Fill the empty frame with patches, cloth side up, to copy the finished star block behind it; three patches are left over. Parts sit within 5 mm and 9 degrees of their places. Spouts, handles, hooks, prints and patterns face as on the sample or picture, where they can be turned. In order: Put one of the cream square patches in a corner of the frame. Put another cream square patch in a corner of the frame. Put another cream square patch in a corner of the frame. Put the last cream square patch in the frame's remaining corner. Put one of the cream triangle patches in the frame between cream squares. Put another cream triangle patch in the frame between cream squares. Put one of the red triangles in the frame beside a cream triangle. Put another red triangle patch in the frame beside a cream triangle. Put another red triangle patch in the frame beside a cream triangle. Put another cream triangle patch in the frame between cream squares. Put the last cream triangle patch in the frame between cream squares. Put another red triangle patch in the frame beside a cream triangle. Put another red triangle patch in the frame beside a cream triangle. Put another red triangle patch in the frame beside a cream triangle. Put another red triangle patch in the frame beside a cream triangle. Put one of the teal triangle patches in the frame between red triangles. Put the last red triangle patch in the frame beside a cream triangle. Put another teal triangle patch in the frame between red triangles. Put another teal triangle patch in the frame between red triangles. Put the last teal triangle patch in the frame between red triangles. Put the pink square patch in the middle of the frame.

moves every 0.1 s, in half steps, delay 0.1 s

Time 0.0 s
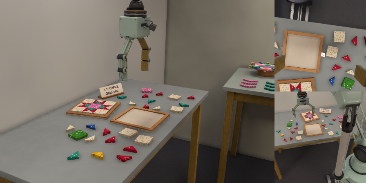C518 R497579538500600500454500411176e586416540

hold
R500504500
R500516500e500516500
R500532500e502532499
R502546499e500544500
R500552500e496546500
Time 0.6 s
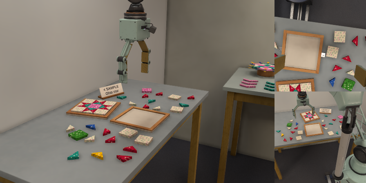C518 R497584538500600500454500411176e585422540

R500548500e496544500
R500544500e500542500
R500542500e500542500
R500542500e500542500
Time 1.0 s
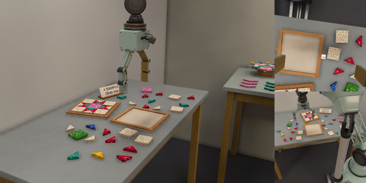C518 R497593538500600500454500411176e585431540

R500540500e502540499
R500540500e502542499
R500544500e500544500
R500542500e502542499
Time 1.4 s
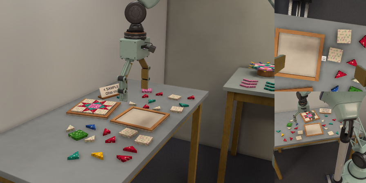C518 R497602538500600500454500411176e585440540

R500530500e507536501
Re507522501
hold
R500498500
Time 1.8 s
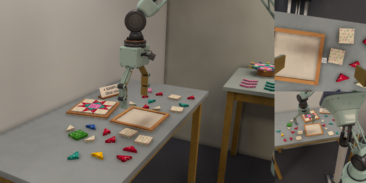C518 R497608538500600500454500411176e586445540

hold
hold
R506508485500498500460
R511516466500496500460
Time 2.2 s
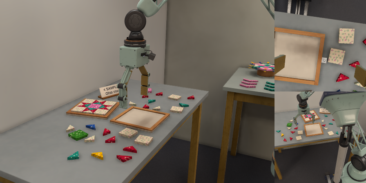C518 R497608538500600500454500411176e586445539

R519528444500494500460
R522536428500494500460
R527546412500494500460
R530552406500494500460
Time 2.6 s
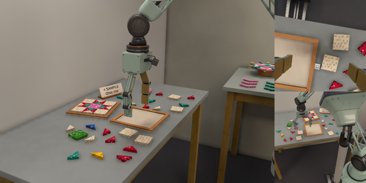C518 R501614526500600500457500410135e584446531

R529550416498494501460
R522544433498494501466
R514532456497494499500
R509522475497496499500
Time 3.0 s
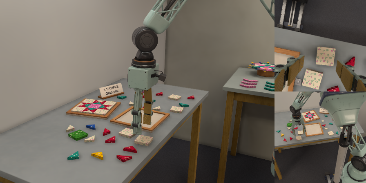C518 R507624509500600501461501408079e582450521

R504510491
hold
hold
hold
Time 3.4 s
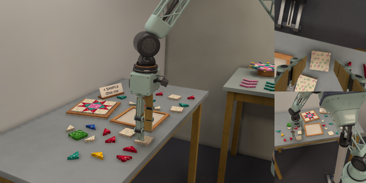C518 R507626507500600500462500407079e582450521

R500504500
R500508500
R500512500
R500512500
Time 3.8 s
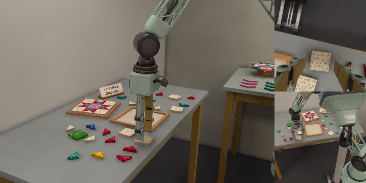C518 R507627507500600500462500407079e581451521

R500512500
R500510500
R500510500
R500512500
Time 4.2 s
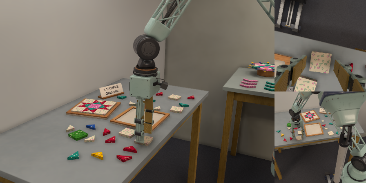C518 R508629507500600500462500407079e580452521

R500514500
R500512500
R500512500
R500512500
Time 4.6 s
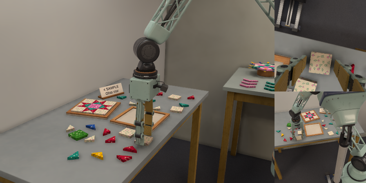C518 R507632507500600500462500407079e578454520

R500512500
R500512500
R500512500
R500500500
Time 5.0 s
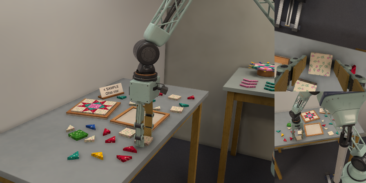C518 R508633507500600500462500407079e577454520

hold
hold
hold
hold
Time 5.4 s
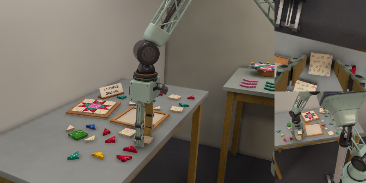C518 R508633507500600500462500407079e577454520

hold
R500498500
R500494500500500500490
R500494500500500500478
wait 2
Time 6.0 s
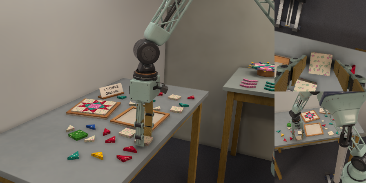C518 R508632507500600500462500407071e578454520

hold
R500502500500500500497
R500498500
R500486500
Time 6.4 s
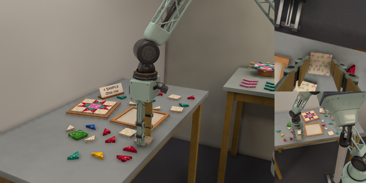C518 R508632507500600500462500407058e578454520

R501472502
R502462512
R503460526500502500500
R504470544499504498500
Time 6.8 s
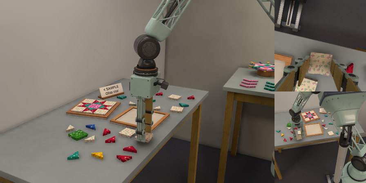C518 R508627509499600500462500407058e582449523

R508482560499506498500
R509494578500506500500
R512496587502506499500
R510504588502506499500
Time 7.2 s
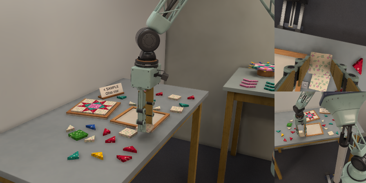C518 R509623522499600499459499409058e584446532

R509508582502506499500
R509510570503506501500
R508510555
R506508536504504500500
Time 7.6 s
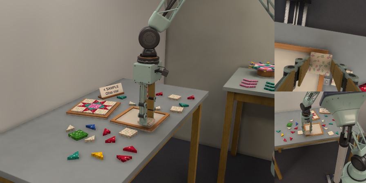C518 R511624538499600498455498411058e584446541

R502506520
R500504509502502499500
hold
hold
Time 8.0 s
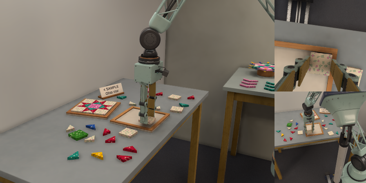C518 R512626542500600500453499412058e583447542

hold
R498508501
R498514501
R498518501
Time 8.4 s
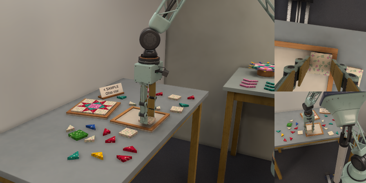C518 R512626542500600500453500412058e582448542

R498514501
R497510499
R499508498
R503504496
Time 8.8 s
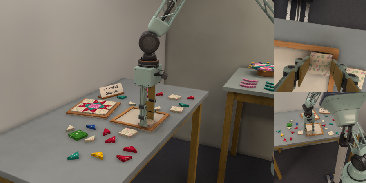C518 R511629542500600499453499412058e581449542

R503502496
R503500496
hold
hold
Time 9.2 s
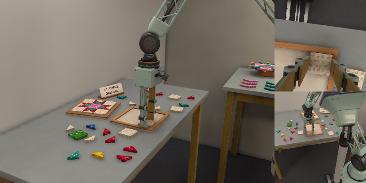C518 R512629542500600500453499412058e581449542

R500500500500500500510
R500500500500500500504
hold
hold
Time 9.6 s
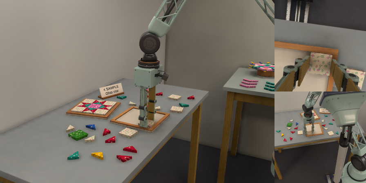C518 R512629542500600500453499412067e581449542

hold
hold
hold
R500490500
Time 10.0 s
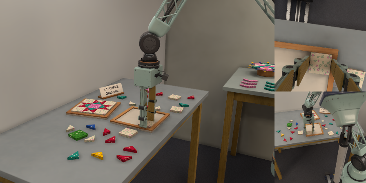C518 R512629542500600500453499412063e581449542

R501480502500500500507
R509472511500498500500
R520474523500496500500
R534482541500496500500
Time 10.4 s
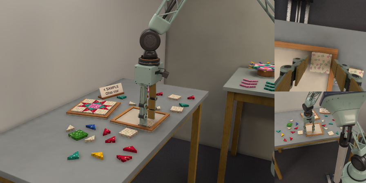C518 R513625543500600500454500411070e585446543

R544492555500494500500
R555498570502494499500
R564500579501494497500
R569500583501494497500
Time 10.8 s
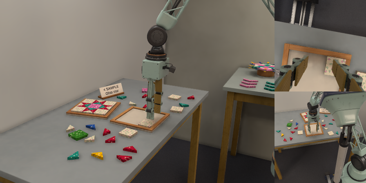C518 R523624555499600500458499409070e591441551

R568500586501494497500
R567500584502494499500
R566502582503494498500
R565502580503494498500
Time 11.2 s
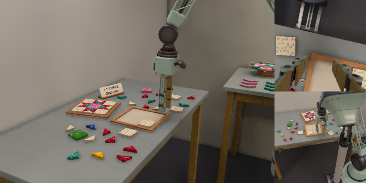C518 R537624573498600499462498407070e598437563

R560506574503494496500
R552510565503494496500
R541512548
R527512533503496498500
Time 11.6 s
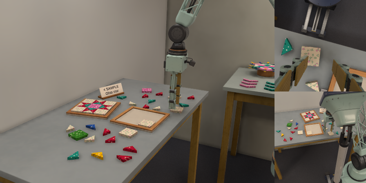C518 R549625587499600498466498406070e602436572

R515510519
R507506508
hold
R500500500
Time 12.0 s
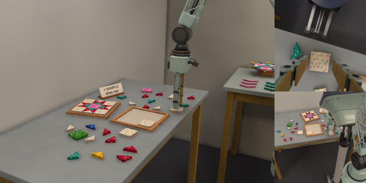C518 R552627591499600499468499405070e602437574

hold
R500502500
R500514500
R499526503
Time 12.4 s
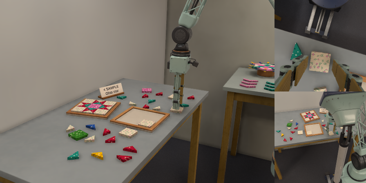C518 R552627591499600500468500405070e601437574

R499528503
R500520500
R502510499
R500506500
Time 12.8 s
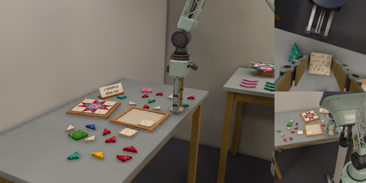C518 R552632591500600500468500405070e598440575

hold
hold
R500500500500498500487
hold
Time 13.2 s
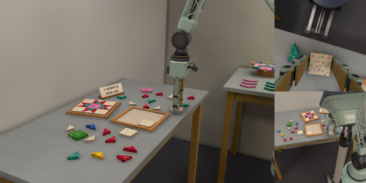C518 R552632591500600500468500405069e597440575

hold
hold
R500492500
R500478500
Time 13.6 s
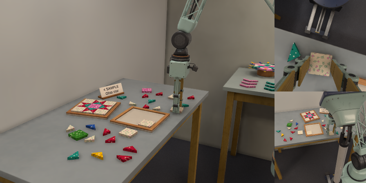C518 R552632591500600500468500405058e598440575

R495464496500502500500
R486460487500504500500
R473466476499506498500
R460476465499508498500
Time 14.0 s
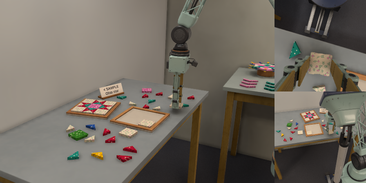C518 R549624589500600500466500406058e602436571

R447488454500508500500
R438496445500508500500
R433502441500508500500
R434506443498508501500
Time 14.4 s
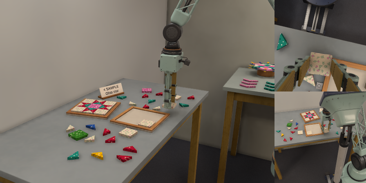C518 R537623578501600501460501408058e597438563

R444506449499508503500
R452508458497508504500
R466510468497508502500
R479510482497506502500
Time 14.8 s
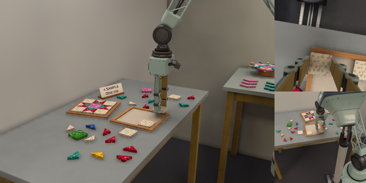C518 R527625569501600501455501411058e591442558

R490506490
R496502497499502503500
hold
hold
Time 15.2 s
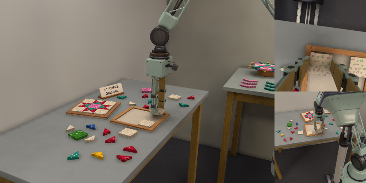C518 R525625568500600500453500412058e590443557

R500506500
R500514500
R500518500
R500518500
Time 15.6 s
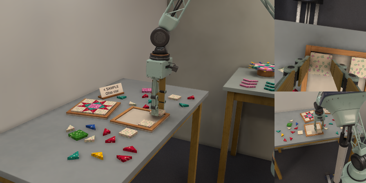C518 R525628568500600500453500412058e588444558

R500512500
R501508502
R503502501
R505500502
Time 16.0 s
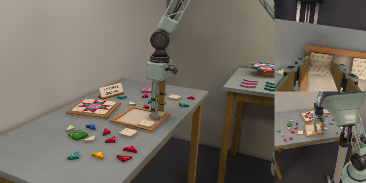C518 R525629568500600500453500412058e587445558

hold
hold
hold
R500502500500498500504
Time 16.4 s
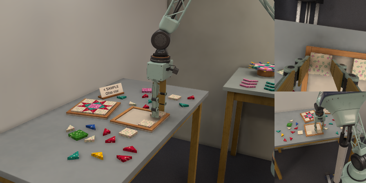C518 R526629568500600500453500412058e587445558

hold
R500498500500500500500
R500490500
R501482502500498500507
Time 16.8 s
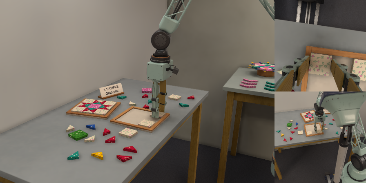C518 R526629568500600500454500411063e588444558

R503474510500488500500
R508474523500478500500
R515482540500468500500
R522492552500462500500
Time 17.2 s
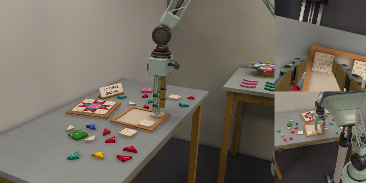C518 R528624573500600500467500406069e592441560

R526498563500460500500
R529500573500460500500
R532500578502460499500
R532500578502460499500
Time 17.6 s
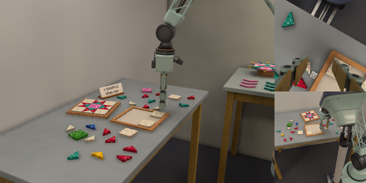C518 R533624587499600499496499400070e596440570

R531500577502460499500
R532502578502460499500
R532502578503460498500
R532500578503460498500
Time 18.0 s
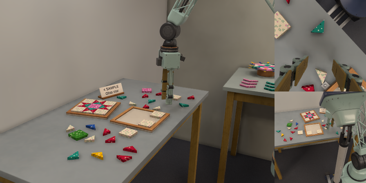C518 R540624603499600499525499403070e600440580

R531500577503460498500
R531500577502460499500
R531500577502462499500
R532502578504462500500
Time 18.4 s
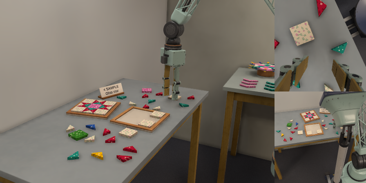C518 R547624620500600498552499415069e604440590

R532504574504460500500
R529506569504460500500
R521510559502460499500
R517510548502464499500
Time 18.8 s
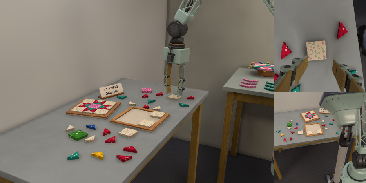C518 R553625634499600499575500433070e607442598

R513510532503470498500
R509508516504478500500
R503506505
R502504503502498499500
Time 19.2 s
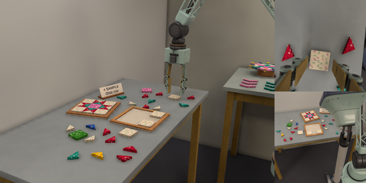C518 R554627638499600499584500446070e607443601

R500500500
hold
hold
hold
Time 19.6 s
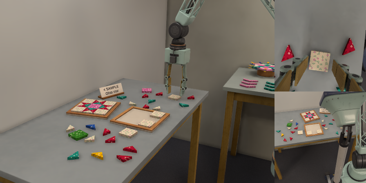C518 R554627638500600500584500446069e607443601

R499514503
R497526504
R497530504
R500520500
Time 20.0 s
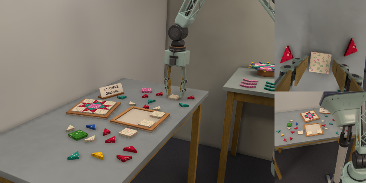C518 R554631639500600500584500446070e604446603

R500512500
hold
R500502500
R500500500500500500487
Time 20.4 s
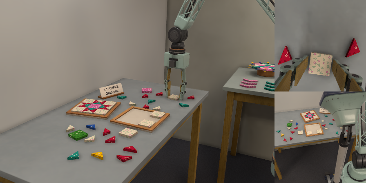C518 R554633639500600500584500446069e603447604

hold
hold
hold
hold
hold
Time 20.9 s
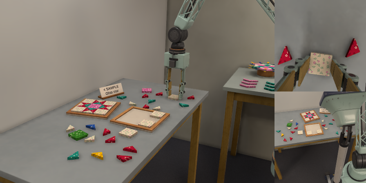C518 R554633639500600500584500446058e603447604

R500498500
R500486500
R499470498
R491460489
R477460476
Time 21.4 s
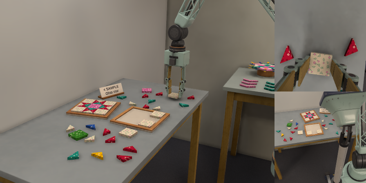C518 R554627638500600500584500446058e606444601

R459470459500498500500
R447482445500496500500
R434494431500496500500
R425498423
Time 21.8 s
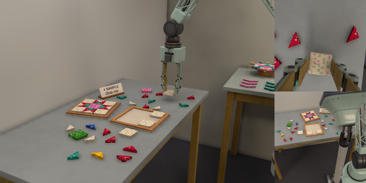C518 R543623628500600500585500448058e602442593

R420502418498496501500
R420500418498496501500
R422500417498496501500
R421500416
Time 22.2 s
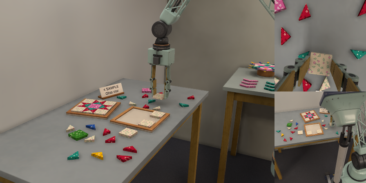C518 R527623610501600501586499450058e593445582

R420502418497496504500
R422502417
R424502421
R429504425497496504500
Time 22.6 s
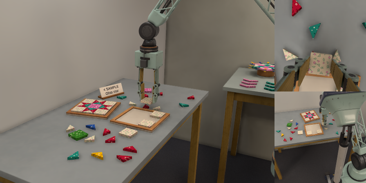C518 R510623593501600501587500451058e584450571

R441510439
R452512451
R466508468497498502500
R481508483
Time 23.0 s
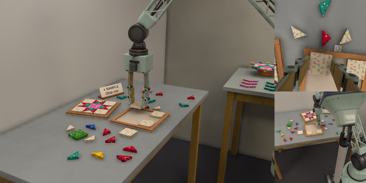C518 R500625582501600501588499453058e578454565

R492506493
hold
hold
R501498502499500503500
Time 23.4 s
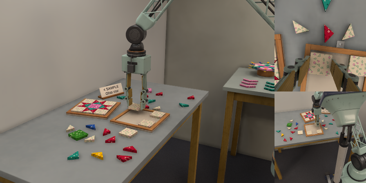C518 R499626581501600500589500453058e577455565

hold
hold
R499508503
R498514505
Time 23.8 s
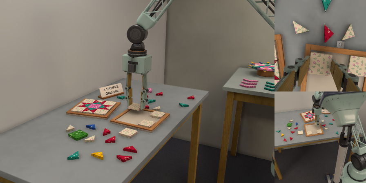C518 R499626582500600500589500454058e578454565

R497518504
R498516501
R500512500
R501508502
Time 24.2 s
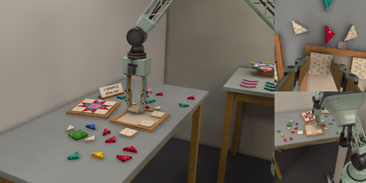C518 R499629582500600500589500453058e576456566

R499502503
R498502505
hold
hold
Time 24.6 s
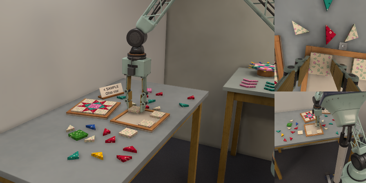C518 R499629583500600500589500454058e576457566

hold
R500500500500500500504
hold
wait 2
R500496500
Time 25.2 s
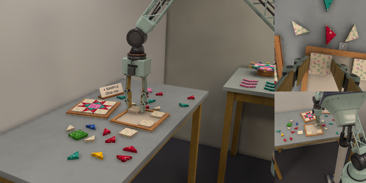C518 R499629583499600500589500453062e576457566

R500486500
R499476494502500499507
R498470480
R494476460500502500500
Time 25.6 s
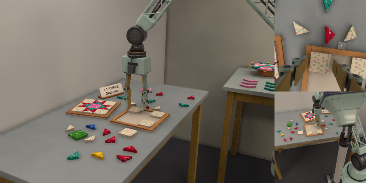C518 R499625581500600500589500453070e578454565

R493486442
R490498423499502498500
R488500408499502498500
R488500399500502500500
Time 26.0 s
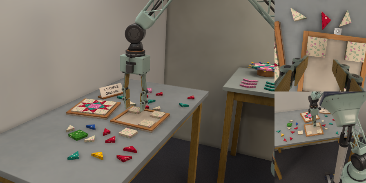C518 R497624566500600500588500452070e577453556

R488500399500502500500
R488500399498502501500
R488502399497504499500
R489502401
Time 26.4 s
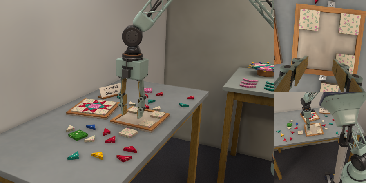C518 R494623545500600501587500450070e576454543

R486506405
R488506417497502502500
R492510431
R495510450497502502500
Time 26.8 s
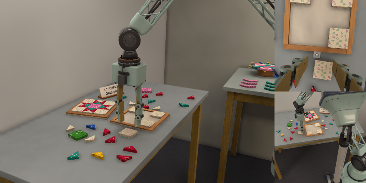C518 R492625528500600501586501449070e574456533

R496512468
R498508485497502499500
hold
hold
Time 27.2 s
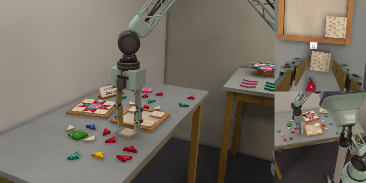C518 R491627523500600500585500448070e573457530

hold
hold
R500514500
R500526500
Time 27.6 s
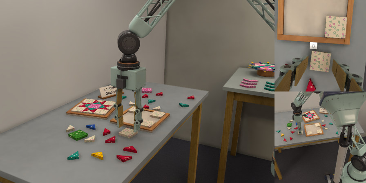C518 R491627523500600500585500448070e572458531

R499530498
R500520500
R500510500
R500506500
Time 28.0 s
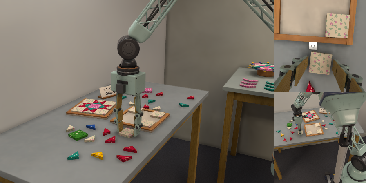C518 R491632523500600500585500448070e570460531

R500502500
R500502500500500500487
hold
hold
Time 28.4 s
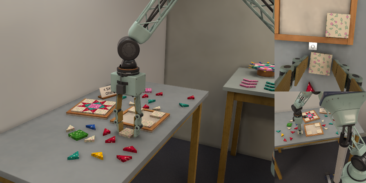C518 R491632523500600500585500448063e570461530

hold
R500498500
R500484500
R499470503
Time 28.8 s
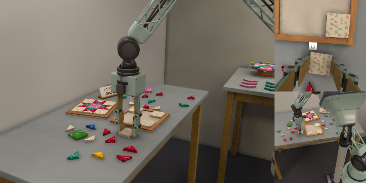C518 R491632523500600500585500448058e570460531

R498460513500498500500
R496462525
R493470541500496500500
R490482556
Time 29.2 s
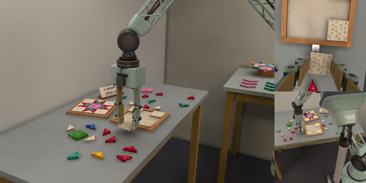C518 R490624528500600500586500449058e574456534

R487494571500496500500
R484498582
R484502582500496500500
R486506578
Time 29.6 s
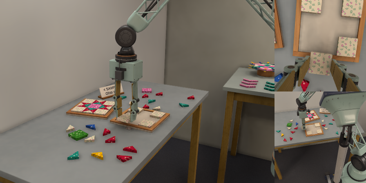C518 R487623544500600499587499451058e573457543

R489510566503496501500
R492510552
R495508532503498501500
R497506520503498501500
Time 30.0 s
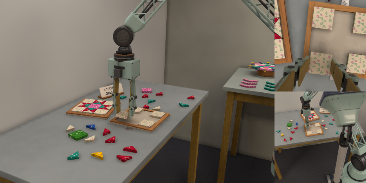C518 R486625555500600499588499453058e571459550

R498504508
hold
hold
hold
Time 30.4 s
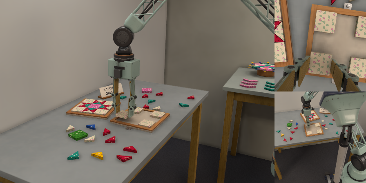C518 R485625556500600500589500454058e571459550

R500508500
R500514500
R500518500
R500516500
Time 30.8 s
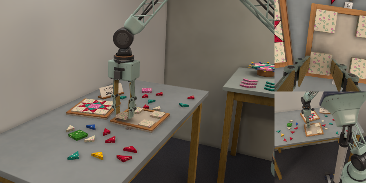C518 R485628556500600500589500454058e570461550

R500514500
R500508500
R497502499
R495500498
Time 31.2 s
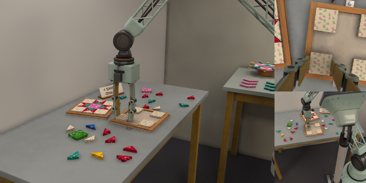C518 R485629556500600500589500454058e569462550

hold
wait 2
R500500500500500500504
hold
hold
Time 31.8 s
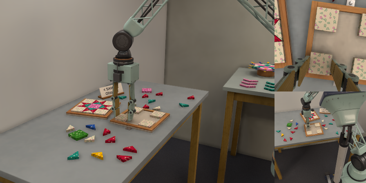C518 R485629556500600500589500454058e568462550

hold
R500496500
R500486500
R497476495500502500477
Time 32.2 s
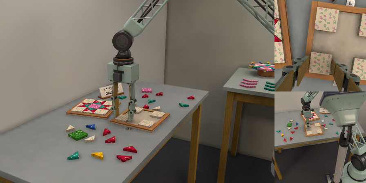C518 R485629556500600500589500454063e569461550

R490470483500504500500
R480476468500506500500
R471488452500506500500
R461498437500506500500
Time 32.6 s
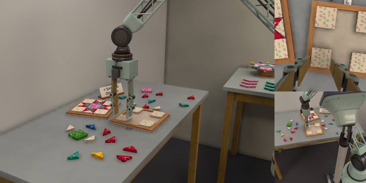C518 R482623551500600500587500451047e569461546

R456502424500508500500
R451500420500508500500
R449500416498508501500
R449500416498508501500
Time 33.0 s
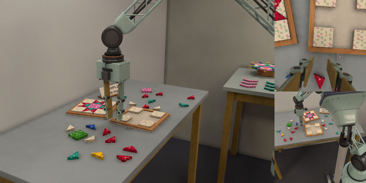C518 R472623536501600501584500446040e564467537

R452500417499508503500
R452502417499506503500
R452506421497506504500
R458510432497508502500
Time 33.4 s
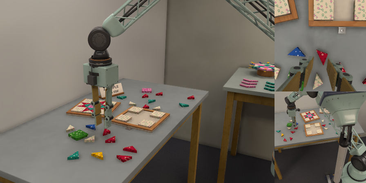C518 R462623518501600501581500442040e559475527

R466512443497508502500
R475512459499506503500
R484510475499504503500
R492506486
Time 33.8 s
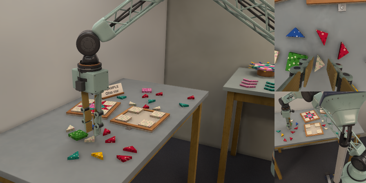C518 R456626508501600501578500438040e555481521

R495504496497502502500
hold
R501500502
hold
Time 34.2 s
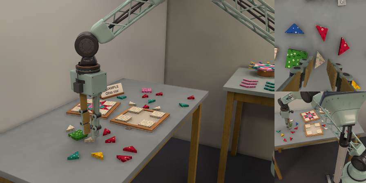C518 R455626507500600500577500437040e555481522

R501508502500502500500
R501522502500504500500
R501530502500506500500
R501526502
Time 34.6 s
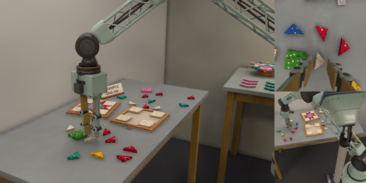C518 R455629507500600499576499435040e554483522

R500516500
R500508500
R500504500
R500500500500500500487
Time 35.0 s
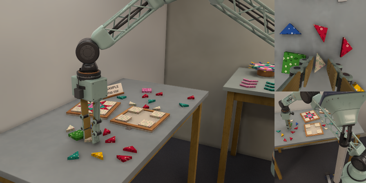C518 R455632507500600499575500434040e553484522

hold
hold
hold
R500498500
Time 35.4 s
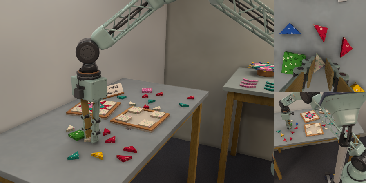C518 R455632507500600499575500434028e553484522

R501488502
R502476503
R507464512500498500500
R514462524500496500500
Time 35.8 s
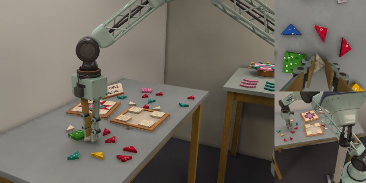C518 R455629507500600499575500434028e555481522

R524470544500494500500
R531482560500492500500
R541492578501492497500
R546496587502492499500
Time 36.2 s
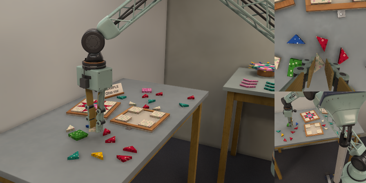C518 R461624517499600500579500438028e560473529

R549500592502492499500
R549498592500492500500
R547500593501492497500
R549500592501492497500
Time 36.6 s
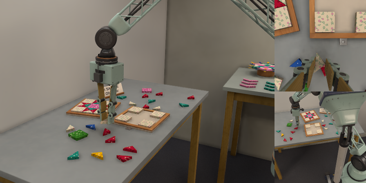C518 R471624536499600499582501443028e565465540

R546500591503492496500
R549500592503492496500
R546502587502492499500
R544504583502492499500
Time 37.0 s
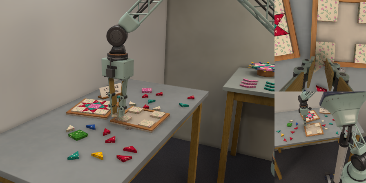C518 R481624555499600499585500448028e570460551

R536508569503492498500
R528510555503494496500
R519508535501494497500
R510508522502496499500
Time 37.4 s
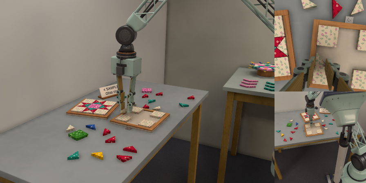C518 R488625569499600499588500452028e572459559

hold
hold
hold
R500506500
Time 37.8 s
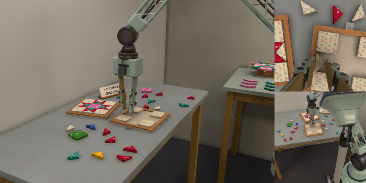C518 R489626571500600499589500454028e572459559

R500512500
R500516500
R500512500
R500508500
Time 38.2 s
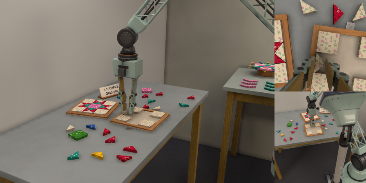C518 R489629571500600500589500454028e571460559

R500506500
R498504501
R497502502
R497500502
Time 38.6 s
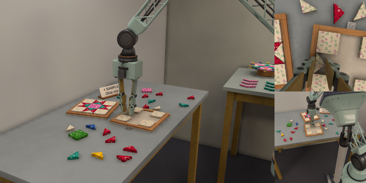C518 R488630571500600500589500454028e570461559

hold
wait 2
R500500500500500500504
hold
hold
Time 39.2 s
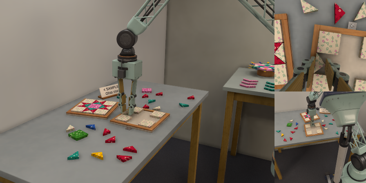C518 R488630571500600500589500454029e570461559

hold
R500496500
R500486500
R493476495500498500507
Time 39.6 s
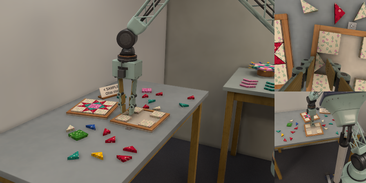C518 R488628571500600500589500454032e571460559

R483470489500494500500
R467476477500490500500
R452486467500488500500
R435496456500486500500
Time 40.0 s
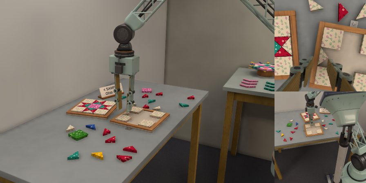C518 R482623567500600500591500459039e570461556

R424502450500486500500
R417502445500486500500
R416502444501488502500
R415500442499486503500
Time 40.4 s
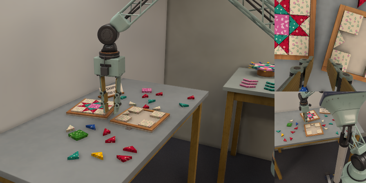C518 R465623556501600500595499468040e561471550

R415500442499486503500
R414502445499486503500
R415502442500486504500
R417504445498486505500
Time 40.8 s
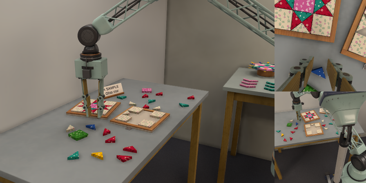C518 R448623544502600501598498478039e551485543

R420506446498488505500
R427512456497488504500
R439512461497486504500
R457514471498488505500
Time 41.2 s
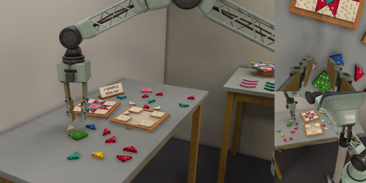C518 R433625534502600500599498488039e543501537

R472512483500492504500
R486508492500494504500
hold
hold
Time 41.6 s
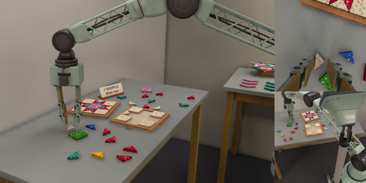C518 R429627531500600500600500493040e541505535

hold
hold
R498514501
R498528501
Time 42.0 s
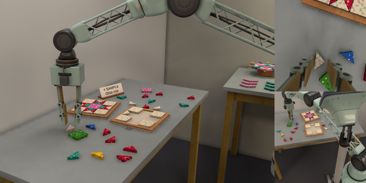C518 R429627531500600500600500492040e541504536

R498534501
R500522500
R500510500
R500506500
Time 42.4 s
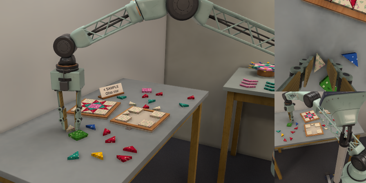C518 R429632532500600500600500492039e540507536

hold
R500500500500500500487
R500500500
hold
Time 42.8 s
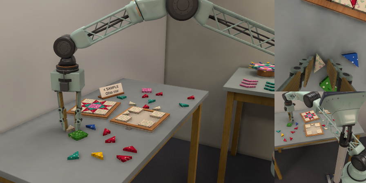C518 R429632532500600500600500492030e540507536

hold
R500498500
R500488500
R503476501500498500500
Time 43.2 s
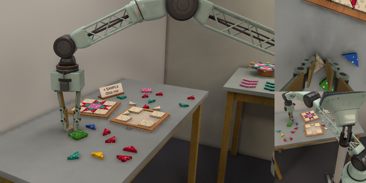C518 R429632532500600500600500492028e540507536

R514464504500488500500
R528462505499478498500
R547468511499468498500
R562480513500462500500
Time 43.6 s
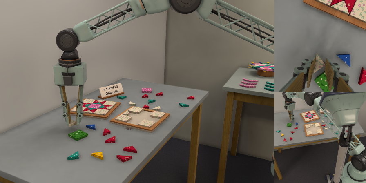C518 R434625533500600500600500507028e545497537

R580490517500460500500
R593494519499462498500
R597500522501462497500
R597498522501462497500
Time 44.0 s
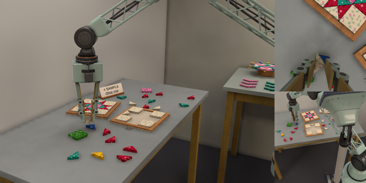C518 R453624537498600500594502535028e555478539

R595498518500460496500
R598498519502460495500
R598500519502462495500
R596500520502462495500
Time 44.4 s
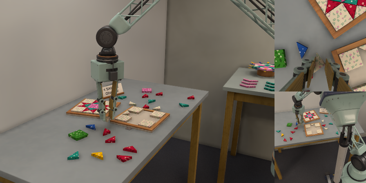C518 R473624541498600500580502560028e566464541

R591502520500462496500
R586504519500460496500
R573508517500462496500
R557508512502464495500
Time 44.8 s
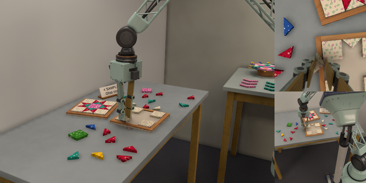C518 R491625545498600499560502580028e574455544

R538510506502472495500
R523508504501480497500
R508506502501488497500
hold
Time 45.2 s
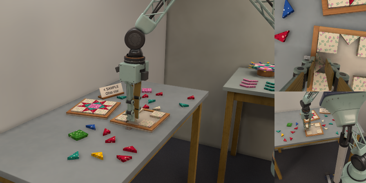C518 R497626546499600500546501589028e576454544

hold
hold
R500506500
R500512500
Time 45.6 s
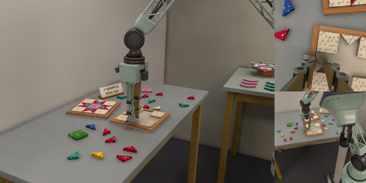C518 R496627546500600500546500589028e575454544

R498514501
R500512500
R500508500
R500506500
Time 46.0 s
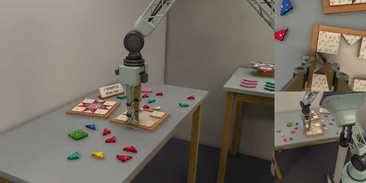C518 R496629546500600500546500589028e574456544

R499502498
R498502497
R498500497
hold
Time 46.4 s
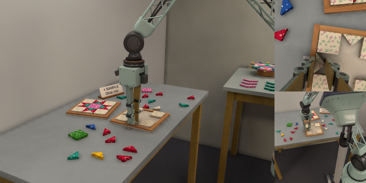C518 R496630545500600500546500589028e574456544

hold
R500500500500500500504
hold
hold
hold
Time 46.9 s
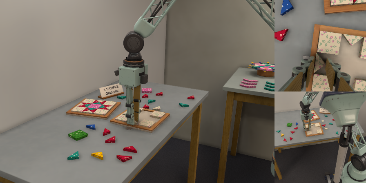C518 R496629545500600500546500589032e574456544

R500498500
R500490500
R501482497500500500507
R499474487500498500500
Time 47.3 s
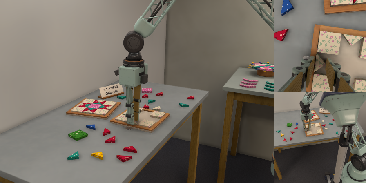C518 R496628545500600500546500589033e575455544

R497472470500494500500
R494480448500490500500
R492492429500488500500
R492500411499486498500
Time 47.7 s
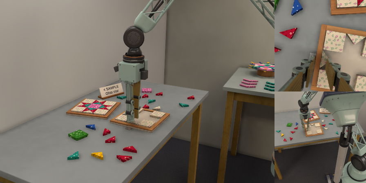C518 R495624538500600500542500591037e576453538

R490498400499486498500
R490500396500486500500
R489500394498488501500
R489500394498488501500
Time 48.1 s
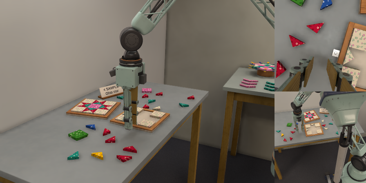C518 R493623517500600501532499595039e575455525

R489500394498488501500
R489500394498486501500
R490502396496486500500
R490504400496488500500
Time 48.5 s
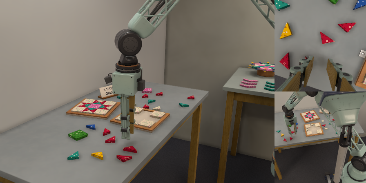C518 R491623495500600502523498597040e575459512

R491506405497488502500
R494508419498488501500
R495512437498488501500
R496512459496490500500
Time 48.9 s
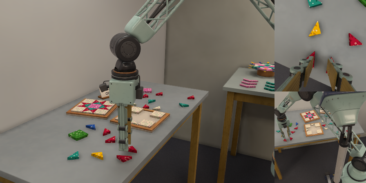C518 R490625476500600502515498599039e574463502

R496508477496494500500
R498504492
R500504496498498501500
hold
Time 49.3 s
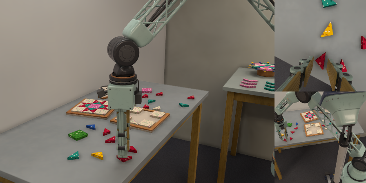C518 R489626471500600500511499599039e573464500

R500500500
R499502503
R498514501
R500528500
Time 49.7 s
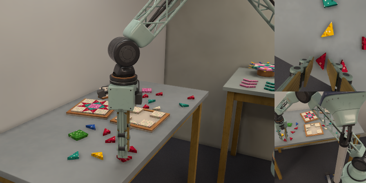C518 R489627472500600500510500599040e573465501

R500530500
R500522500
R499510498
R499506498
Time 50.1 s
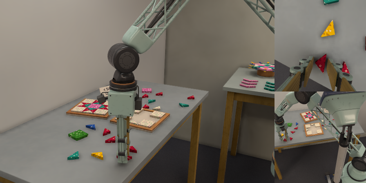C518 R489632472500600500510500599039e571467500

hold
R500500500500500500487
hold
hold
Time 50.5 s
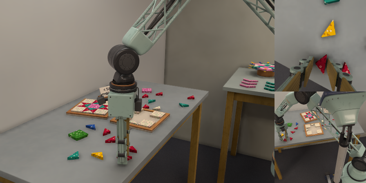C518 R489632471500600500510500599037e570468500

hold
R500498500
R500488500
R499476503500502500500
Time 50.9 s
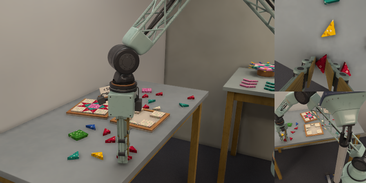C518 R489632471500600500510500599028e571467500

R500464509500512500500
R503462517500522500500
R506470531500532500500
R507482542500538500500
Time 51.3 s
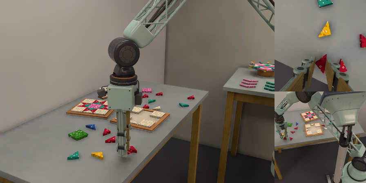C518 R489625474500600500521500598028e574462503

R509492552499540498500
R511498560499540498500
R510502563502540499500
R510500563502542499500
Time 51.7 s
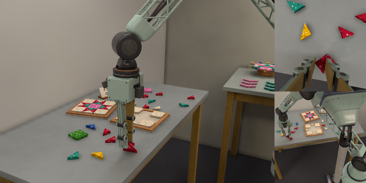C518 R491624485500600499548501588028e575459510

R509498561502542499500
R510500563502540499500
R512500562502540499500
R512500562502540499500
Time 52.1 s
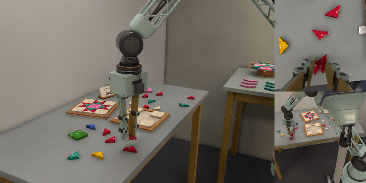C518 R493624498500600499572501569028e576456518

R510500563502540499500
R509500561502540499500
R510500563502540499500
R510500563502540499500
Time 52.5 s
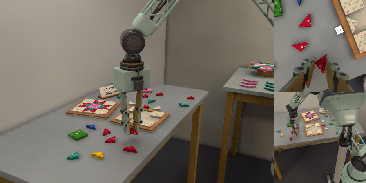C518 R495624511500600499589500545028e577454525

R510500563502540499500
R512500562502540499500
R511500560502540499500
R510500563502540499500
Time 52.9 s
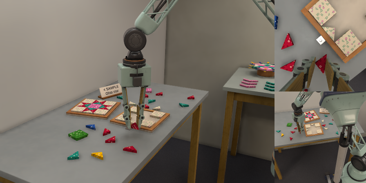C518 R497624524500600499599500517028e578452533

R510500563502540499500
R510500563502540499500
R510502559502540499500
R508506555502540499500
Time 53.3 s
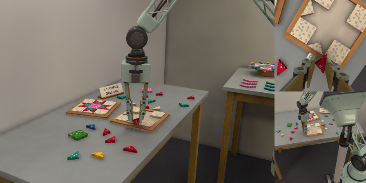C518 R500624537500600499599500487028e578451540

R507508546503540501500
R507510537503538501500
R506508524502530499500
R502506515502520499500
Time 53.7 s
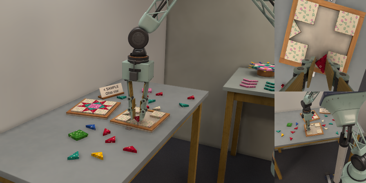C518 R501625546500600499592500460028e578452545

R499504507502510499500
hold
hold
R500500500500500500500
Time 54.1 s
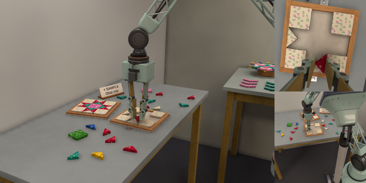C518 R501626548500600500589500454028e578452545

hold
hold
R500506500
R502510499
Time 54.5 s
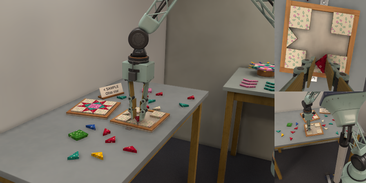C518 R501626548500600500589500454028e578452545

R502510499
R500506500
R499504498
R499502494
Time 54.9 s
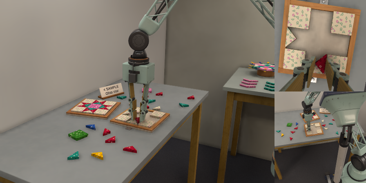C518 R501628548500600500589500454028e577453545

hold
hold
hold
R500500500500500500504
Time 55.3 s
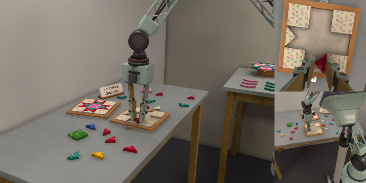C518 R501628547500600500589500454028e577453545

hold
hold
hold
R500498500
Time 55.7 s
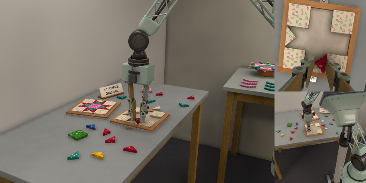C518 R501628547500600500589500454032e577453545

R500490500
R499482498500500500507
R493478488500504500500
R485480476500506500500
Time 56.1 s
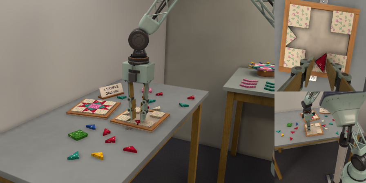C518 R501626547500600500589500454040e578451544

R475488459500508500500
R466496443500510500500
R456502428500512500500
R452502421500510500500
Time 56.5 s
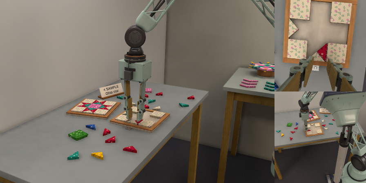C518 R495623537500600500585500448040e576454538

R449502416500510500500
R450500414498510501500
R453504419499510503500
R454506425499510503500
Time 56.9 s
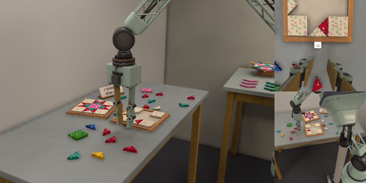C518 R485623520501600501581499441040e570460527

R461510437497510504500
R468512451497510502500
R482512467497508502500
R487510480
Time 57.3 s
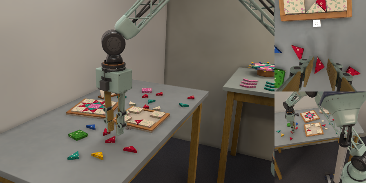C518 R477625508501600501576500436040e566466521

R496504493499502503500
R499500498499502503500
hold
hold
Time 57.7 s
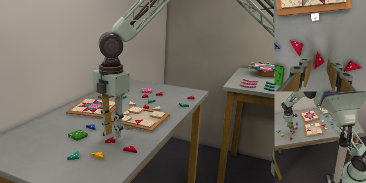C518 R476626506500600500575500434040e566467521

R500516500
R500528500
R500532500
R501522502
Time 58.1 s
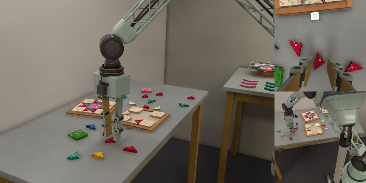C518 R476630506500600500575500434040e564469520

R500512500
R500508500
hold
R500500500500500500487
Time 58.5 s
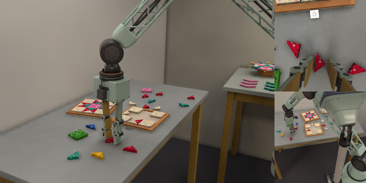C518 R476633506500600500575500434040e563470520

hold
hold
hold
R500494500
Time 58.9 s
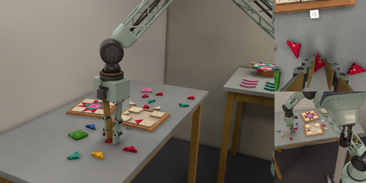C518 R476633506500600500575500434028e563470520

R500482500
R502468508500498500500
R508462518500494500500
R515466535500492500500
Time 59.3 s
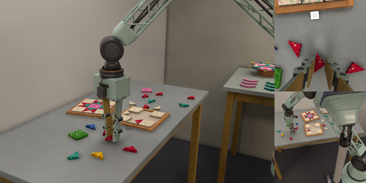C518 R477628507500600500576500435028e566466522

R521476555500492500500
R528488571499490498500
R535496584499490498500
R537498592499490498500
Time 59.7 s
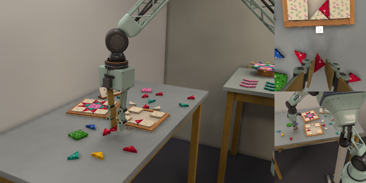C518 R481624519500600500580500440028e570460530

R538500593502490499500
R536502590502490499500
R536502585502490499500
R532506578503490498500
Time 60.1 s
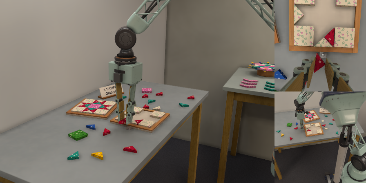C518 R489624538499600499584500446028e574456541

R526508563503490498500
R518508545503490498500
R512508530502492499500
R508508514
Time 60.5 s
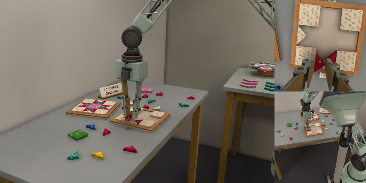C518 R494625550499600499588500453028e575455547

hold
hold
hold
hold
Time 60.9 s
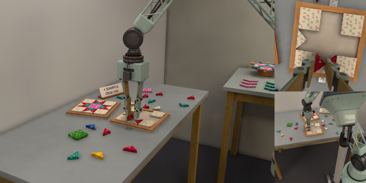C518 R495626551499600500589500454028e575455547

R497504499
R498510501
R500510500
R500506500
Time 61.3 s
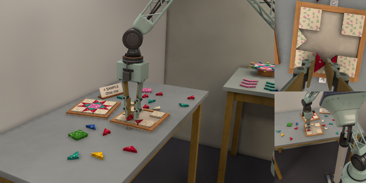C518 R495628551500600500589500454028e574456547

R498502497
R495502496
hold
hold
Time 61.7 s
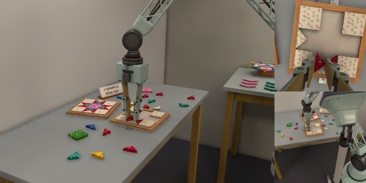C518 R494628551500600500589500453028e574456547

hold
R500500500500500500504
hold
hold
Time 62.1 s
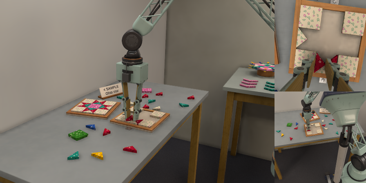C518 R494628551500600500589500453033e574456547

hold
R500494500
R500484500
R495478496500496500507
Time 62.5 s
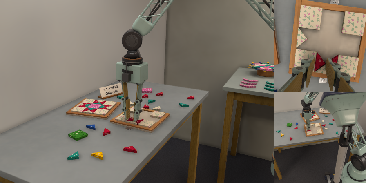C518 R494627551500600500589500453033e574455547

R488480486500490500500
R476486472499484498500
R462492460500478500500
R449498448500476500500
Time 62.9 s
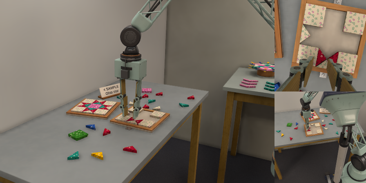C518 R491623547500600500592500461040e574456544

R441502439500476500500
R436504435500476500500
R437506436501476502500
R446508443499478503500
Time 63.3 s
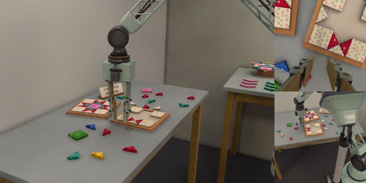C518 R478623534501600500598499478040e567464536

R454512455499478503500
R468512467497480504500
R478512478497484504500
R490508490497490504500
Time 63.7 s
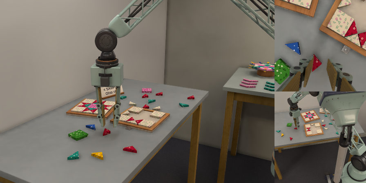C518 R470626525501600501600499493040e562470532

hold
hold
R500498500
hold
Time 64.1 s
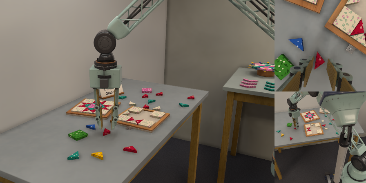C518 R469626524500600500600500496040e562470532

R500508500
R500522500
R500530500
R500526500
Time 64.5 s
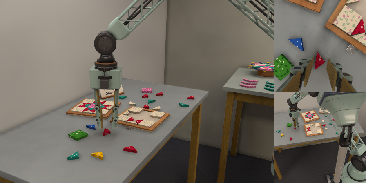C518 R469629524500600500600500496040e561471532

R500516500
R500510500
hold
hold
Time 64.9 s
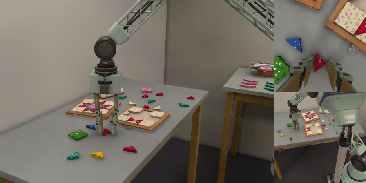C518 R469632524500600500600500496040e560473532

R500500500500500500487
hold
hold
hold
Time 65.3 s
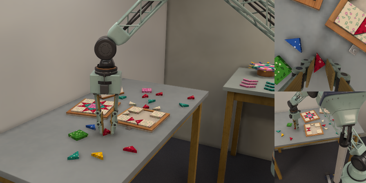C518 R469633524500600500600500496028e560473532

R500498500
R500488500
R501474502
R504464507500490500500
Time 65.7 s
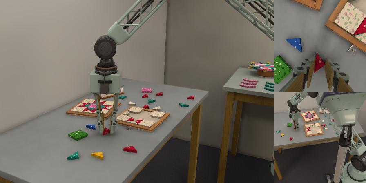C518 R469630525500600500600500496028e561471532

R507462517500478500500
R514470529500468500500
R521482541501464497500
R526494552501462497500
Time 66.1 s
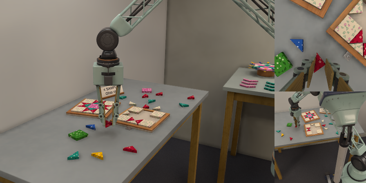C518 R472624530500600500599500516028e565466535

R529498557500462500500
R532498558500462500500
R533500559502462499500
R530500559502462499500
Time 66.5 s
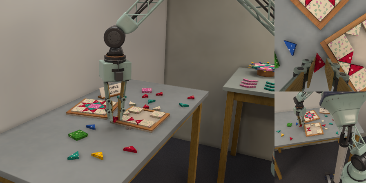C518 R478624542499600500590501543028e568462542

R530498559502462499500
R532500558501462497500
R530502559501464497500
R530502559502464499500
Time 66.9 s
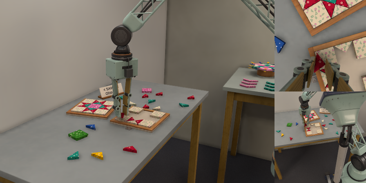C518 R485624554500600499575501566028e571459549

R527504553502462499500
R524506544502462499500
R518510536502466499500
R513510523502472499500
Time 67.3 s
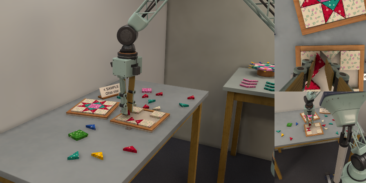C518 R489625564499600499555501584028e573457555

R507508512502480499500
R503504505502490499500
hold
hold
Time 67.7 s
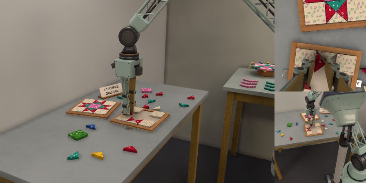C518 R491626566500600500546500589028e573457556

hold
R500506500
R500510500
R500512500
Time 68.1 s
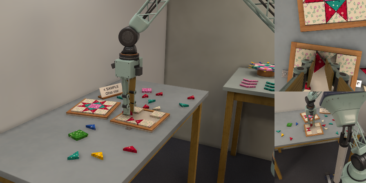C518 R491627566500600500546500589028e572458556

hold
R497502499
R495500498
R496500500
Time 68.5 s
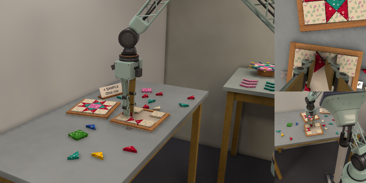C518 R490628566500600500547500588028e572459556

hold
hold
hold
R500500500500500500504
hold
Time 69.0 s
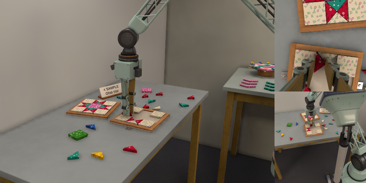C518 R490628566500600500547500588028e572459556

hold
hold
R500498500
R500490500
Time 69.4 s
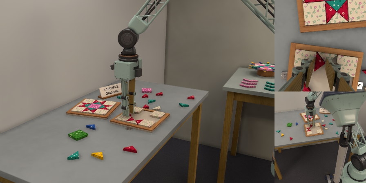C518 R490628566500600500547500589032e572459556

R499482503500500500507
R500478516500506500500
R501482531500512500500
R503490555499516498500
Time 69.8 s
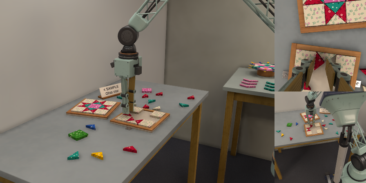C518 R490624568500600500549500587039e574457557

R503496576499520498500
R503502597500522500500
R505502607500522500500
R506504609500520500500
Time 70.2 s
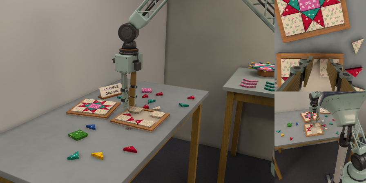C518 R490624584500600500561500579039e574458568

R505506605503520501500
R504508589503520501500
R504510569503520501500
R502512545503516501500
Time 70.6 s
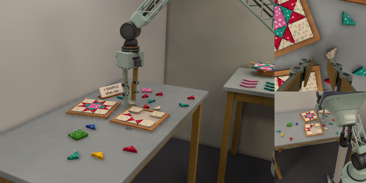C518 R491625605500600498572501569039e575462580

R500510525503512501500
R499506510
hold
R502498499
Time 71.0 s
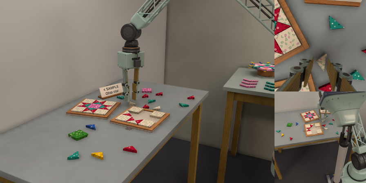C518 R492627610500600499577501564040e574463582

hold
R500502500
R500514500502502499500
R502528499502504499500
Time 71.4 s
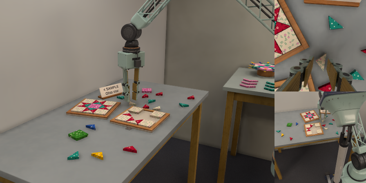C518 R492627610500600500577500564039e574463582

R501530497500504500500
R502522499
R500512500
R500506500
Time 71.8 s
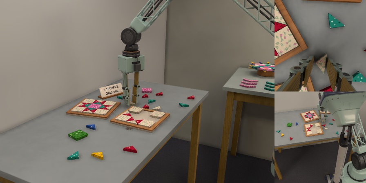C518 R492632609500600500578500562039e572465582

hold
R500500500500500500487
hold
hold
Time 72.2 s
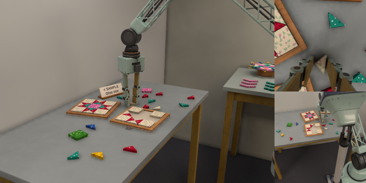C518 R492633609500600500578500562037e572466582

hold
R500498500
R500488500
R502474499500502500500
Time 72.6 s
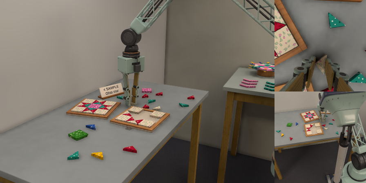C518 R492632609500600500578500562028e572465582

R506464490500510500500
R512462477500522500500
R521470459500532500500
R527480446500536500500
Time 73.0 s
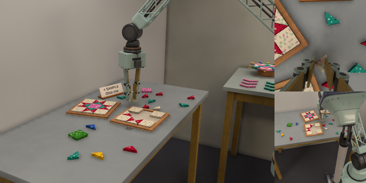C518 R494625605499600500586501551028e577459578

R534494433499538498500
R539498426499540498500
R541500422499540498500
R542498419499538498500
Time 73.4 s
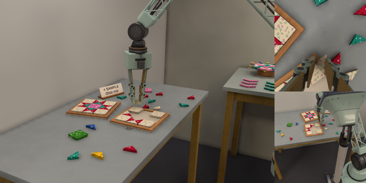C518 R502624590499600501597501524028e581453570

R540500420499538498500
R540500420499538498500
R541498422496538497500
R540500420496538497500
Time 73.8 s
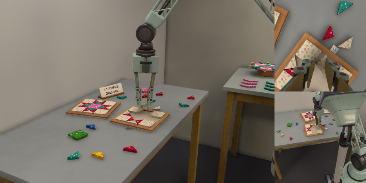C518 R511624573499600501600501496028e585447560

R540502423497538499500
R538506429499538498500
R531506441496538497500
R524508452496536497500
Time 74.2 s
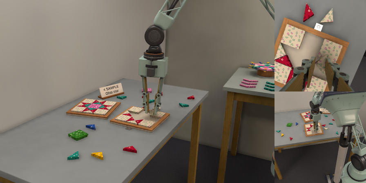C518 R519624558499600501595501469028e587444551

R517510468496530497500
R510508481497520499500
R505506493497510499500
hold
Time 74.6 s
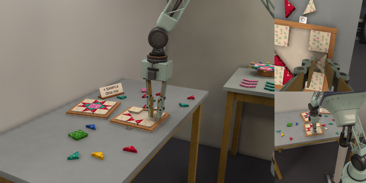C518 R521626554499600500589501454028e587444549

hold
R498500501499500498500
hold
hold
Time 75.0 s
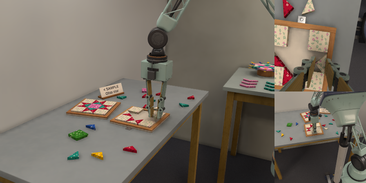C518 R521626554500600500589500454028e587444549

R500506500
R500512500
R500516500
R500512500
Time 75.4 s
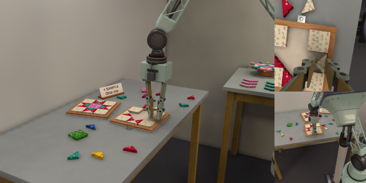C518 R521628554500600500589500454028e586445549

R500508500
R500506500
R502502499
R503500498
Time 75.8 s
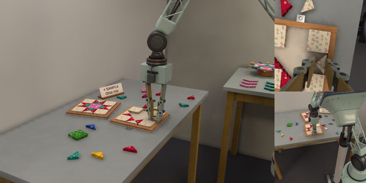C518 R521630554500600500589500454028e585446549

R503500498
hold
hold
hold
R500500500500500500504
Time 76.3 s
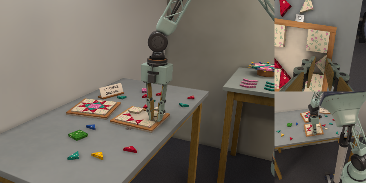C518 R521630553500600500589500454028e585446549

hold
hold
hold
R500494500
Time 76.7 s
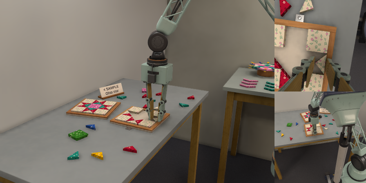C518 R522630553500600500589500454033e585446549

R500486500
R501476506500502500507
R502472520500508500500
R506474540500512500500
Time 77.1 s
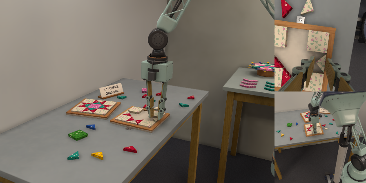C518 R522625555500600500588500452033e588443550

R509486561500516500500
R512496580500518500500
R513500593500518500500
R513502598502516499500
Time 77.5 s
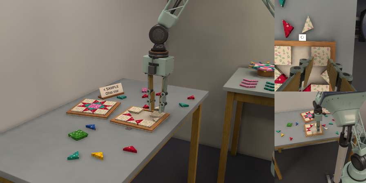C518 R524623570500600499581500441039e591442559

R513504598502516499500
R514508586502516499500
R513512573503518501500
R508514551504516500500
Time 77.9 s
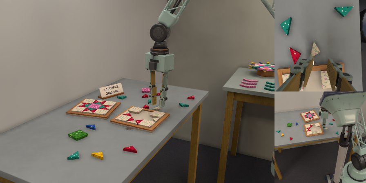C518 R527625589500600498573499432040e592443571

R506512531504512500500
R502506515
R501502506502502499500
hold
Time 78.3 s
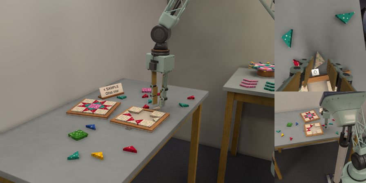C518 R527626593500600499569500428040e591445573

hold
R502516499503502501500
R502530499502504499500
R502532499500504500500
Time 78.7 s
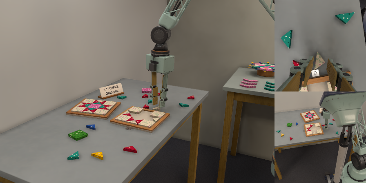C518 R528629593500600500568500427039e589446574

R500522500
R500512500
hold
hold
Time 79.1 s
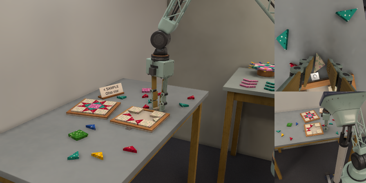C518 R527633593500600500568500426040e587448574

R500500500500500500487
hold
R500500500
hold
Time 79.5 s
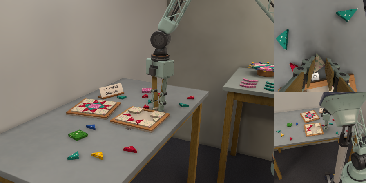C518 R527633593500600500568500426028e587448574

R500498500
R500488500
R500474500500502500500
R498464497500510500500
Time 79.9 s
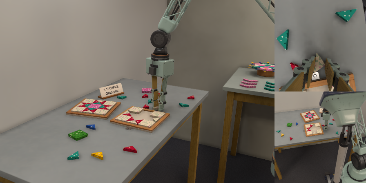C518 R527630593500600500567500426028e589446574

R494464494500520500500
R491472491500530500500
R489480488500534500500
R485492485499536498500
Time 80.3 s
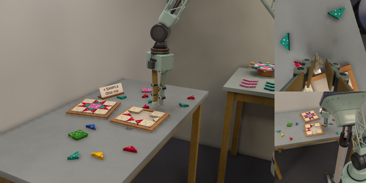C518 R526624591500600500552500415028e592443571

R483498482499536498500
R481502483500538500500
R482500480500538500500
R483500482500536500500
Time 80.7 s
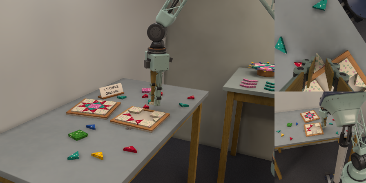C518 R522624588500600500527500404028e590444569

R482500480498536501500
R483500482499536503500
R481500483500536500500
R483500482500536500500
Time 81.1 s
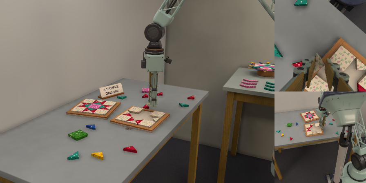C518 R519624584500600500501500400028e588445567

R483502482498536501500
R483502482499536503500
R481506483500536500500
R487508484500536500500
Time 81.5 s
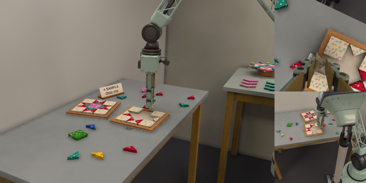C518 R515624580500600500474500403028e586447564

R490510490498534501500
R494508494498526501500
R495508496500518500500
R499504498500510500500
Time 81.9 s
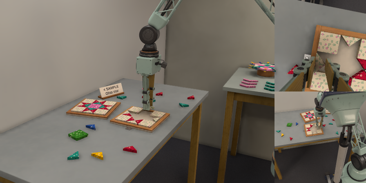C518 R513626579500600500455500410028e584448564

hold
hold
R499500498500500500500
hold
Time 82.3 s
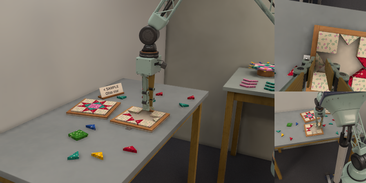C518 R513626578500600500454500411028e584448564

R500500500
hold
R502506499
R502512499
R502516499
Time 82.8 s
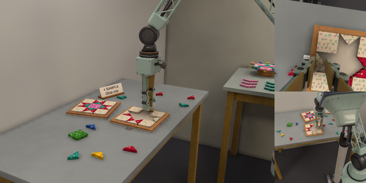C518 R514627578500600500454500411028e583449564

R500512500
R500510500
hold
R501504502
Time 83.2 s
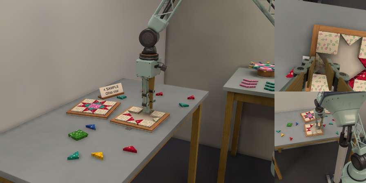C518 R514629578500600500454500411028e582450564

R502500503
hold
hold
hold
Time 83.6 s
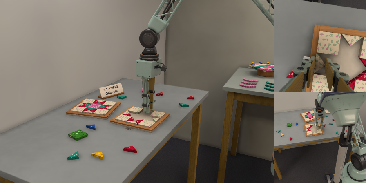C518 R514629579500600500454500411028e582450564

R500500500500500500504
hold
hold
hold
hold
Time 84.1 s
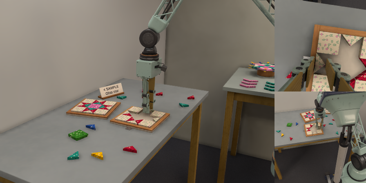C518 R514629579500600500454500411033e582450564

R500492500
R501482502500498500507
R503472514500488500500
R508472530500478500500
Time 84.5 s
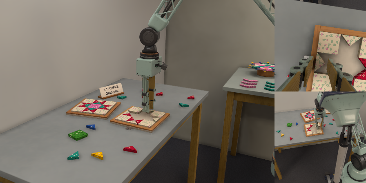C518 R514626580500600500457500410039e584448565

R516480553500468500500
R521490571500462500500
R526498588500460500500
R529500601500460500500
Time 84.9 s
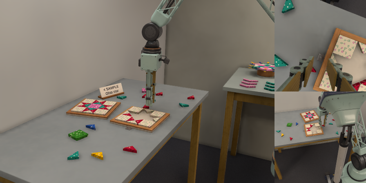C518 R518623593500600499481499402039e589446573

R531502606502460499500
R531502606502458499500
R530500604503458501500
R530500607503460501500
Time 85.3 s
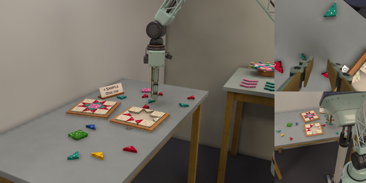C518 R525624616499600498512498401039e593447586

R530500607504460500500
R530500607503460498500
R530502600503460498500
R526506596504460500500
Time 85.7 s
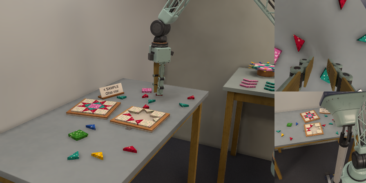C518 R531624637500600498540498408039e597449599

R523510579504460500500
R517512564504462500500
R512512542504470500500
R506510524504478500500
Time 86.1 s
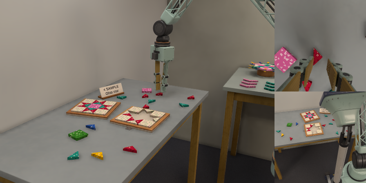C518 R535626651500600499563499422039e598452607

R503504510
R501502502502496499500
hold
hold
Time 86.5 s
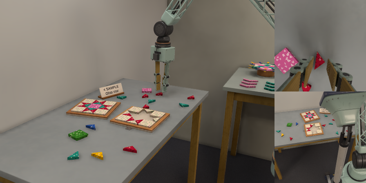C518 R535627652500600500567500426039e598453608

R500514500
R500528500
R500532500
R500522500
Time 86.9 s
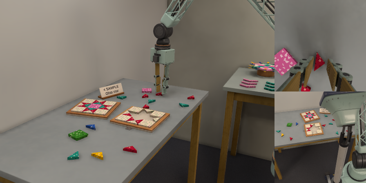C518 R535631652500600500567500425039e596455609

R500510500
R500506500
hold
R500500500500500500487
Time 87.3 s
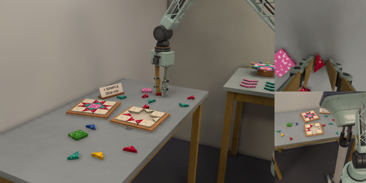C518 R535633653500600500567500425039e595456610

hold
hold
hold
R500498500
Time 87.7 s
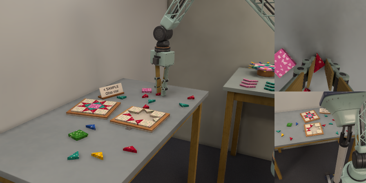C518 R535633653500600500567500425028e595456609

R500488500
R498476497500502500500
R494464485500510500500
R486462471500520500500
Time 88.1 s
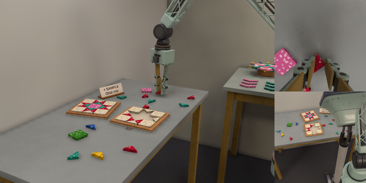C518 R535628651500600500564500424028e597454607

R476470452500530500500
R466482434500534500500
R456492417499536498500
R451498404499536498500
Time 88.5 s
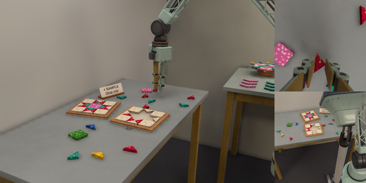C518 R528623639500600500545500411028e595450598

R446502399500536500500
R448500398498536501500
R449498400498536501500
R449500400497536502500
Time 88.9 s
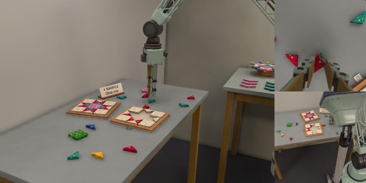C518 R517624618501600501520501402028e588450586

R448502398497536502500
R447502401497536502500
R447500401498536501500
R448498403498536501500
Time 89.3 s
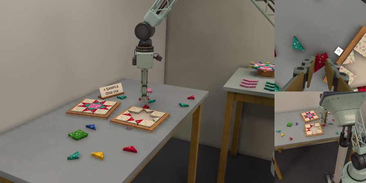C518 R506624597501600501493501400028e582452573

R451502404497536502500
R454506409497536502500
R460508424497534502500
R469510440497532502500
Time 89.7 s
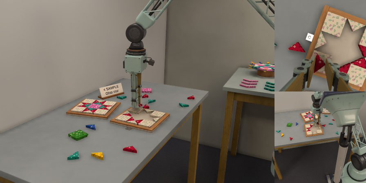C518 R497624578501600501468501405028e577455562

R479510462497526504500
R487508477497520504500
hold
R499502498498504501500
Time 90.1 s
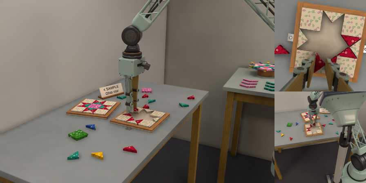C518 R494626572500600501454501411028e575456559

hold
R500500500
R501502502
R500506500
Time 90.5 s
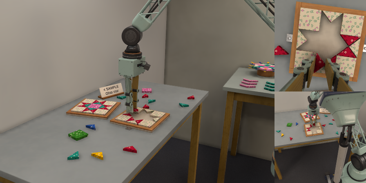C518 R494626572500600500453500412028e575456559

R500510500
R500510500
hold
R498502501
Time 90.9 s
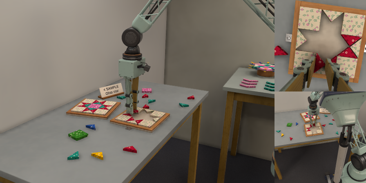C518 R494628572500600500453500411028e574457560

R497500504
hold
R499500503
hold
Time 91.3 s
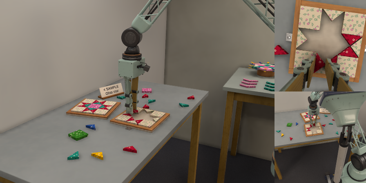C518 R493628573500600500453500411028e574458560

hold
R500500500500500500504
hold
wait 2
R500498500
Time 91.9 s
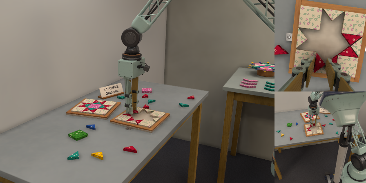C518 R493628573500600500453500411033e574458560

R500490500
R500482500500500500507
R502478508500510500500
R506482519500522500500
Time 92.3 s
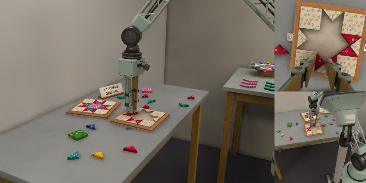C518 R494625573500600500453500412039e575456560

R510488535500530500500
R512496546500534500500
R516500558500538500500
R518500565500538500500
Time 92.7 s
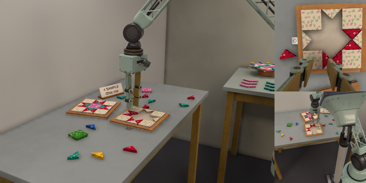C518 R496624581500600500434500425039e577455565

R520498569500538500500
R518500570500538500500
R518500570502538499500
R519500572502538499500
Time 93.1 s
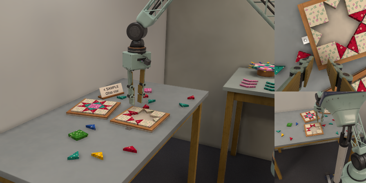C518 R500623595499600499416499446039e580455574

R520500569502536499500
R520500569502536499500
R520500569502538499500
R519500572502538499500
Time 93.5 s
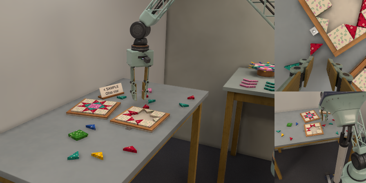C518 R504623609500600499404500470039e582455582

R520502569502538499500
R520502569502538499500
R520500569502538499500
R518500570503536501500
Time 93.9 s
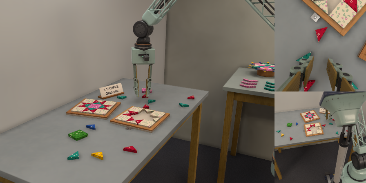C518 R508624624500600499400500498039e585456591

R516502566503536501500
R516506562502536499500
R516510553502536499500
R512514542502536499500
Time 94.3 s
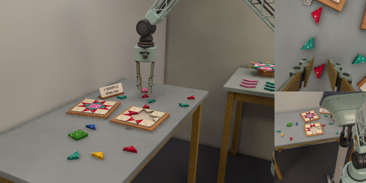C518 R511624638500600499403500525039e586458599

R508510527503528501500
R504508516502520499500
R503504505502510499500
hold
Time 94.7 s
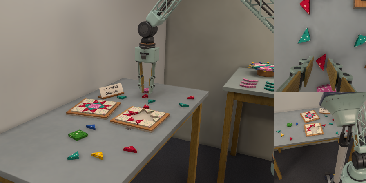C518 R513626643500600499410500543039e586460601

hold
hold
R500514500
R500528500
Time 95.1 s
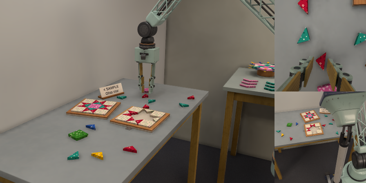C518 R513627643500600500410500543039e586460601

R500532500
R499522498
R500512500
R500506500
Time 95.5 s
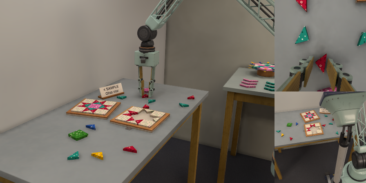C518 R513632643500600500410501543039e584463602

hold
R500498500501498502487
R500500500
R500500500500500500500
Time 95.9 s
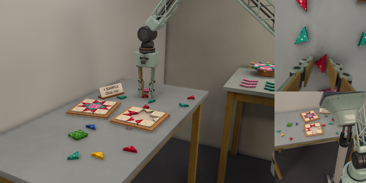C518 R513633643500600500409500542039e584462602

hold
R500498500
R500488500
R499474498500498500500
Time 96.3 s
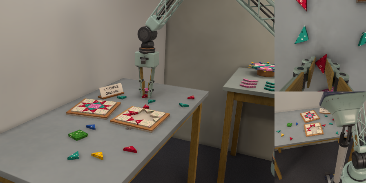C518 R513632643500600500409500542028e584462602

R500464488500490500500
R502464474500478500500
R503472455500470500500
R501480440500466500500
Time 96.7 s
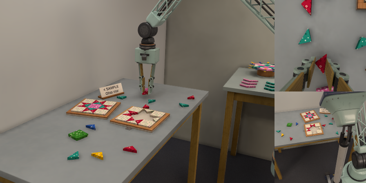C518 R513625639500600500405499532028e587457598

R502492426499462498500
R504498416499462498500
R503500411499462498500
R504500409499462498500
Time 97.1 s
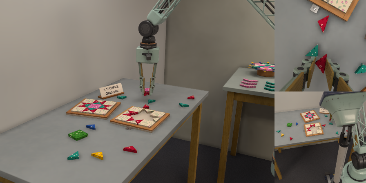C518 R514624623500600501400500506028e587452588

R502500409497462499500
R501498410497464499500
R503500411497464499500
R503502411497462499500
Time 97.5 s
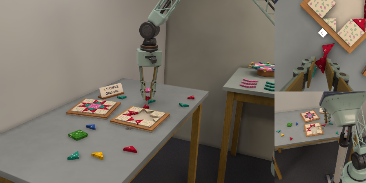C518 R514623605500600501402500479028e587449577

R503500411497462499500
R503498411497462499500
R503500411497464499500
R503500411497464499500
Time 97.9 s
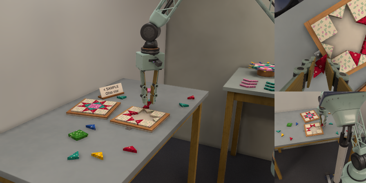C518 R515624586500600501412500453028e587446566

R502500409497462499500
R503500411497462499500
R503502414497462499500
R502506421497464499500
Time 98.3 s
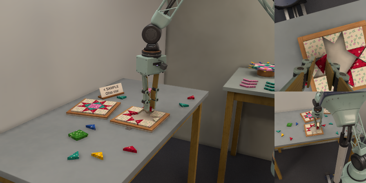C518 R516624567500600502428501431028e586445555

R502508433497464499500
R500510447497466499500
R501508465496472500500
R500506479496480500500
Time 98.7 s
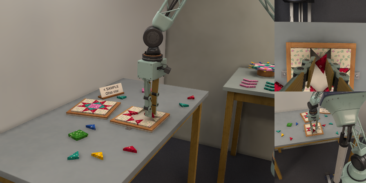C518 R516625554500600502448501415028e585445548

R501504493497490499500
hold
hold
hold
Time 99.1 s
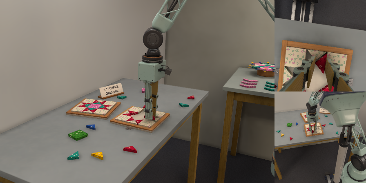C518 R516626552500600500454500411028e585446548

R500506500
R500510500
R500510500
R502506499
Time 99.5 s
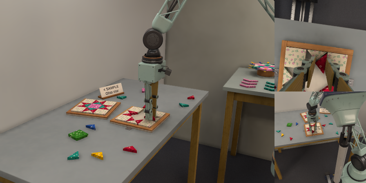C518 R516628552500600500454500411028e584447548

R503502496
R502500495
R503500496
hold
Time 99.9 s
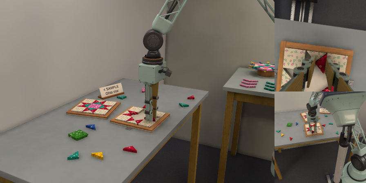C518 R516628552500600500454500411028e584447548

hold
hold
R500500500500500500504
hold
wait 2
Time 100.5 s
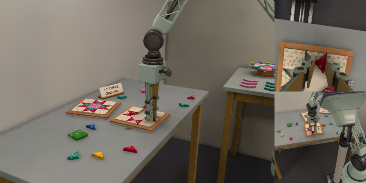C518 R517628552500600500454500411033e584447548

R500494500
R500486500
R496478493500498500507
R493478479
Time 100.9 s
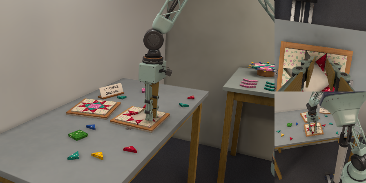C518 R517626552500600500454500411036e585445547

R487484459500496500500
R479492438500494500500
R471498420500494500500
R466502407500494500500
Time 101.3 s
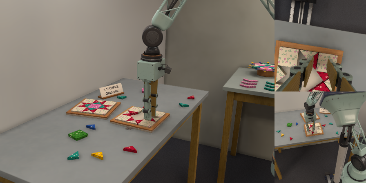C518 R513623542500600500457500410039e585446540

R464502399498494501500
R462502395498494501500
R465500396498494501500
R465500396498494501500
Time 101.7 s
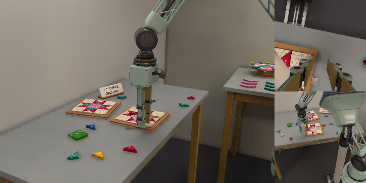C518 R506623521500600501460501408039e581450527

R466502398497494502500
R465506400497494502500
R470508414497494502500
R474512428497494502500
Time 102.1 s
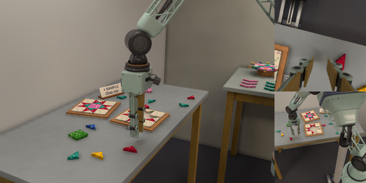C518 R499624500500600502464502407039e578455515

R481512449497494502500
R489510467
R494508485497498502500
hold
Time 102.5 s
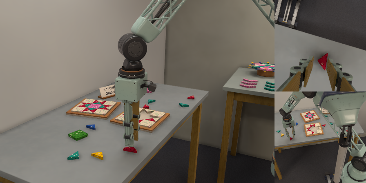C518 R495626490500600501467501405039e576458511

hold
hold
hold
R500514500
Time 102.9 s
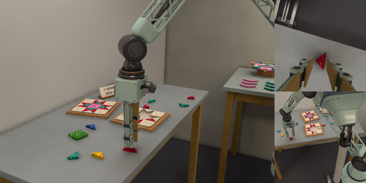C518 R495626490500600500468500405039e576458511

R500528500
R500532500
R500522500500502500500
R500512500
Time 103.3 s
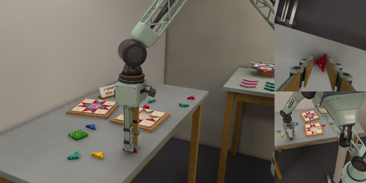C518 R495631490500600500468500405039e573461510

hold
hold
R500500500500500500487
hold
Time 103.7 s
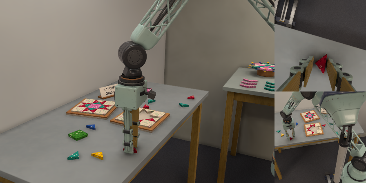C518 R495632490500600500467500406039e573461510

hold
hold
hold
hold
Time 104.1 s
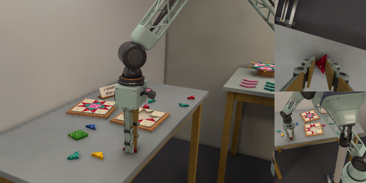C518 R495633490500600500467500406028e573461510

R500498500
R500488500
R501474502500498500500
R502464512500488500500
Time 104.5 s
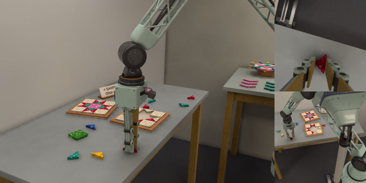C518 R495631490500600500467500406028e574460511

R506462527500478500500
R509470545500468500500
R513480561499464498500
R518494577499462498500
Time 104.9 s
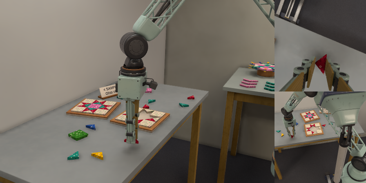C518 R497624497499600500484500401028e578455516

R521498587500462500500
R524500592502462499500
R522500593502462499500
R520500594502462499500
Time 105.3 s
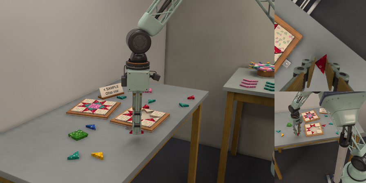C518 R501624515500600499512499401028e580451528

R521500591502462499500
R521500591503462498500
R521500591503462498500
R521500591503462501500
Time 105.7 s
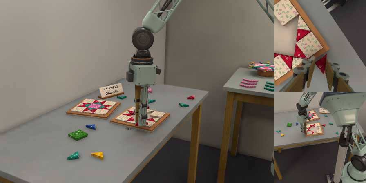C518 R505624534500600499539499408028e582448539

R521500591503462501500
R524500592503462498500
R521500591503462498500
R519502588502462499500
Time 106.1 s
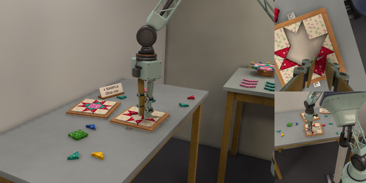C518 R510624553500600499563499423028e584447550

R521504582503462501500
R516510569504462500500
R514510554504464500500
R509510536503472498500
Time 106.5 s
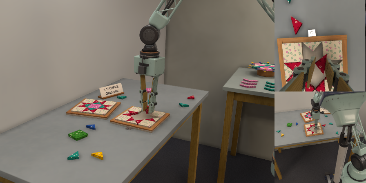C518 R514625569499600499582500443028e585447559

R505508522502480499500
hold
hold
R500500500503500501500
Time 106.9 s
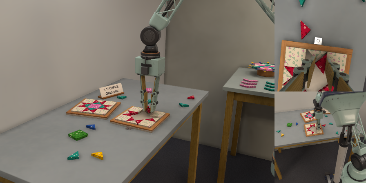C518 R515626573500600499589500454028e585447561

hold
R500500500
hold
R500504500
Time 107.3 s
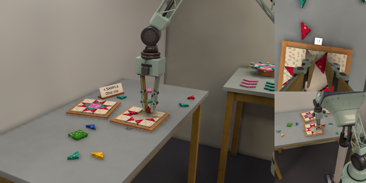C518 R515626573500600500589500454028e585447561

R500510500
R500510500
R500506500
R504502503
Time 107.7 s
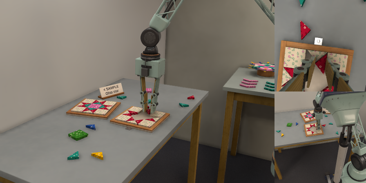C518 R515628573500600500589500454028e584448561

R505500504
R505500504
hold
hold
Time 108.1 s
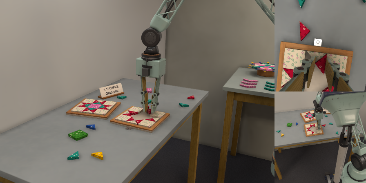C518 R515628574500600500589500454028e584448561

hold
R500498500500500500504
hold
hold
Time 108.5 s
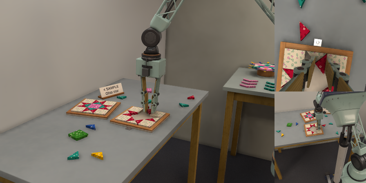C518 R515628574500600500589500454032e584448561

hold
hold
R500492500
R501482502500500500507
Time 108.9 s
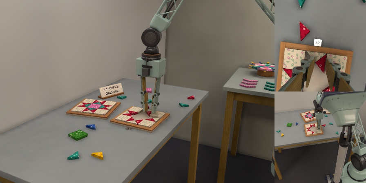C518 R515627574500600500589500454032e584448561

R510476510500502500500
R522480522499506498500
R540490539499508498500
R552496553500508500500
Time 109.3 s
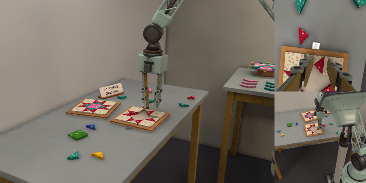C518 R520623578500600500587500451039e589444564

R567500568500510500500
R577500576500510500500
R581500581502510499500
R580498579501510497500
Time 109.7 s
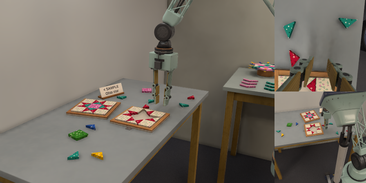C518 R535623593499600499583501445039e597440573

R579500580503510496500
R580502582503510496500
R580500579503508496500
R580500579503510496500
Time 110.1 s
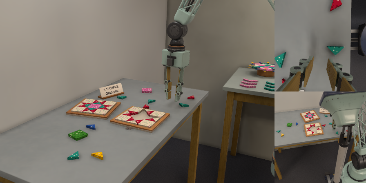C518 R551623610499600499579500439039e606437584

R580500579503510496500
R579500580503510496500
R576502579503510496500
R572506572503508496500
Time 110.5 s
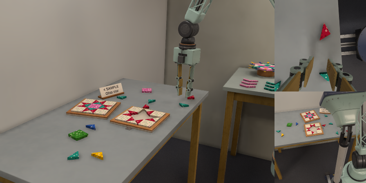C518 R568624626499600499574500433039e615435595

R562510562503508496500
R548512549503508498500
R532512533503508498500
R518508520503506496500
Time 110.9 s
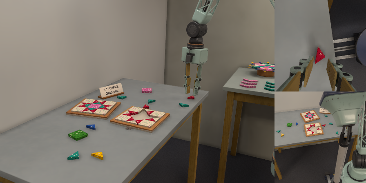C518 R579626637498600499571500429039e620436603

R507506508
hold
hold
hold
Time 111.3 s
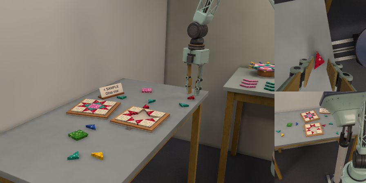C518 R579626638500600499570499428039e620437603

R498514501
R498528501502502499500
R498532501
R500520500
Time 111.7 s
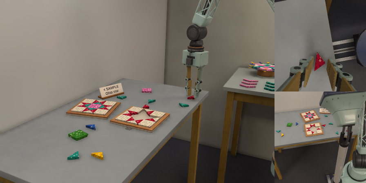C518 R579631638501600500569499428039e616439606

R500510500
R502506499
hold
R500500500
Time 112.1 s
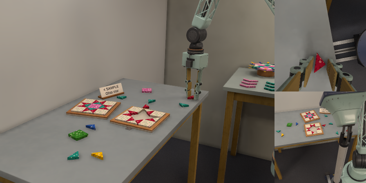C518 R579632638501600500569500428039e616440606

hold
R500500500500500500488
hold
hold
hold
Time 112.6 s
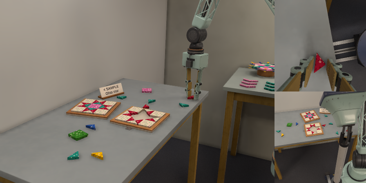C518 R579632638500600500569500428028e616440606

R500500500500500500497
hold
R500494500
R500482500500500500496
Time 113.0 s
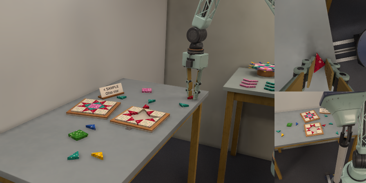C518 R579632638500600500569500428028e616440606

R494470494500504500508
R488462482500514500500
R474466466500524500500
R460476449500530500500
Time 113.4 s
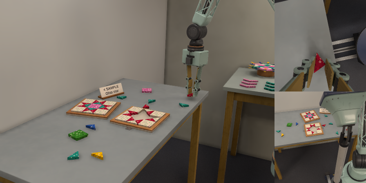C518 R578626636500600500564500423028e618436600

R448488435498532501500
R440494421498534501500
R435498415498534501500
R433502412497534502500
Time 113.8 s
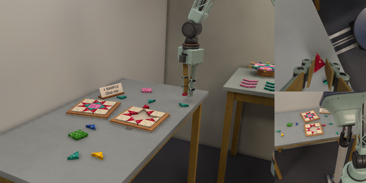C518 R567623621501600501544501410028e612435589

R433502412497532502500
R434500411495532503500
R434500411497534504500
R434500413497534504500
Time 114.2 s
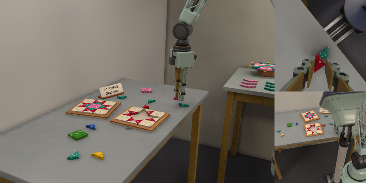C518 R553623603501600502521501402028e604436577

R433502412497534502500
R433502412495534503500
R432502410495534503500
R433500412497532504500
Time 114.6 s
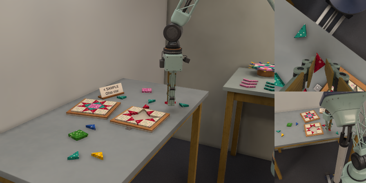C518 R539624585501600502496502400028e596439566

R435502415497532504500
R437504419497534502500
R446508427495534503500
R454510438495532503500
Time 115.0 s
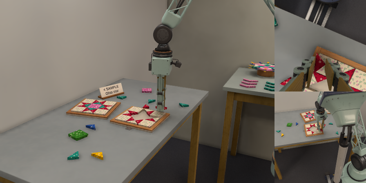C518 R526624567501600502472502404028e590442555

R466510455497528504500
R478510473497522502500
R489506488497514502500
R496502497
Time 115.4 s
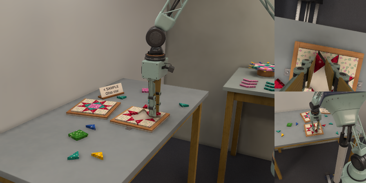C518 R520626559501600501455501411028e586445552

hold
R500500500
hold
R498504501
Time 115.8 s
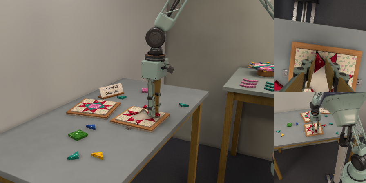C518 R519626559500600499454499411028e586445552

R500508500
R500510500
R500508500
R502504499
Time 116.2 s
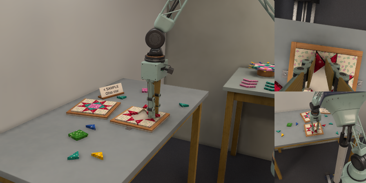C518 R519627559500600499454500411028e585446552

R506502499
hold
hold
hold
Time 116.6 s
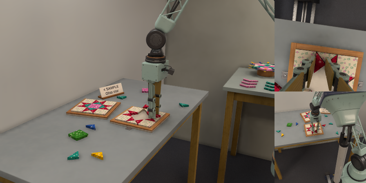C518 R520628559500600500454500411028e586445552

R502500499500500500510
R502500499500500500504
hold
hold
R500494500
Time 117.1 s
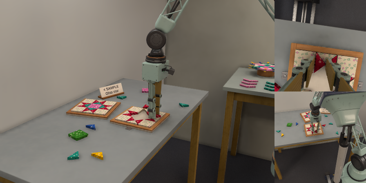C518 R520628559500600500454500411032e586445552

R500486500
R504480507500500500507
R513480516
R526484531500502500500
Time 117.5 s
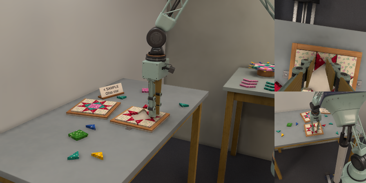C518 R521625559500600500454500411036e589443553

R540492547
R551498563500502500500
R561500573502502499500
R568500581502504499500
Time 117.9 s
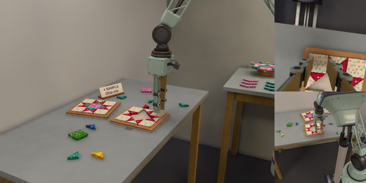C518 R530623570499600499453499412039e594439560

R571500582
R571500582
R570500580503502496500
R567502579503504496500
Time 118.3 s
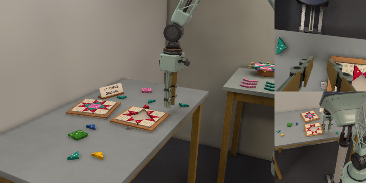C518 R544623587499600499451498413039e602436571

R565504576
R558508568503502498500
R548512558503502498500
R534512541
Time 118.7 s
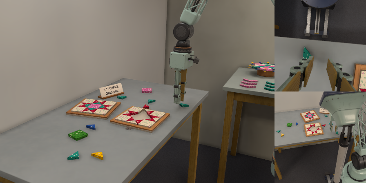C518 R557625602499600499449498414039e607435581

R523510524503502496500
R511506512
hold
hold
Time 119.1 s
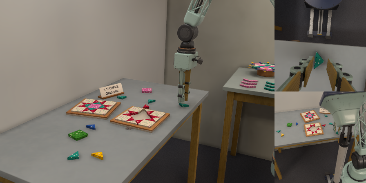C518 R561626607500600499448499414039e608436584

hold
R500516500502498499500
R501530502500496500500
R500534500
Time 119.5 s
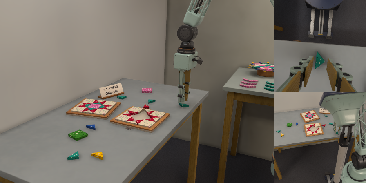C518 R561628607500600500449500414039e605438585

R502522499
R500510500
R501504502
R500502500
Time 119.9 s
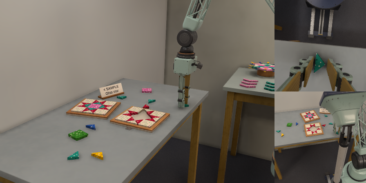C518 R561632607500600500450500413039e603440586

hold
hold
R500500500500500500487
hold
hold
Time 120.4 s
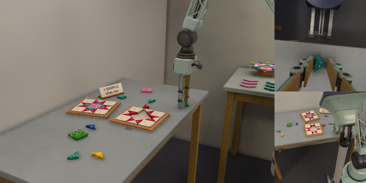C518 R561633607500600500450500413039e603440586

hold
R500498500
R500488500
R500474500500498500500
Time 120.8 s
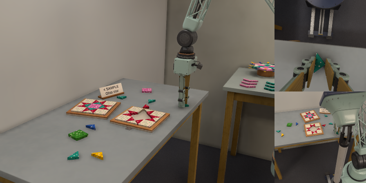C518 R561632607500600500450500413028e604439586

R494464494500488500500
R486462487500478500500
R477472476500468500500
R470482466500462500500
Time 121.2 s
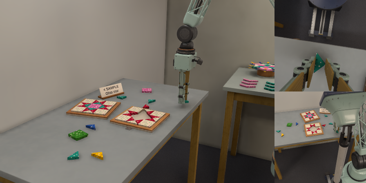C518 R559625605500600500459500409028e608435581

R461492458500460500500
R456498454500460500500
R452500451500460500500
R454500450498460501500
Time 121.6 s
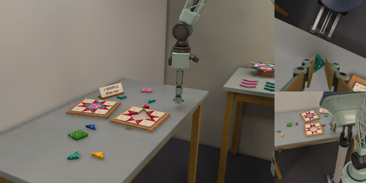C518 R551624596500600501488501401028e603436574

R454500450498462501500
R452502451498462501500
R454502450498460501500
R452500451497460502500
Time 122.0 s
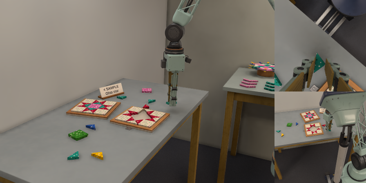C518 R541624586501600501516501401028e598438567

R454500450497460502500
R452500451498460501500
R455500452498460501500
R453500453499462503500
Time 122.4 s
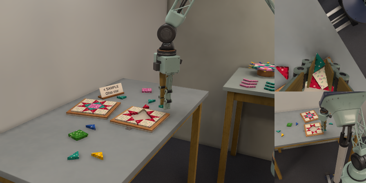C518 R532624576501600501544500410028e593440561

R454500450497462504500
R454500450497460502500
R456502454498460501500
R458506457498462501500
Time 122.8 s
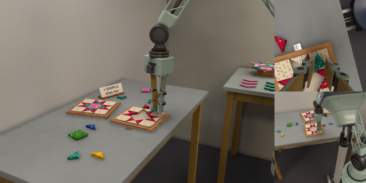C518 R522624565501600500568500427028e588443555

R465510462499462503500
R473510472499464503500
R482508480499470503500
R489506488498480501500
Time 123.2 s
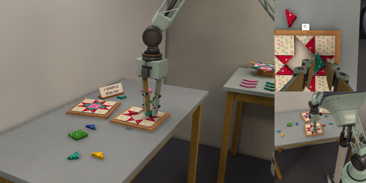C518 R515625558501600501585500448028e585446551

R495504496498490501500
R499502498498496501500
hold
hold
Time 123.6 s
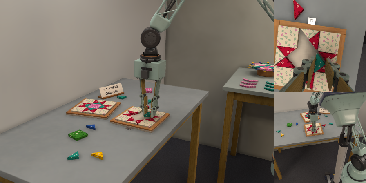C518 R514626557500600500589500454028e584447551

R500506500
R500510500
R500510500
R500506500
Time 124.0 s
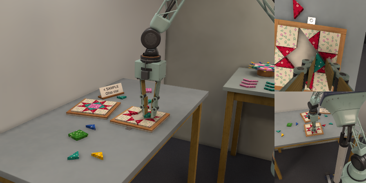C518 R514628557500600500589500454028e583447551

R502502499
R503500498
hold
hold
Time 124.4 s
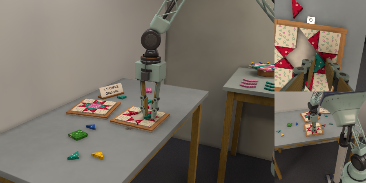C518 R515628557500600500589500454028e583447551

hold
R500500500500500500504
hold
hold
hold
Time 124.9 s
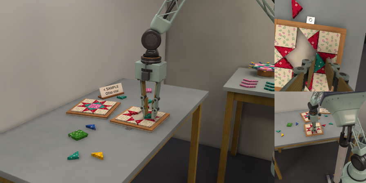C518 R515628557500600500589500454033e583447551

R500496500
R500486500
R500478509500498500507
R498478522500496500500
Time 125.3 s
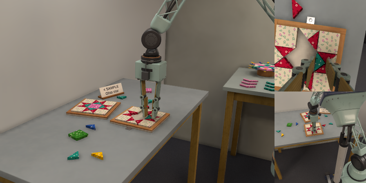C518 R515626557500600500589500454036e585446551

R496486543500494500500
R496494564500492500500
R496498584500492500500
R495500599500492500500
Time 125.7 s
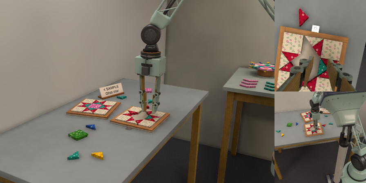C518 R514623567500600500591500458039e586446558

R494502604500492500500
R493506602502492499500
R494510592503492501500
R496512575503492501500
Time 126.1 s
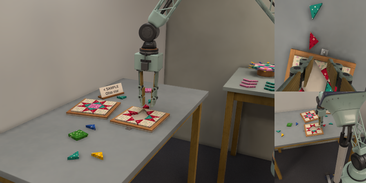C518 R513624588501600499593499464039e585449571

R496512555503492501500
R496510534503494501500
R500508516504496500500
R501502506
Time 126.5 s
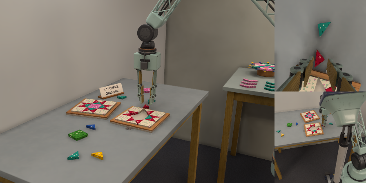C518 R512626599500600498595499469039e584451576

hold
R500498500501500502500
R500500500
hold
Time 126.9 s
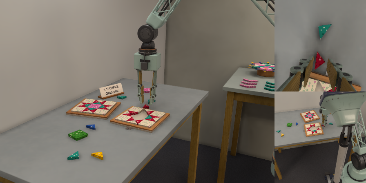C518 R512626599500600500595500469039e584451576

hold
R500514500
R500528500
R500532500
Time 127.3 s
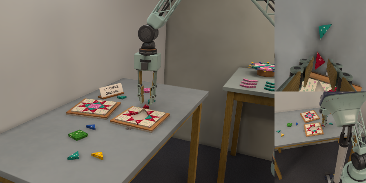C518 R512628599500600500595500469039e583453576

R500522500
R500512500
R500506500
hold
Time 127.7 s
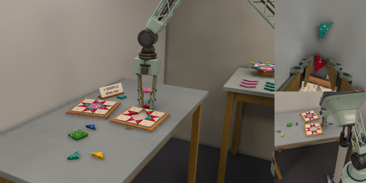C518 R512633599500600500595500469039e581454577

R500500500500500500487
hold
hold
hold
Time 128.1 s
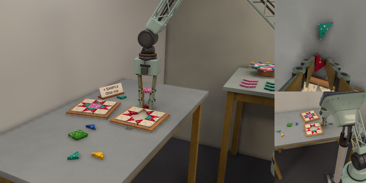C518 R512633599500600500595500469028e581454577

R500498500
R500488500
R499476498
R499464489500502500500
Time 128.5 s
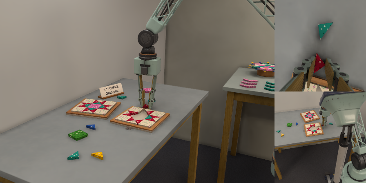C518 R512631599500600500595500469028e582453577

R496462477500506500500
R492470461500510500500
R489482447500510500500
R486496434499510498500
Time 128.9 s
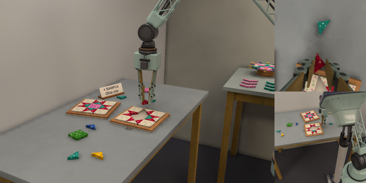C518 R511624593499600500593501464028e585449571

R487502432499512498500
R489508440500512500500
R491510450500510500500
R493510467498508501500
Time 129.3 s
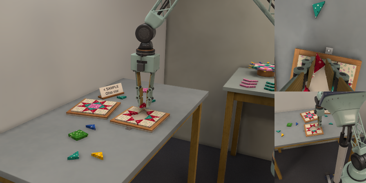C518 R509625580500600501590500457028e582450563

R497510481
R501504493498502501500
R499500498
hold
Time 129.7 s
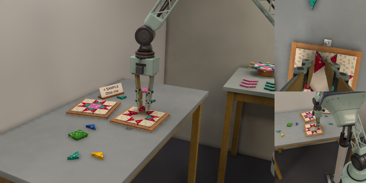C518 R508626576500600501589500454028e582450562

hold
R501506502
R501512502
R501512502
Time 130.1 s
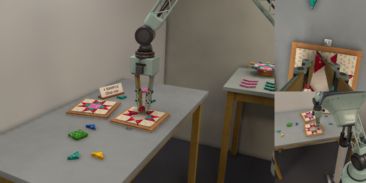C518 R508627577500600500589500454028e581451563

hold
R499500503
R500500504
R500500504
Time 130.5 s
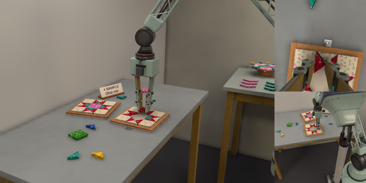C518 R508628577500600500589500454028e581451563

hold
hold
hold
R500500500500500500504
hold
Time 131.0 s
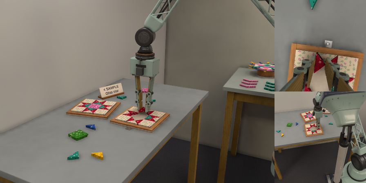C518 R508628578500600500589500454028e581451563

hold
hold
R500496500
R500486500
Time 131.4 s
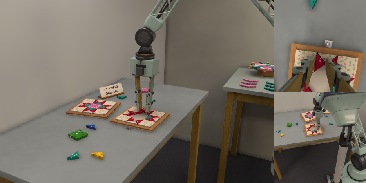C518 R508628578500600500589500454033e581451563

R501478506500502500507
R503478519500506500500
R509486536499510498500
R511494553499514498500
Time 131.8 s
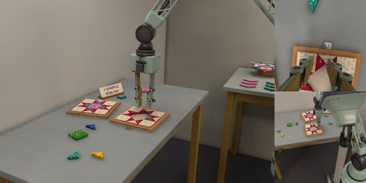C518 R509624581500600500587500451039e584449565

R514498570500516500500
R517500584500516500500
R521500591500514500500
R520502594502514499500
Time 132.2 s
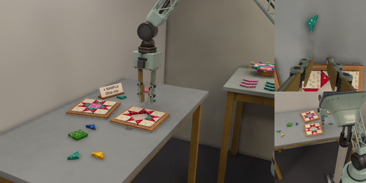C518 R513623598500600499581500441039e586449575

R520504590502514499500
R520506585502514499500
R518508577503514501500
R513510564504514500500
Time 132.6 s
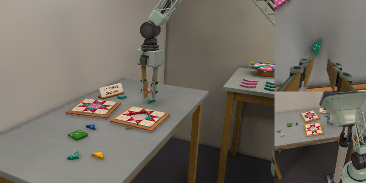C518 R517624616500600498574499433040e588451586

R509510545503514498500
R507510528502510499500
R503508514503506501500
R501504506
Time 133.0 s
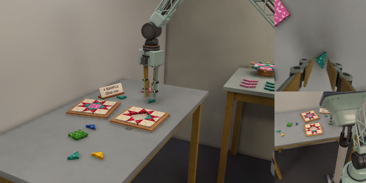C518 R518626623500600499569499428039e588453590

hold
hold
R500514500
R500528500500502500500
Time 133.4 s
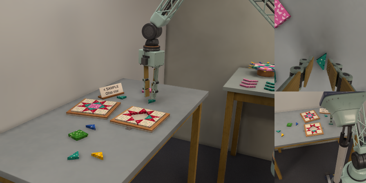C518 R518627623500600500569500428039e587453590

R500532500
R502522499500502500500
R503510501
R500506500
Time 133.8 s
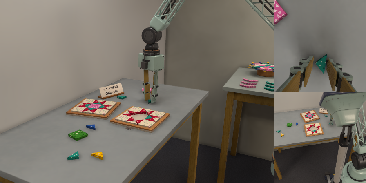C518 R518632623500600500568500427040e585456591

hold
hold
R500500500500500500487
hold
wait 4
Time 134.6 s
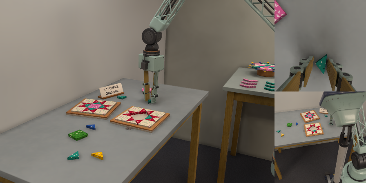C518 R518633623500600500568500427039e585456591

hold
hold
R500498500
R500486500
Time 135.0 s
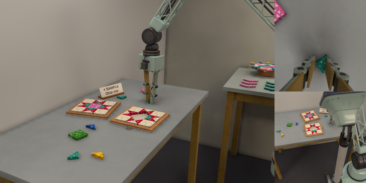C518 R518633623500600500568500427028e585456591

R499474498
R496464489500496500500
R490464474500492500500
R481470453500490500500
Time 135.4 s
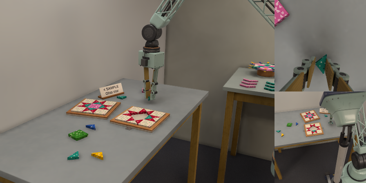C518 R517626620500600500570500429028e588452588

R474482437500488500500
R467492420499486498500
R462498411499486498500
R460500408500486500500
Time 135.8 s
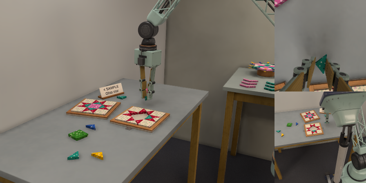C518 R511624605500600500576500435028e585451579

R462500407500488500500
R462500407498488501500
R459502406498486501500
R461502409497486502500
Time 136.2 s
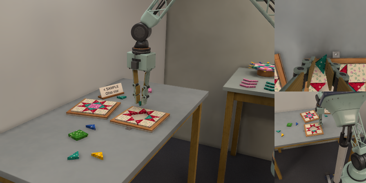C518 R503624585501600501582500443028e580452567

R467504415497488502500
R472508429497488502500
R478512444498488501500
R484512463498490501500
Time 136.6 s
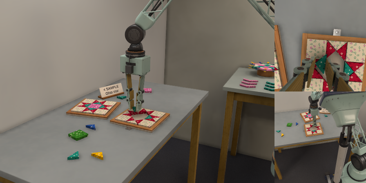C518 R496625570500600501587500451028e576455558

R490508478498492501500
hold
R499500498
hold
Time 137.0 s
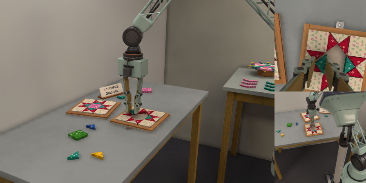C518 R495626567500600501589500454028e575455556

hold
R501506502
R501510502
R501512502
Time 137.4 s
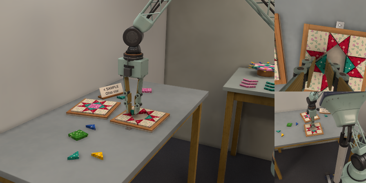C518 R495627567500600500589500454028e575456557

hold
R498502501
hold
hold
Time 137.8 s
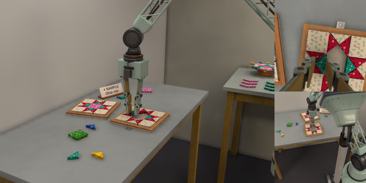C518 R495628568500600500589500454028e574456557

R498500501
hold
hold
R500500500500500500504
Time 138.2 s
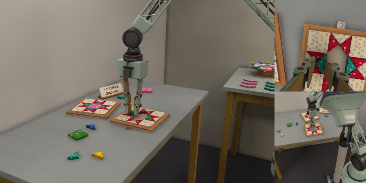C518 R495628568500600500589500454028e574457557

hold
hold
hold
hold
R500492500
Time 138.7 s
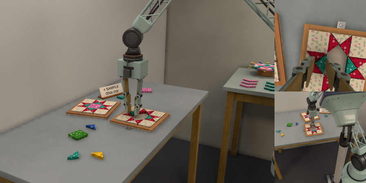C518 R495628568500600500589500454032e574457557

R501482502500502500507
R496476514500510500500
R492480532500520500500
R485490556497528499500
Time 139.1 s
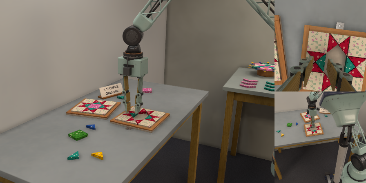C518 R494624569500600501586500450040e576455558

R480496575498532501500
R475502596500534500500
R472500607500536500500
R472502614500536500500
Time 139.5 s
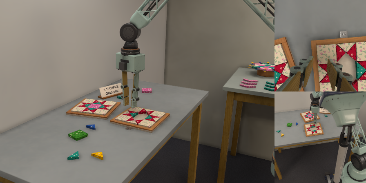C518 R490623586500600499572499431039e574459570

R472500614503536501500
R471502612503534501500
R471502612504534503500
R474504610504534503500
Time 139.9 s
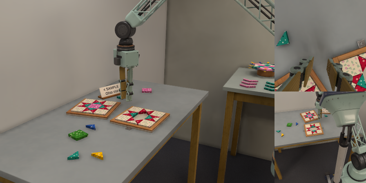C518 R484623610501600498552498415040e571467583

R476506600504534503500
R480512587503534501500
R482514567503532501500
R488512544504526503500
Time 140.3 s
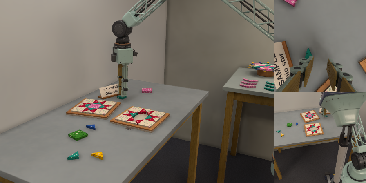C518 R479625630501600498529498404040e568475594

R492508527505520502500
R497504511
hold
R501500497501500502500
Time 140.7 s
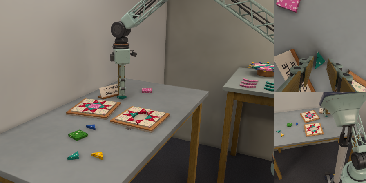C518 R478627635501600500518499402039e568477595

hold
hold
R502516499
R503530498
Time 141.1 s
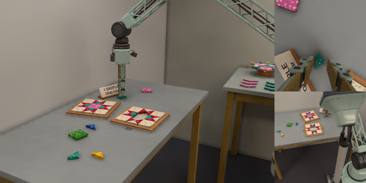C518 R478627635500600500518500402040e568477595

R502532499
R500520500
R500510500
R500506500
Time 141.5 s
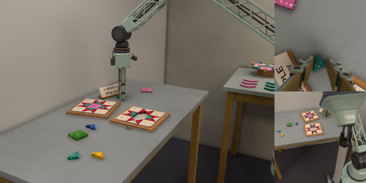C518 R479632634500600500518500402040e566479596

hold
hold
R500500500500500500487
hold
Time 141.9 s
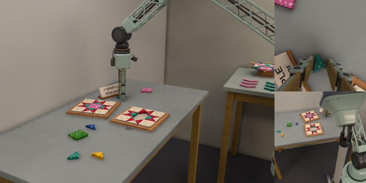C518 R479633634500600500518500402039e566479596

hold
hold
R500494500
R500482500
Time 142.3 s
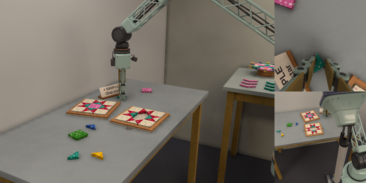C518 R479632634500600500518500402028e566479596

R501468493500504500500
R504460479500510500500
R510466460500514500500
R515476441501516497500
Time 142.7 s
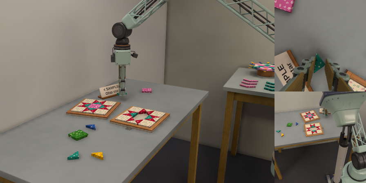C518 R480625630499600500512500401028e569473593

R519488423499518498500
R524496407499520498500
R528498402500520500500
R527498396499520498500
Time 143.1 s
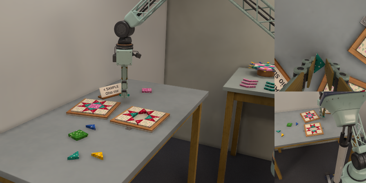C518 R484624612499600501498501400028e572465582

R528498398499520498500
R526500399497520499500
R528500398496518497500
R526500399496518497500
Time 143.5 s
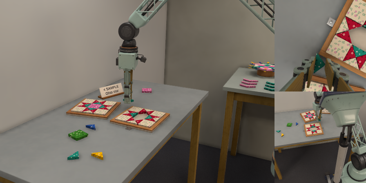C518 R490624591499600501483501401028e575459570

R525500397496520497500
R526498399497520499500
R527502400497518499500
R525504404497518499500
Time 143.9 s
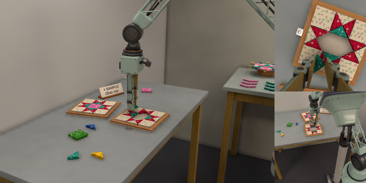C518 R495624570499600501469501405028e577454557

R521506415496520497500
R517510431496520497500
R514510451496516497500
R508508468497512499500
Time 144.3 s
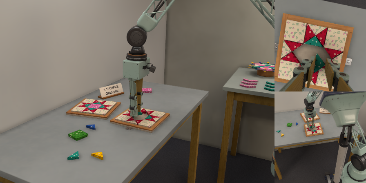C518 R499625555499600501457501410028e578452549

R503506485497508499500
hold
hold
hold
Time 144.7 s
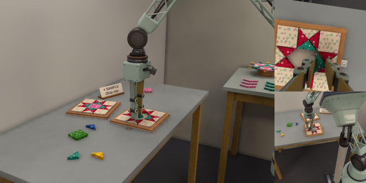C518 R500626553500600500454500411028e577453548

hold
R502506499
R503510498
R502510499
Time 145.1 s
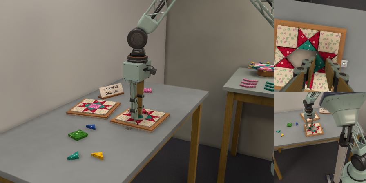C518 R500627553500600500454500411028e577453548

R500506500
R499502498
R498500497
hold
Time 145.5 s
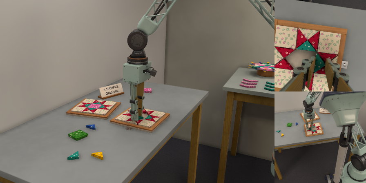C518 R500628552500600500454500411028e576453548

R499500498
hold
hold
R500500500500500500504
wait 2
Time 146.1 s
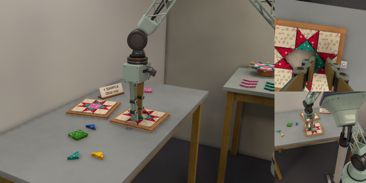C518 R500628552500600500454500411033e576453548

hold
R500496500
R500486500
R497478495500506500507
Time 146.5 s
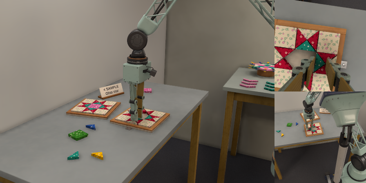C518 R500627552500600500454500411033e577453548

R490478485500516500500
R479486470500528500500
R469494456502536499500
R458498441500538500500
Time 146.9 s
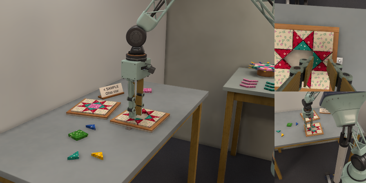C518 R497623548500600500441500419040e577453544

R452502430500538500500
R448500426500540500500
R446500423500540500500
R446500423498540501500
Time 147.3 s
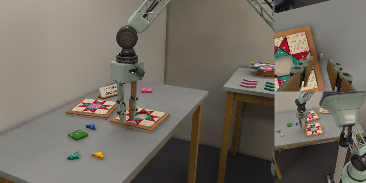C518 R487623533501600501421501439040e571459535

R446502423497538504500
R447502424497538504500
R446500423499540503500
R446500423499540503500
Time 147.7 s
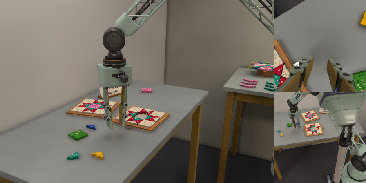C518 R476623517501600501407501464040e565466526

R446502423499538503500
R447502424497538504500
R446502423497540504500
R447500424497540504500
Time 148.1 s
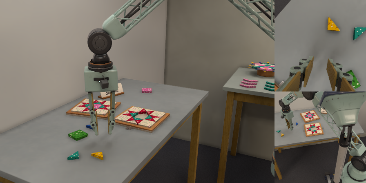C518 R464623501501600501400501492040e560475517

R446500423497538504500
R448504426499538503500
R449506428499540503500
R455510436499540503500
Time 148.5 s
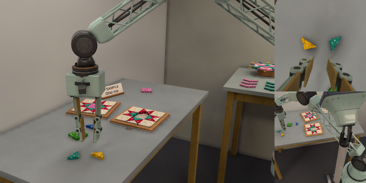C518 R453623485501600501402501521040e554487508

R464512447497538504500
R472514463497532504500
R481512478497524504500
R491508489497516502500
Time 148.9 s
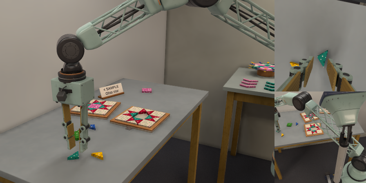C518 R446626475501600501411500546040e550496503

hold
hold
hold
hold
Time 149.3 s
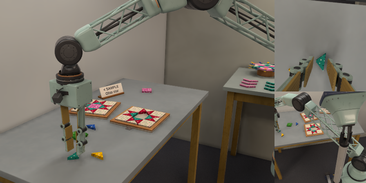C518 R446626475500600500413501550040e550496503

R500516500
R501530502
R503534501502502499500
R503522501
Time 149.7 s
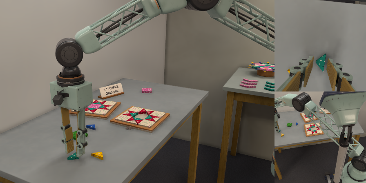C518 R446631475501600500413501550040e549498503

R500510500501500502500
R500506500
hold
hold
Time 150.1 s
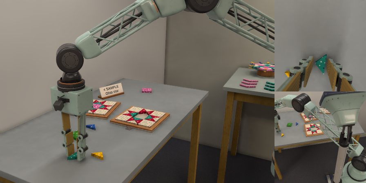C518 R446632475500600500414500550040e549498503

hold
R500500500500500500487
hold
hold
hold
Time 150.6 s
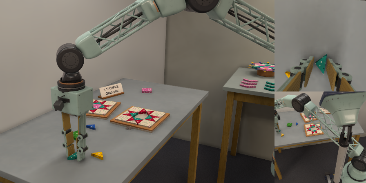C518 R446633475500600500414500550028e549498503

R500494500
R500482500
R504468507500494500500
R511462519500484500500
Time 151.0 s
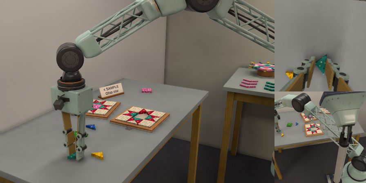C518 R446630475500600500413500550028e550496503

R523464538500472500500
R538476557499464498500
R548486574499462498500
R556494588499460498500
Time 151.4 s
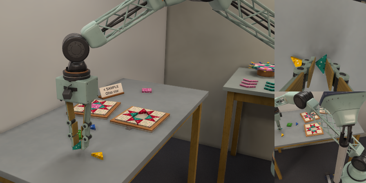C518 R452624484499600500405499531028e555484510

R563498593501460497500
R563498598501460497500
R563498598501460497500
R563498598501462497500
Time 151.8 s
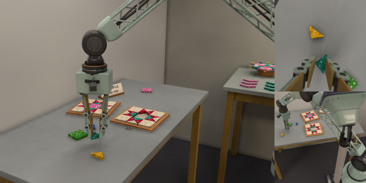C518 R464624503499600499400499502028e562471521

R565500597503462496500
R562500596503460498500
R562500596503460498500
R563500598503460496500
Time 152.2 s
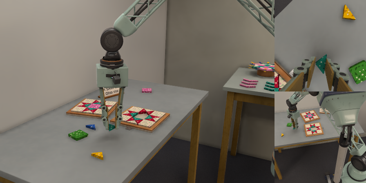C518 R478624523498600499404498473028e569461533

R562500596503460496500
R563500598503460496500
R563498598503462496500
R562500596503462496500
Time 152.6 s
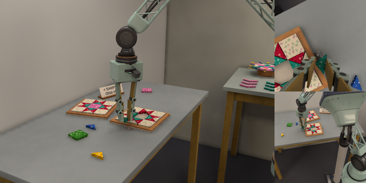C518 R491624543499600499416498446028e576454545

R561500594503460498500
R558504589503460498500
R552506581503462496500
R541510566503462496500
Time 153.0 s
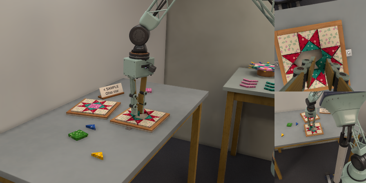C518 R504624562498600499434498425028e581449556

R532510549503466496500
R518508529503474498500
R509506516503484498500
hold
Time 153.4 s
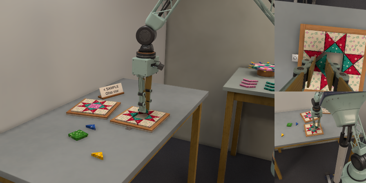C518 R510626572499600499453499412028e582449560

hold
R499500498
hold
R500504500
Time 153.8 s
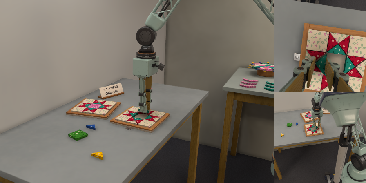C518 R510626572500600500454500411028e582449560

R500508500
R500510500
R502508499
hold
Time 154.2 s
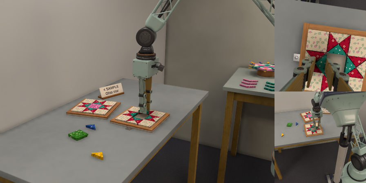C518 R510628572500600500454500411028e581450560

R501502502
R502500503
hold
hold
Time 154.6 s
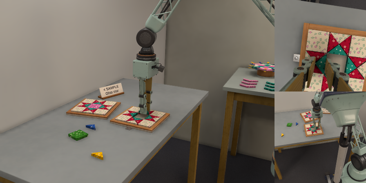C518 R510628572500600500454500411028e581450560

hold
R500500500500500500504
hold
hold
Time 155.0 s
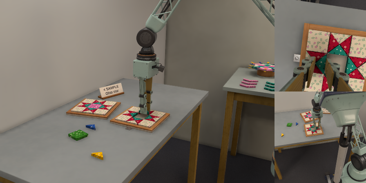C518 R510628572500600500454500411032e581450560

hold
R500498500
R500490500
R499482503500500500537
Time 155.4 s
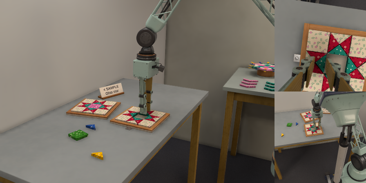C518 R510627572500600500454500411032e582450560

R501478513500496500500
R501482531500492500500
R502490554500490500500
R504496573500490500500
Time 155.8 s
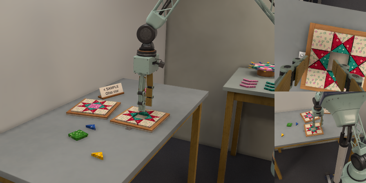C518 R510624578500600500458500409069e584448563

R505500591500488500500
R504500603500488500500
R503502608500488500500
R506502609502488499500
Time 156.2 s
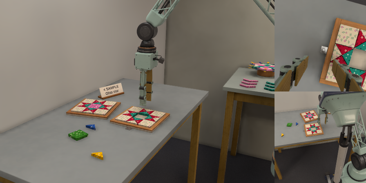C518 R511624599500600499466499406069e585450576

R506500609503488501500
R506500609503488501500
R503500608503486501500
R505502607504486500500
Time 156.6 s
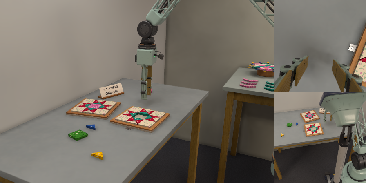C518 R512624621500600498475498403069e586454589

R505502607504488500500
R506500609504488500500
R504500610503488501500
R505502607503488501500
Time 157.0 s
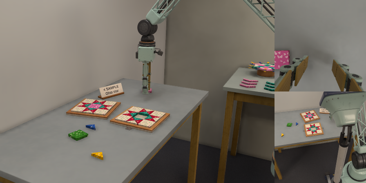C518 R513623644500600498485498401069e588459602

R504504603503488501500
R505506596504488500500
R503510583505488502500
R502512565504490503500
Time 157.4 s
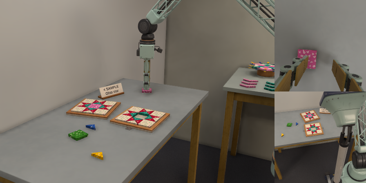C518 R514625664500600498494498400069e588465613

R501512543503492501500
R500510525504494500500
R500504509504496500500
R501500502
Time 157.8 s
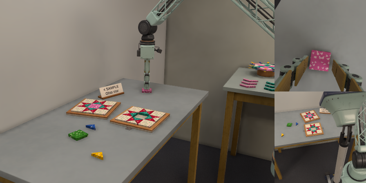C518 R515627670500600499498499400069e588468617

R500502500
hold
R500502500
R500512500
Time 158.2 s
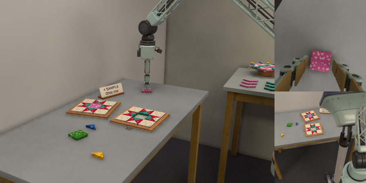C518 R515627670500600500499500400069e588467616

R499526498500502500500
R499530498
R502522499
R503510501
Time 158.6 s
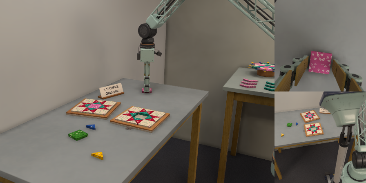C518 R515632670501600500498500400069e586470618

R500504500
hold
R500500500500500500488
R500500500
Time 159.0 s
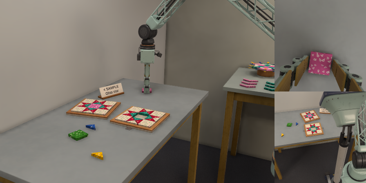C518 R515632670500600500498500400068e586470618

hold
hold
R500500500500500500497
hold
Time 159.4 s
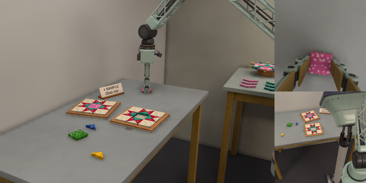C518 R515632670500600500498500400058e586470618

R500498500
R500486500
R501470497
R499460487500504500500
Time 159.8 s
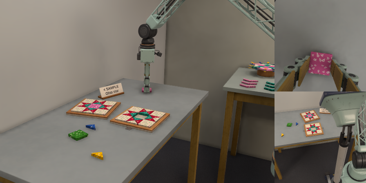C518 R515630670500600500498500400058e587469617

R497462470500508500500
R496472447500510500500
R494480428500510500500
R491492409499510498500
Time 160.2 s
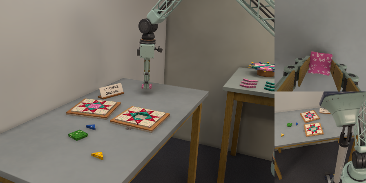C518 R514623660499600500491500400058e589462610

R489498398499510498500
R491500393499510498500
R491500393497512499500
R489498394497512499500
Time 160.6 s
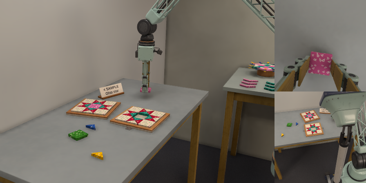C518 R512623638500600501483501401058e587457597

R490500396497510499500
R491500393497510499500
R491500393497512499500
R489500394496512500500
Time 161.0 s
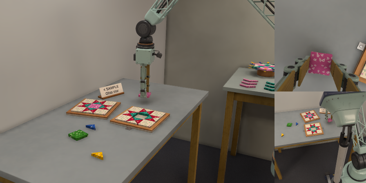C518 R510623616500600502475502403058e585453584

R489500394496510500500
R489498394497510499500
R490500391497510499500
R489500394497512499500
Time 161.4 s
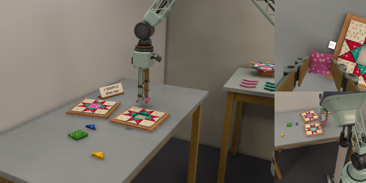C518 R508623594500600501467501405058e583451571

R492500395496512500500
R491502397496510500500
R491506405498510501500
R491510418497510499500
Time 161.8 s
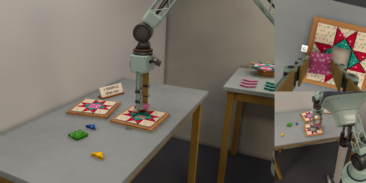C518 R506623573500600502460501408058e582449559

R494510435496510500500
R496510459496508500500
R498508476496506500500
R500506491
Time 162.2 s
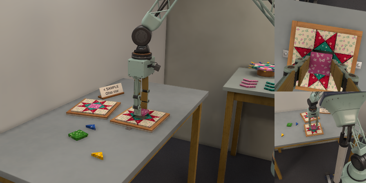C518 R505625563500600501454501411058e580450554

R501502497498502501500
hold
hold
R500508500
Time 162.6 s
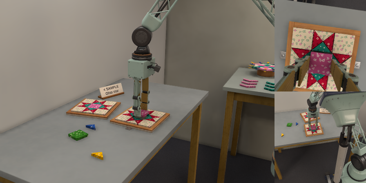C518 R505626562500600500453500412058e580450554

R500514500
R500514500
R500506500
hold
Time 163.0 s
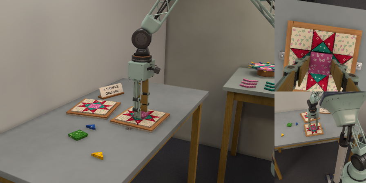C518 R505628562500600500453500411058e579452554

hold
R500500500500498500504
hold
R500500500500500500500
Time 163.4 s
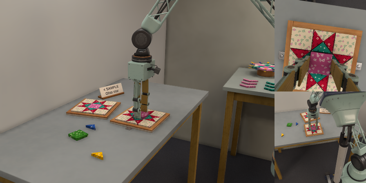C518 R505628562500600500454500411063e579452554

hold
R500494500
R500486500
R500474500500500500540
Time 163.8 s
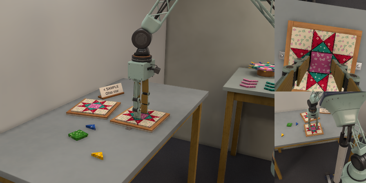C518 R505627562500600500454500411063e579451554

R498468501500500500540
R495456503500500500540
R493444504500500500540
R493432504499500498540
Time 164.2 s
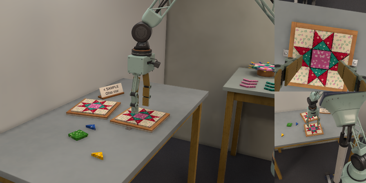C518 R504618563500600500454500411114e584447553

R493430504
R493438504
R495446503
R495460503
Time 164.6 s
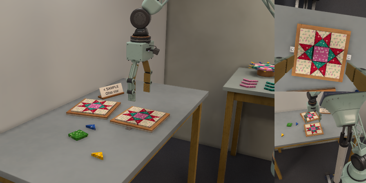C518 R503604563500600500454500411140e591441553

R497474502
R498486501
hold
R500500500
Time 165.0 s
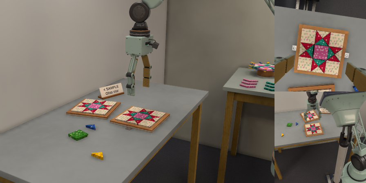C518 R502600564500600500454500411140e592440553

hold
hold
hold
hold
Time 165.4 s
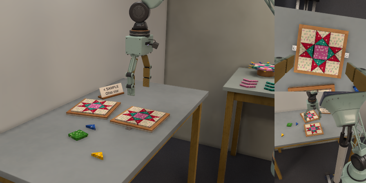C518 R502600563500600500454500411140e592440553

hold
hold
hold
hold
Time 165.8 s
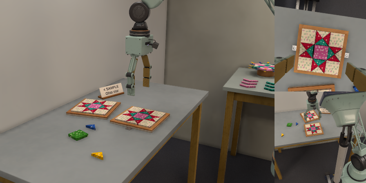C518 R502601563500600500454500411140e592440553

done
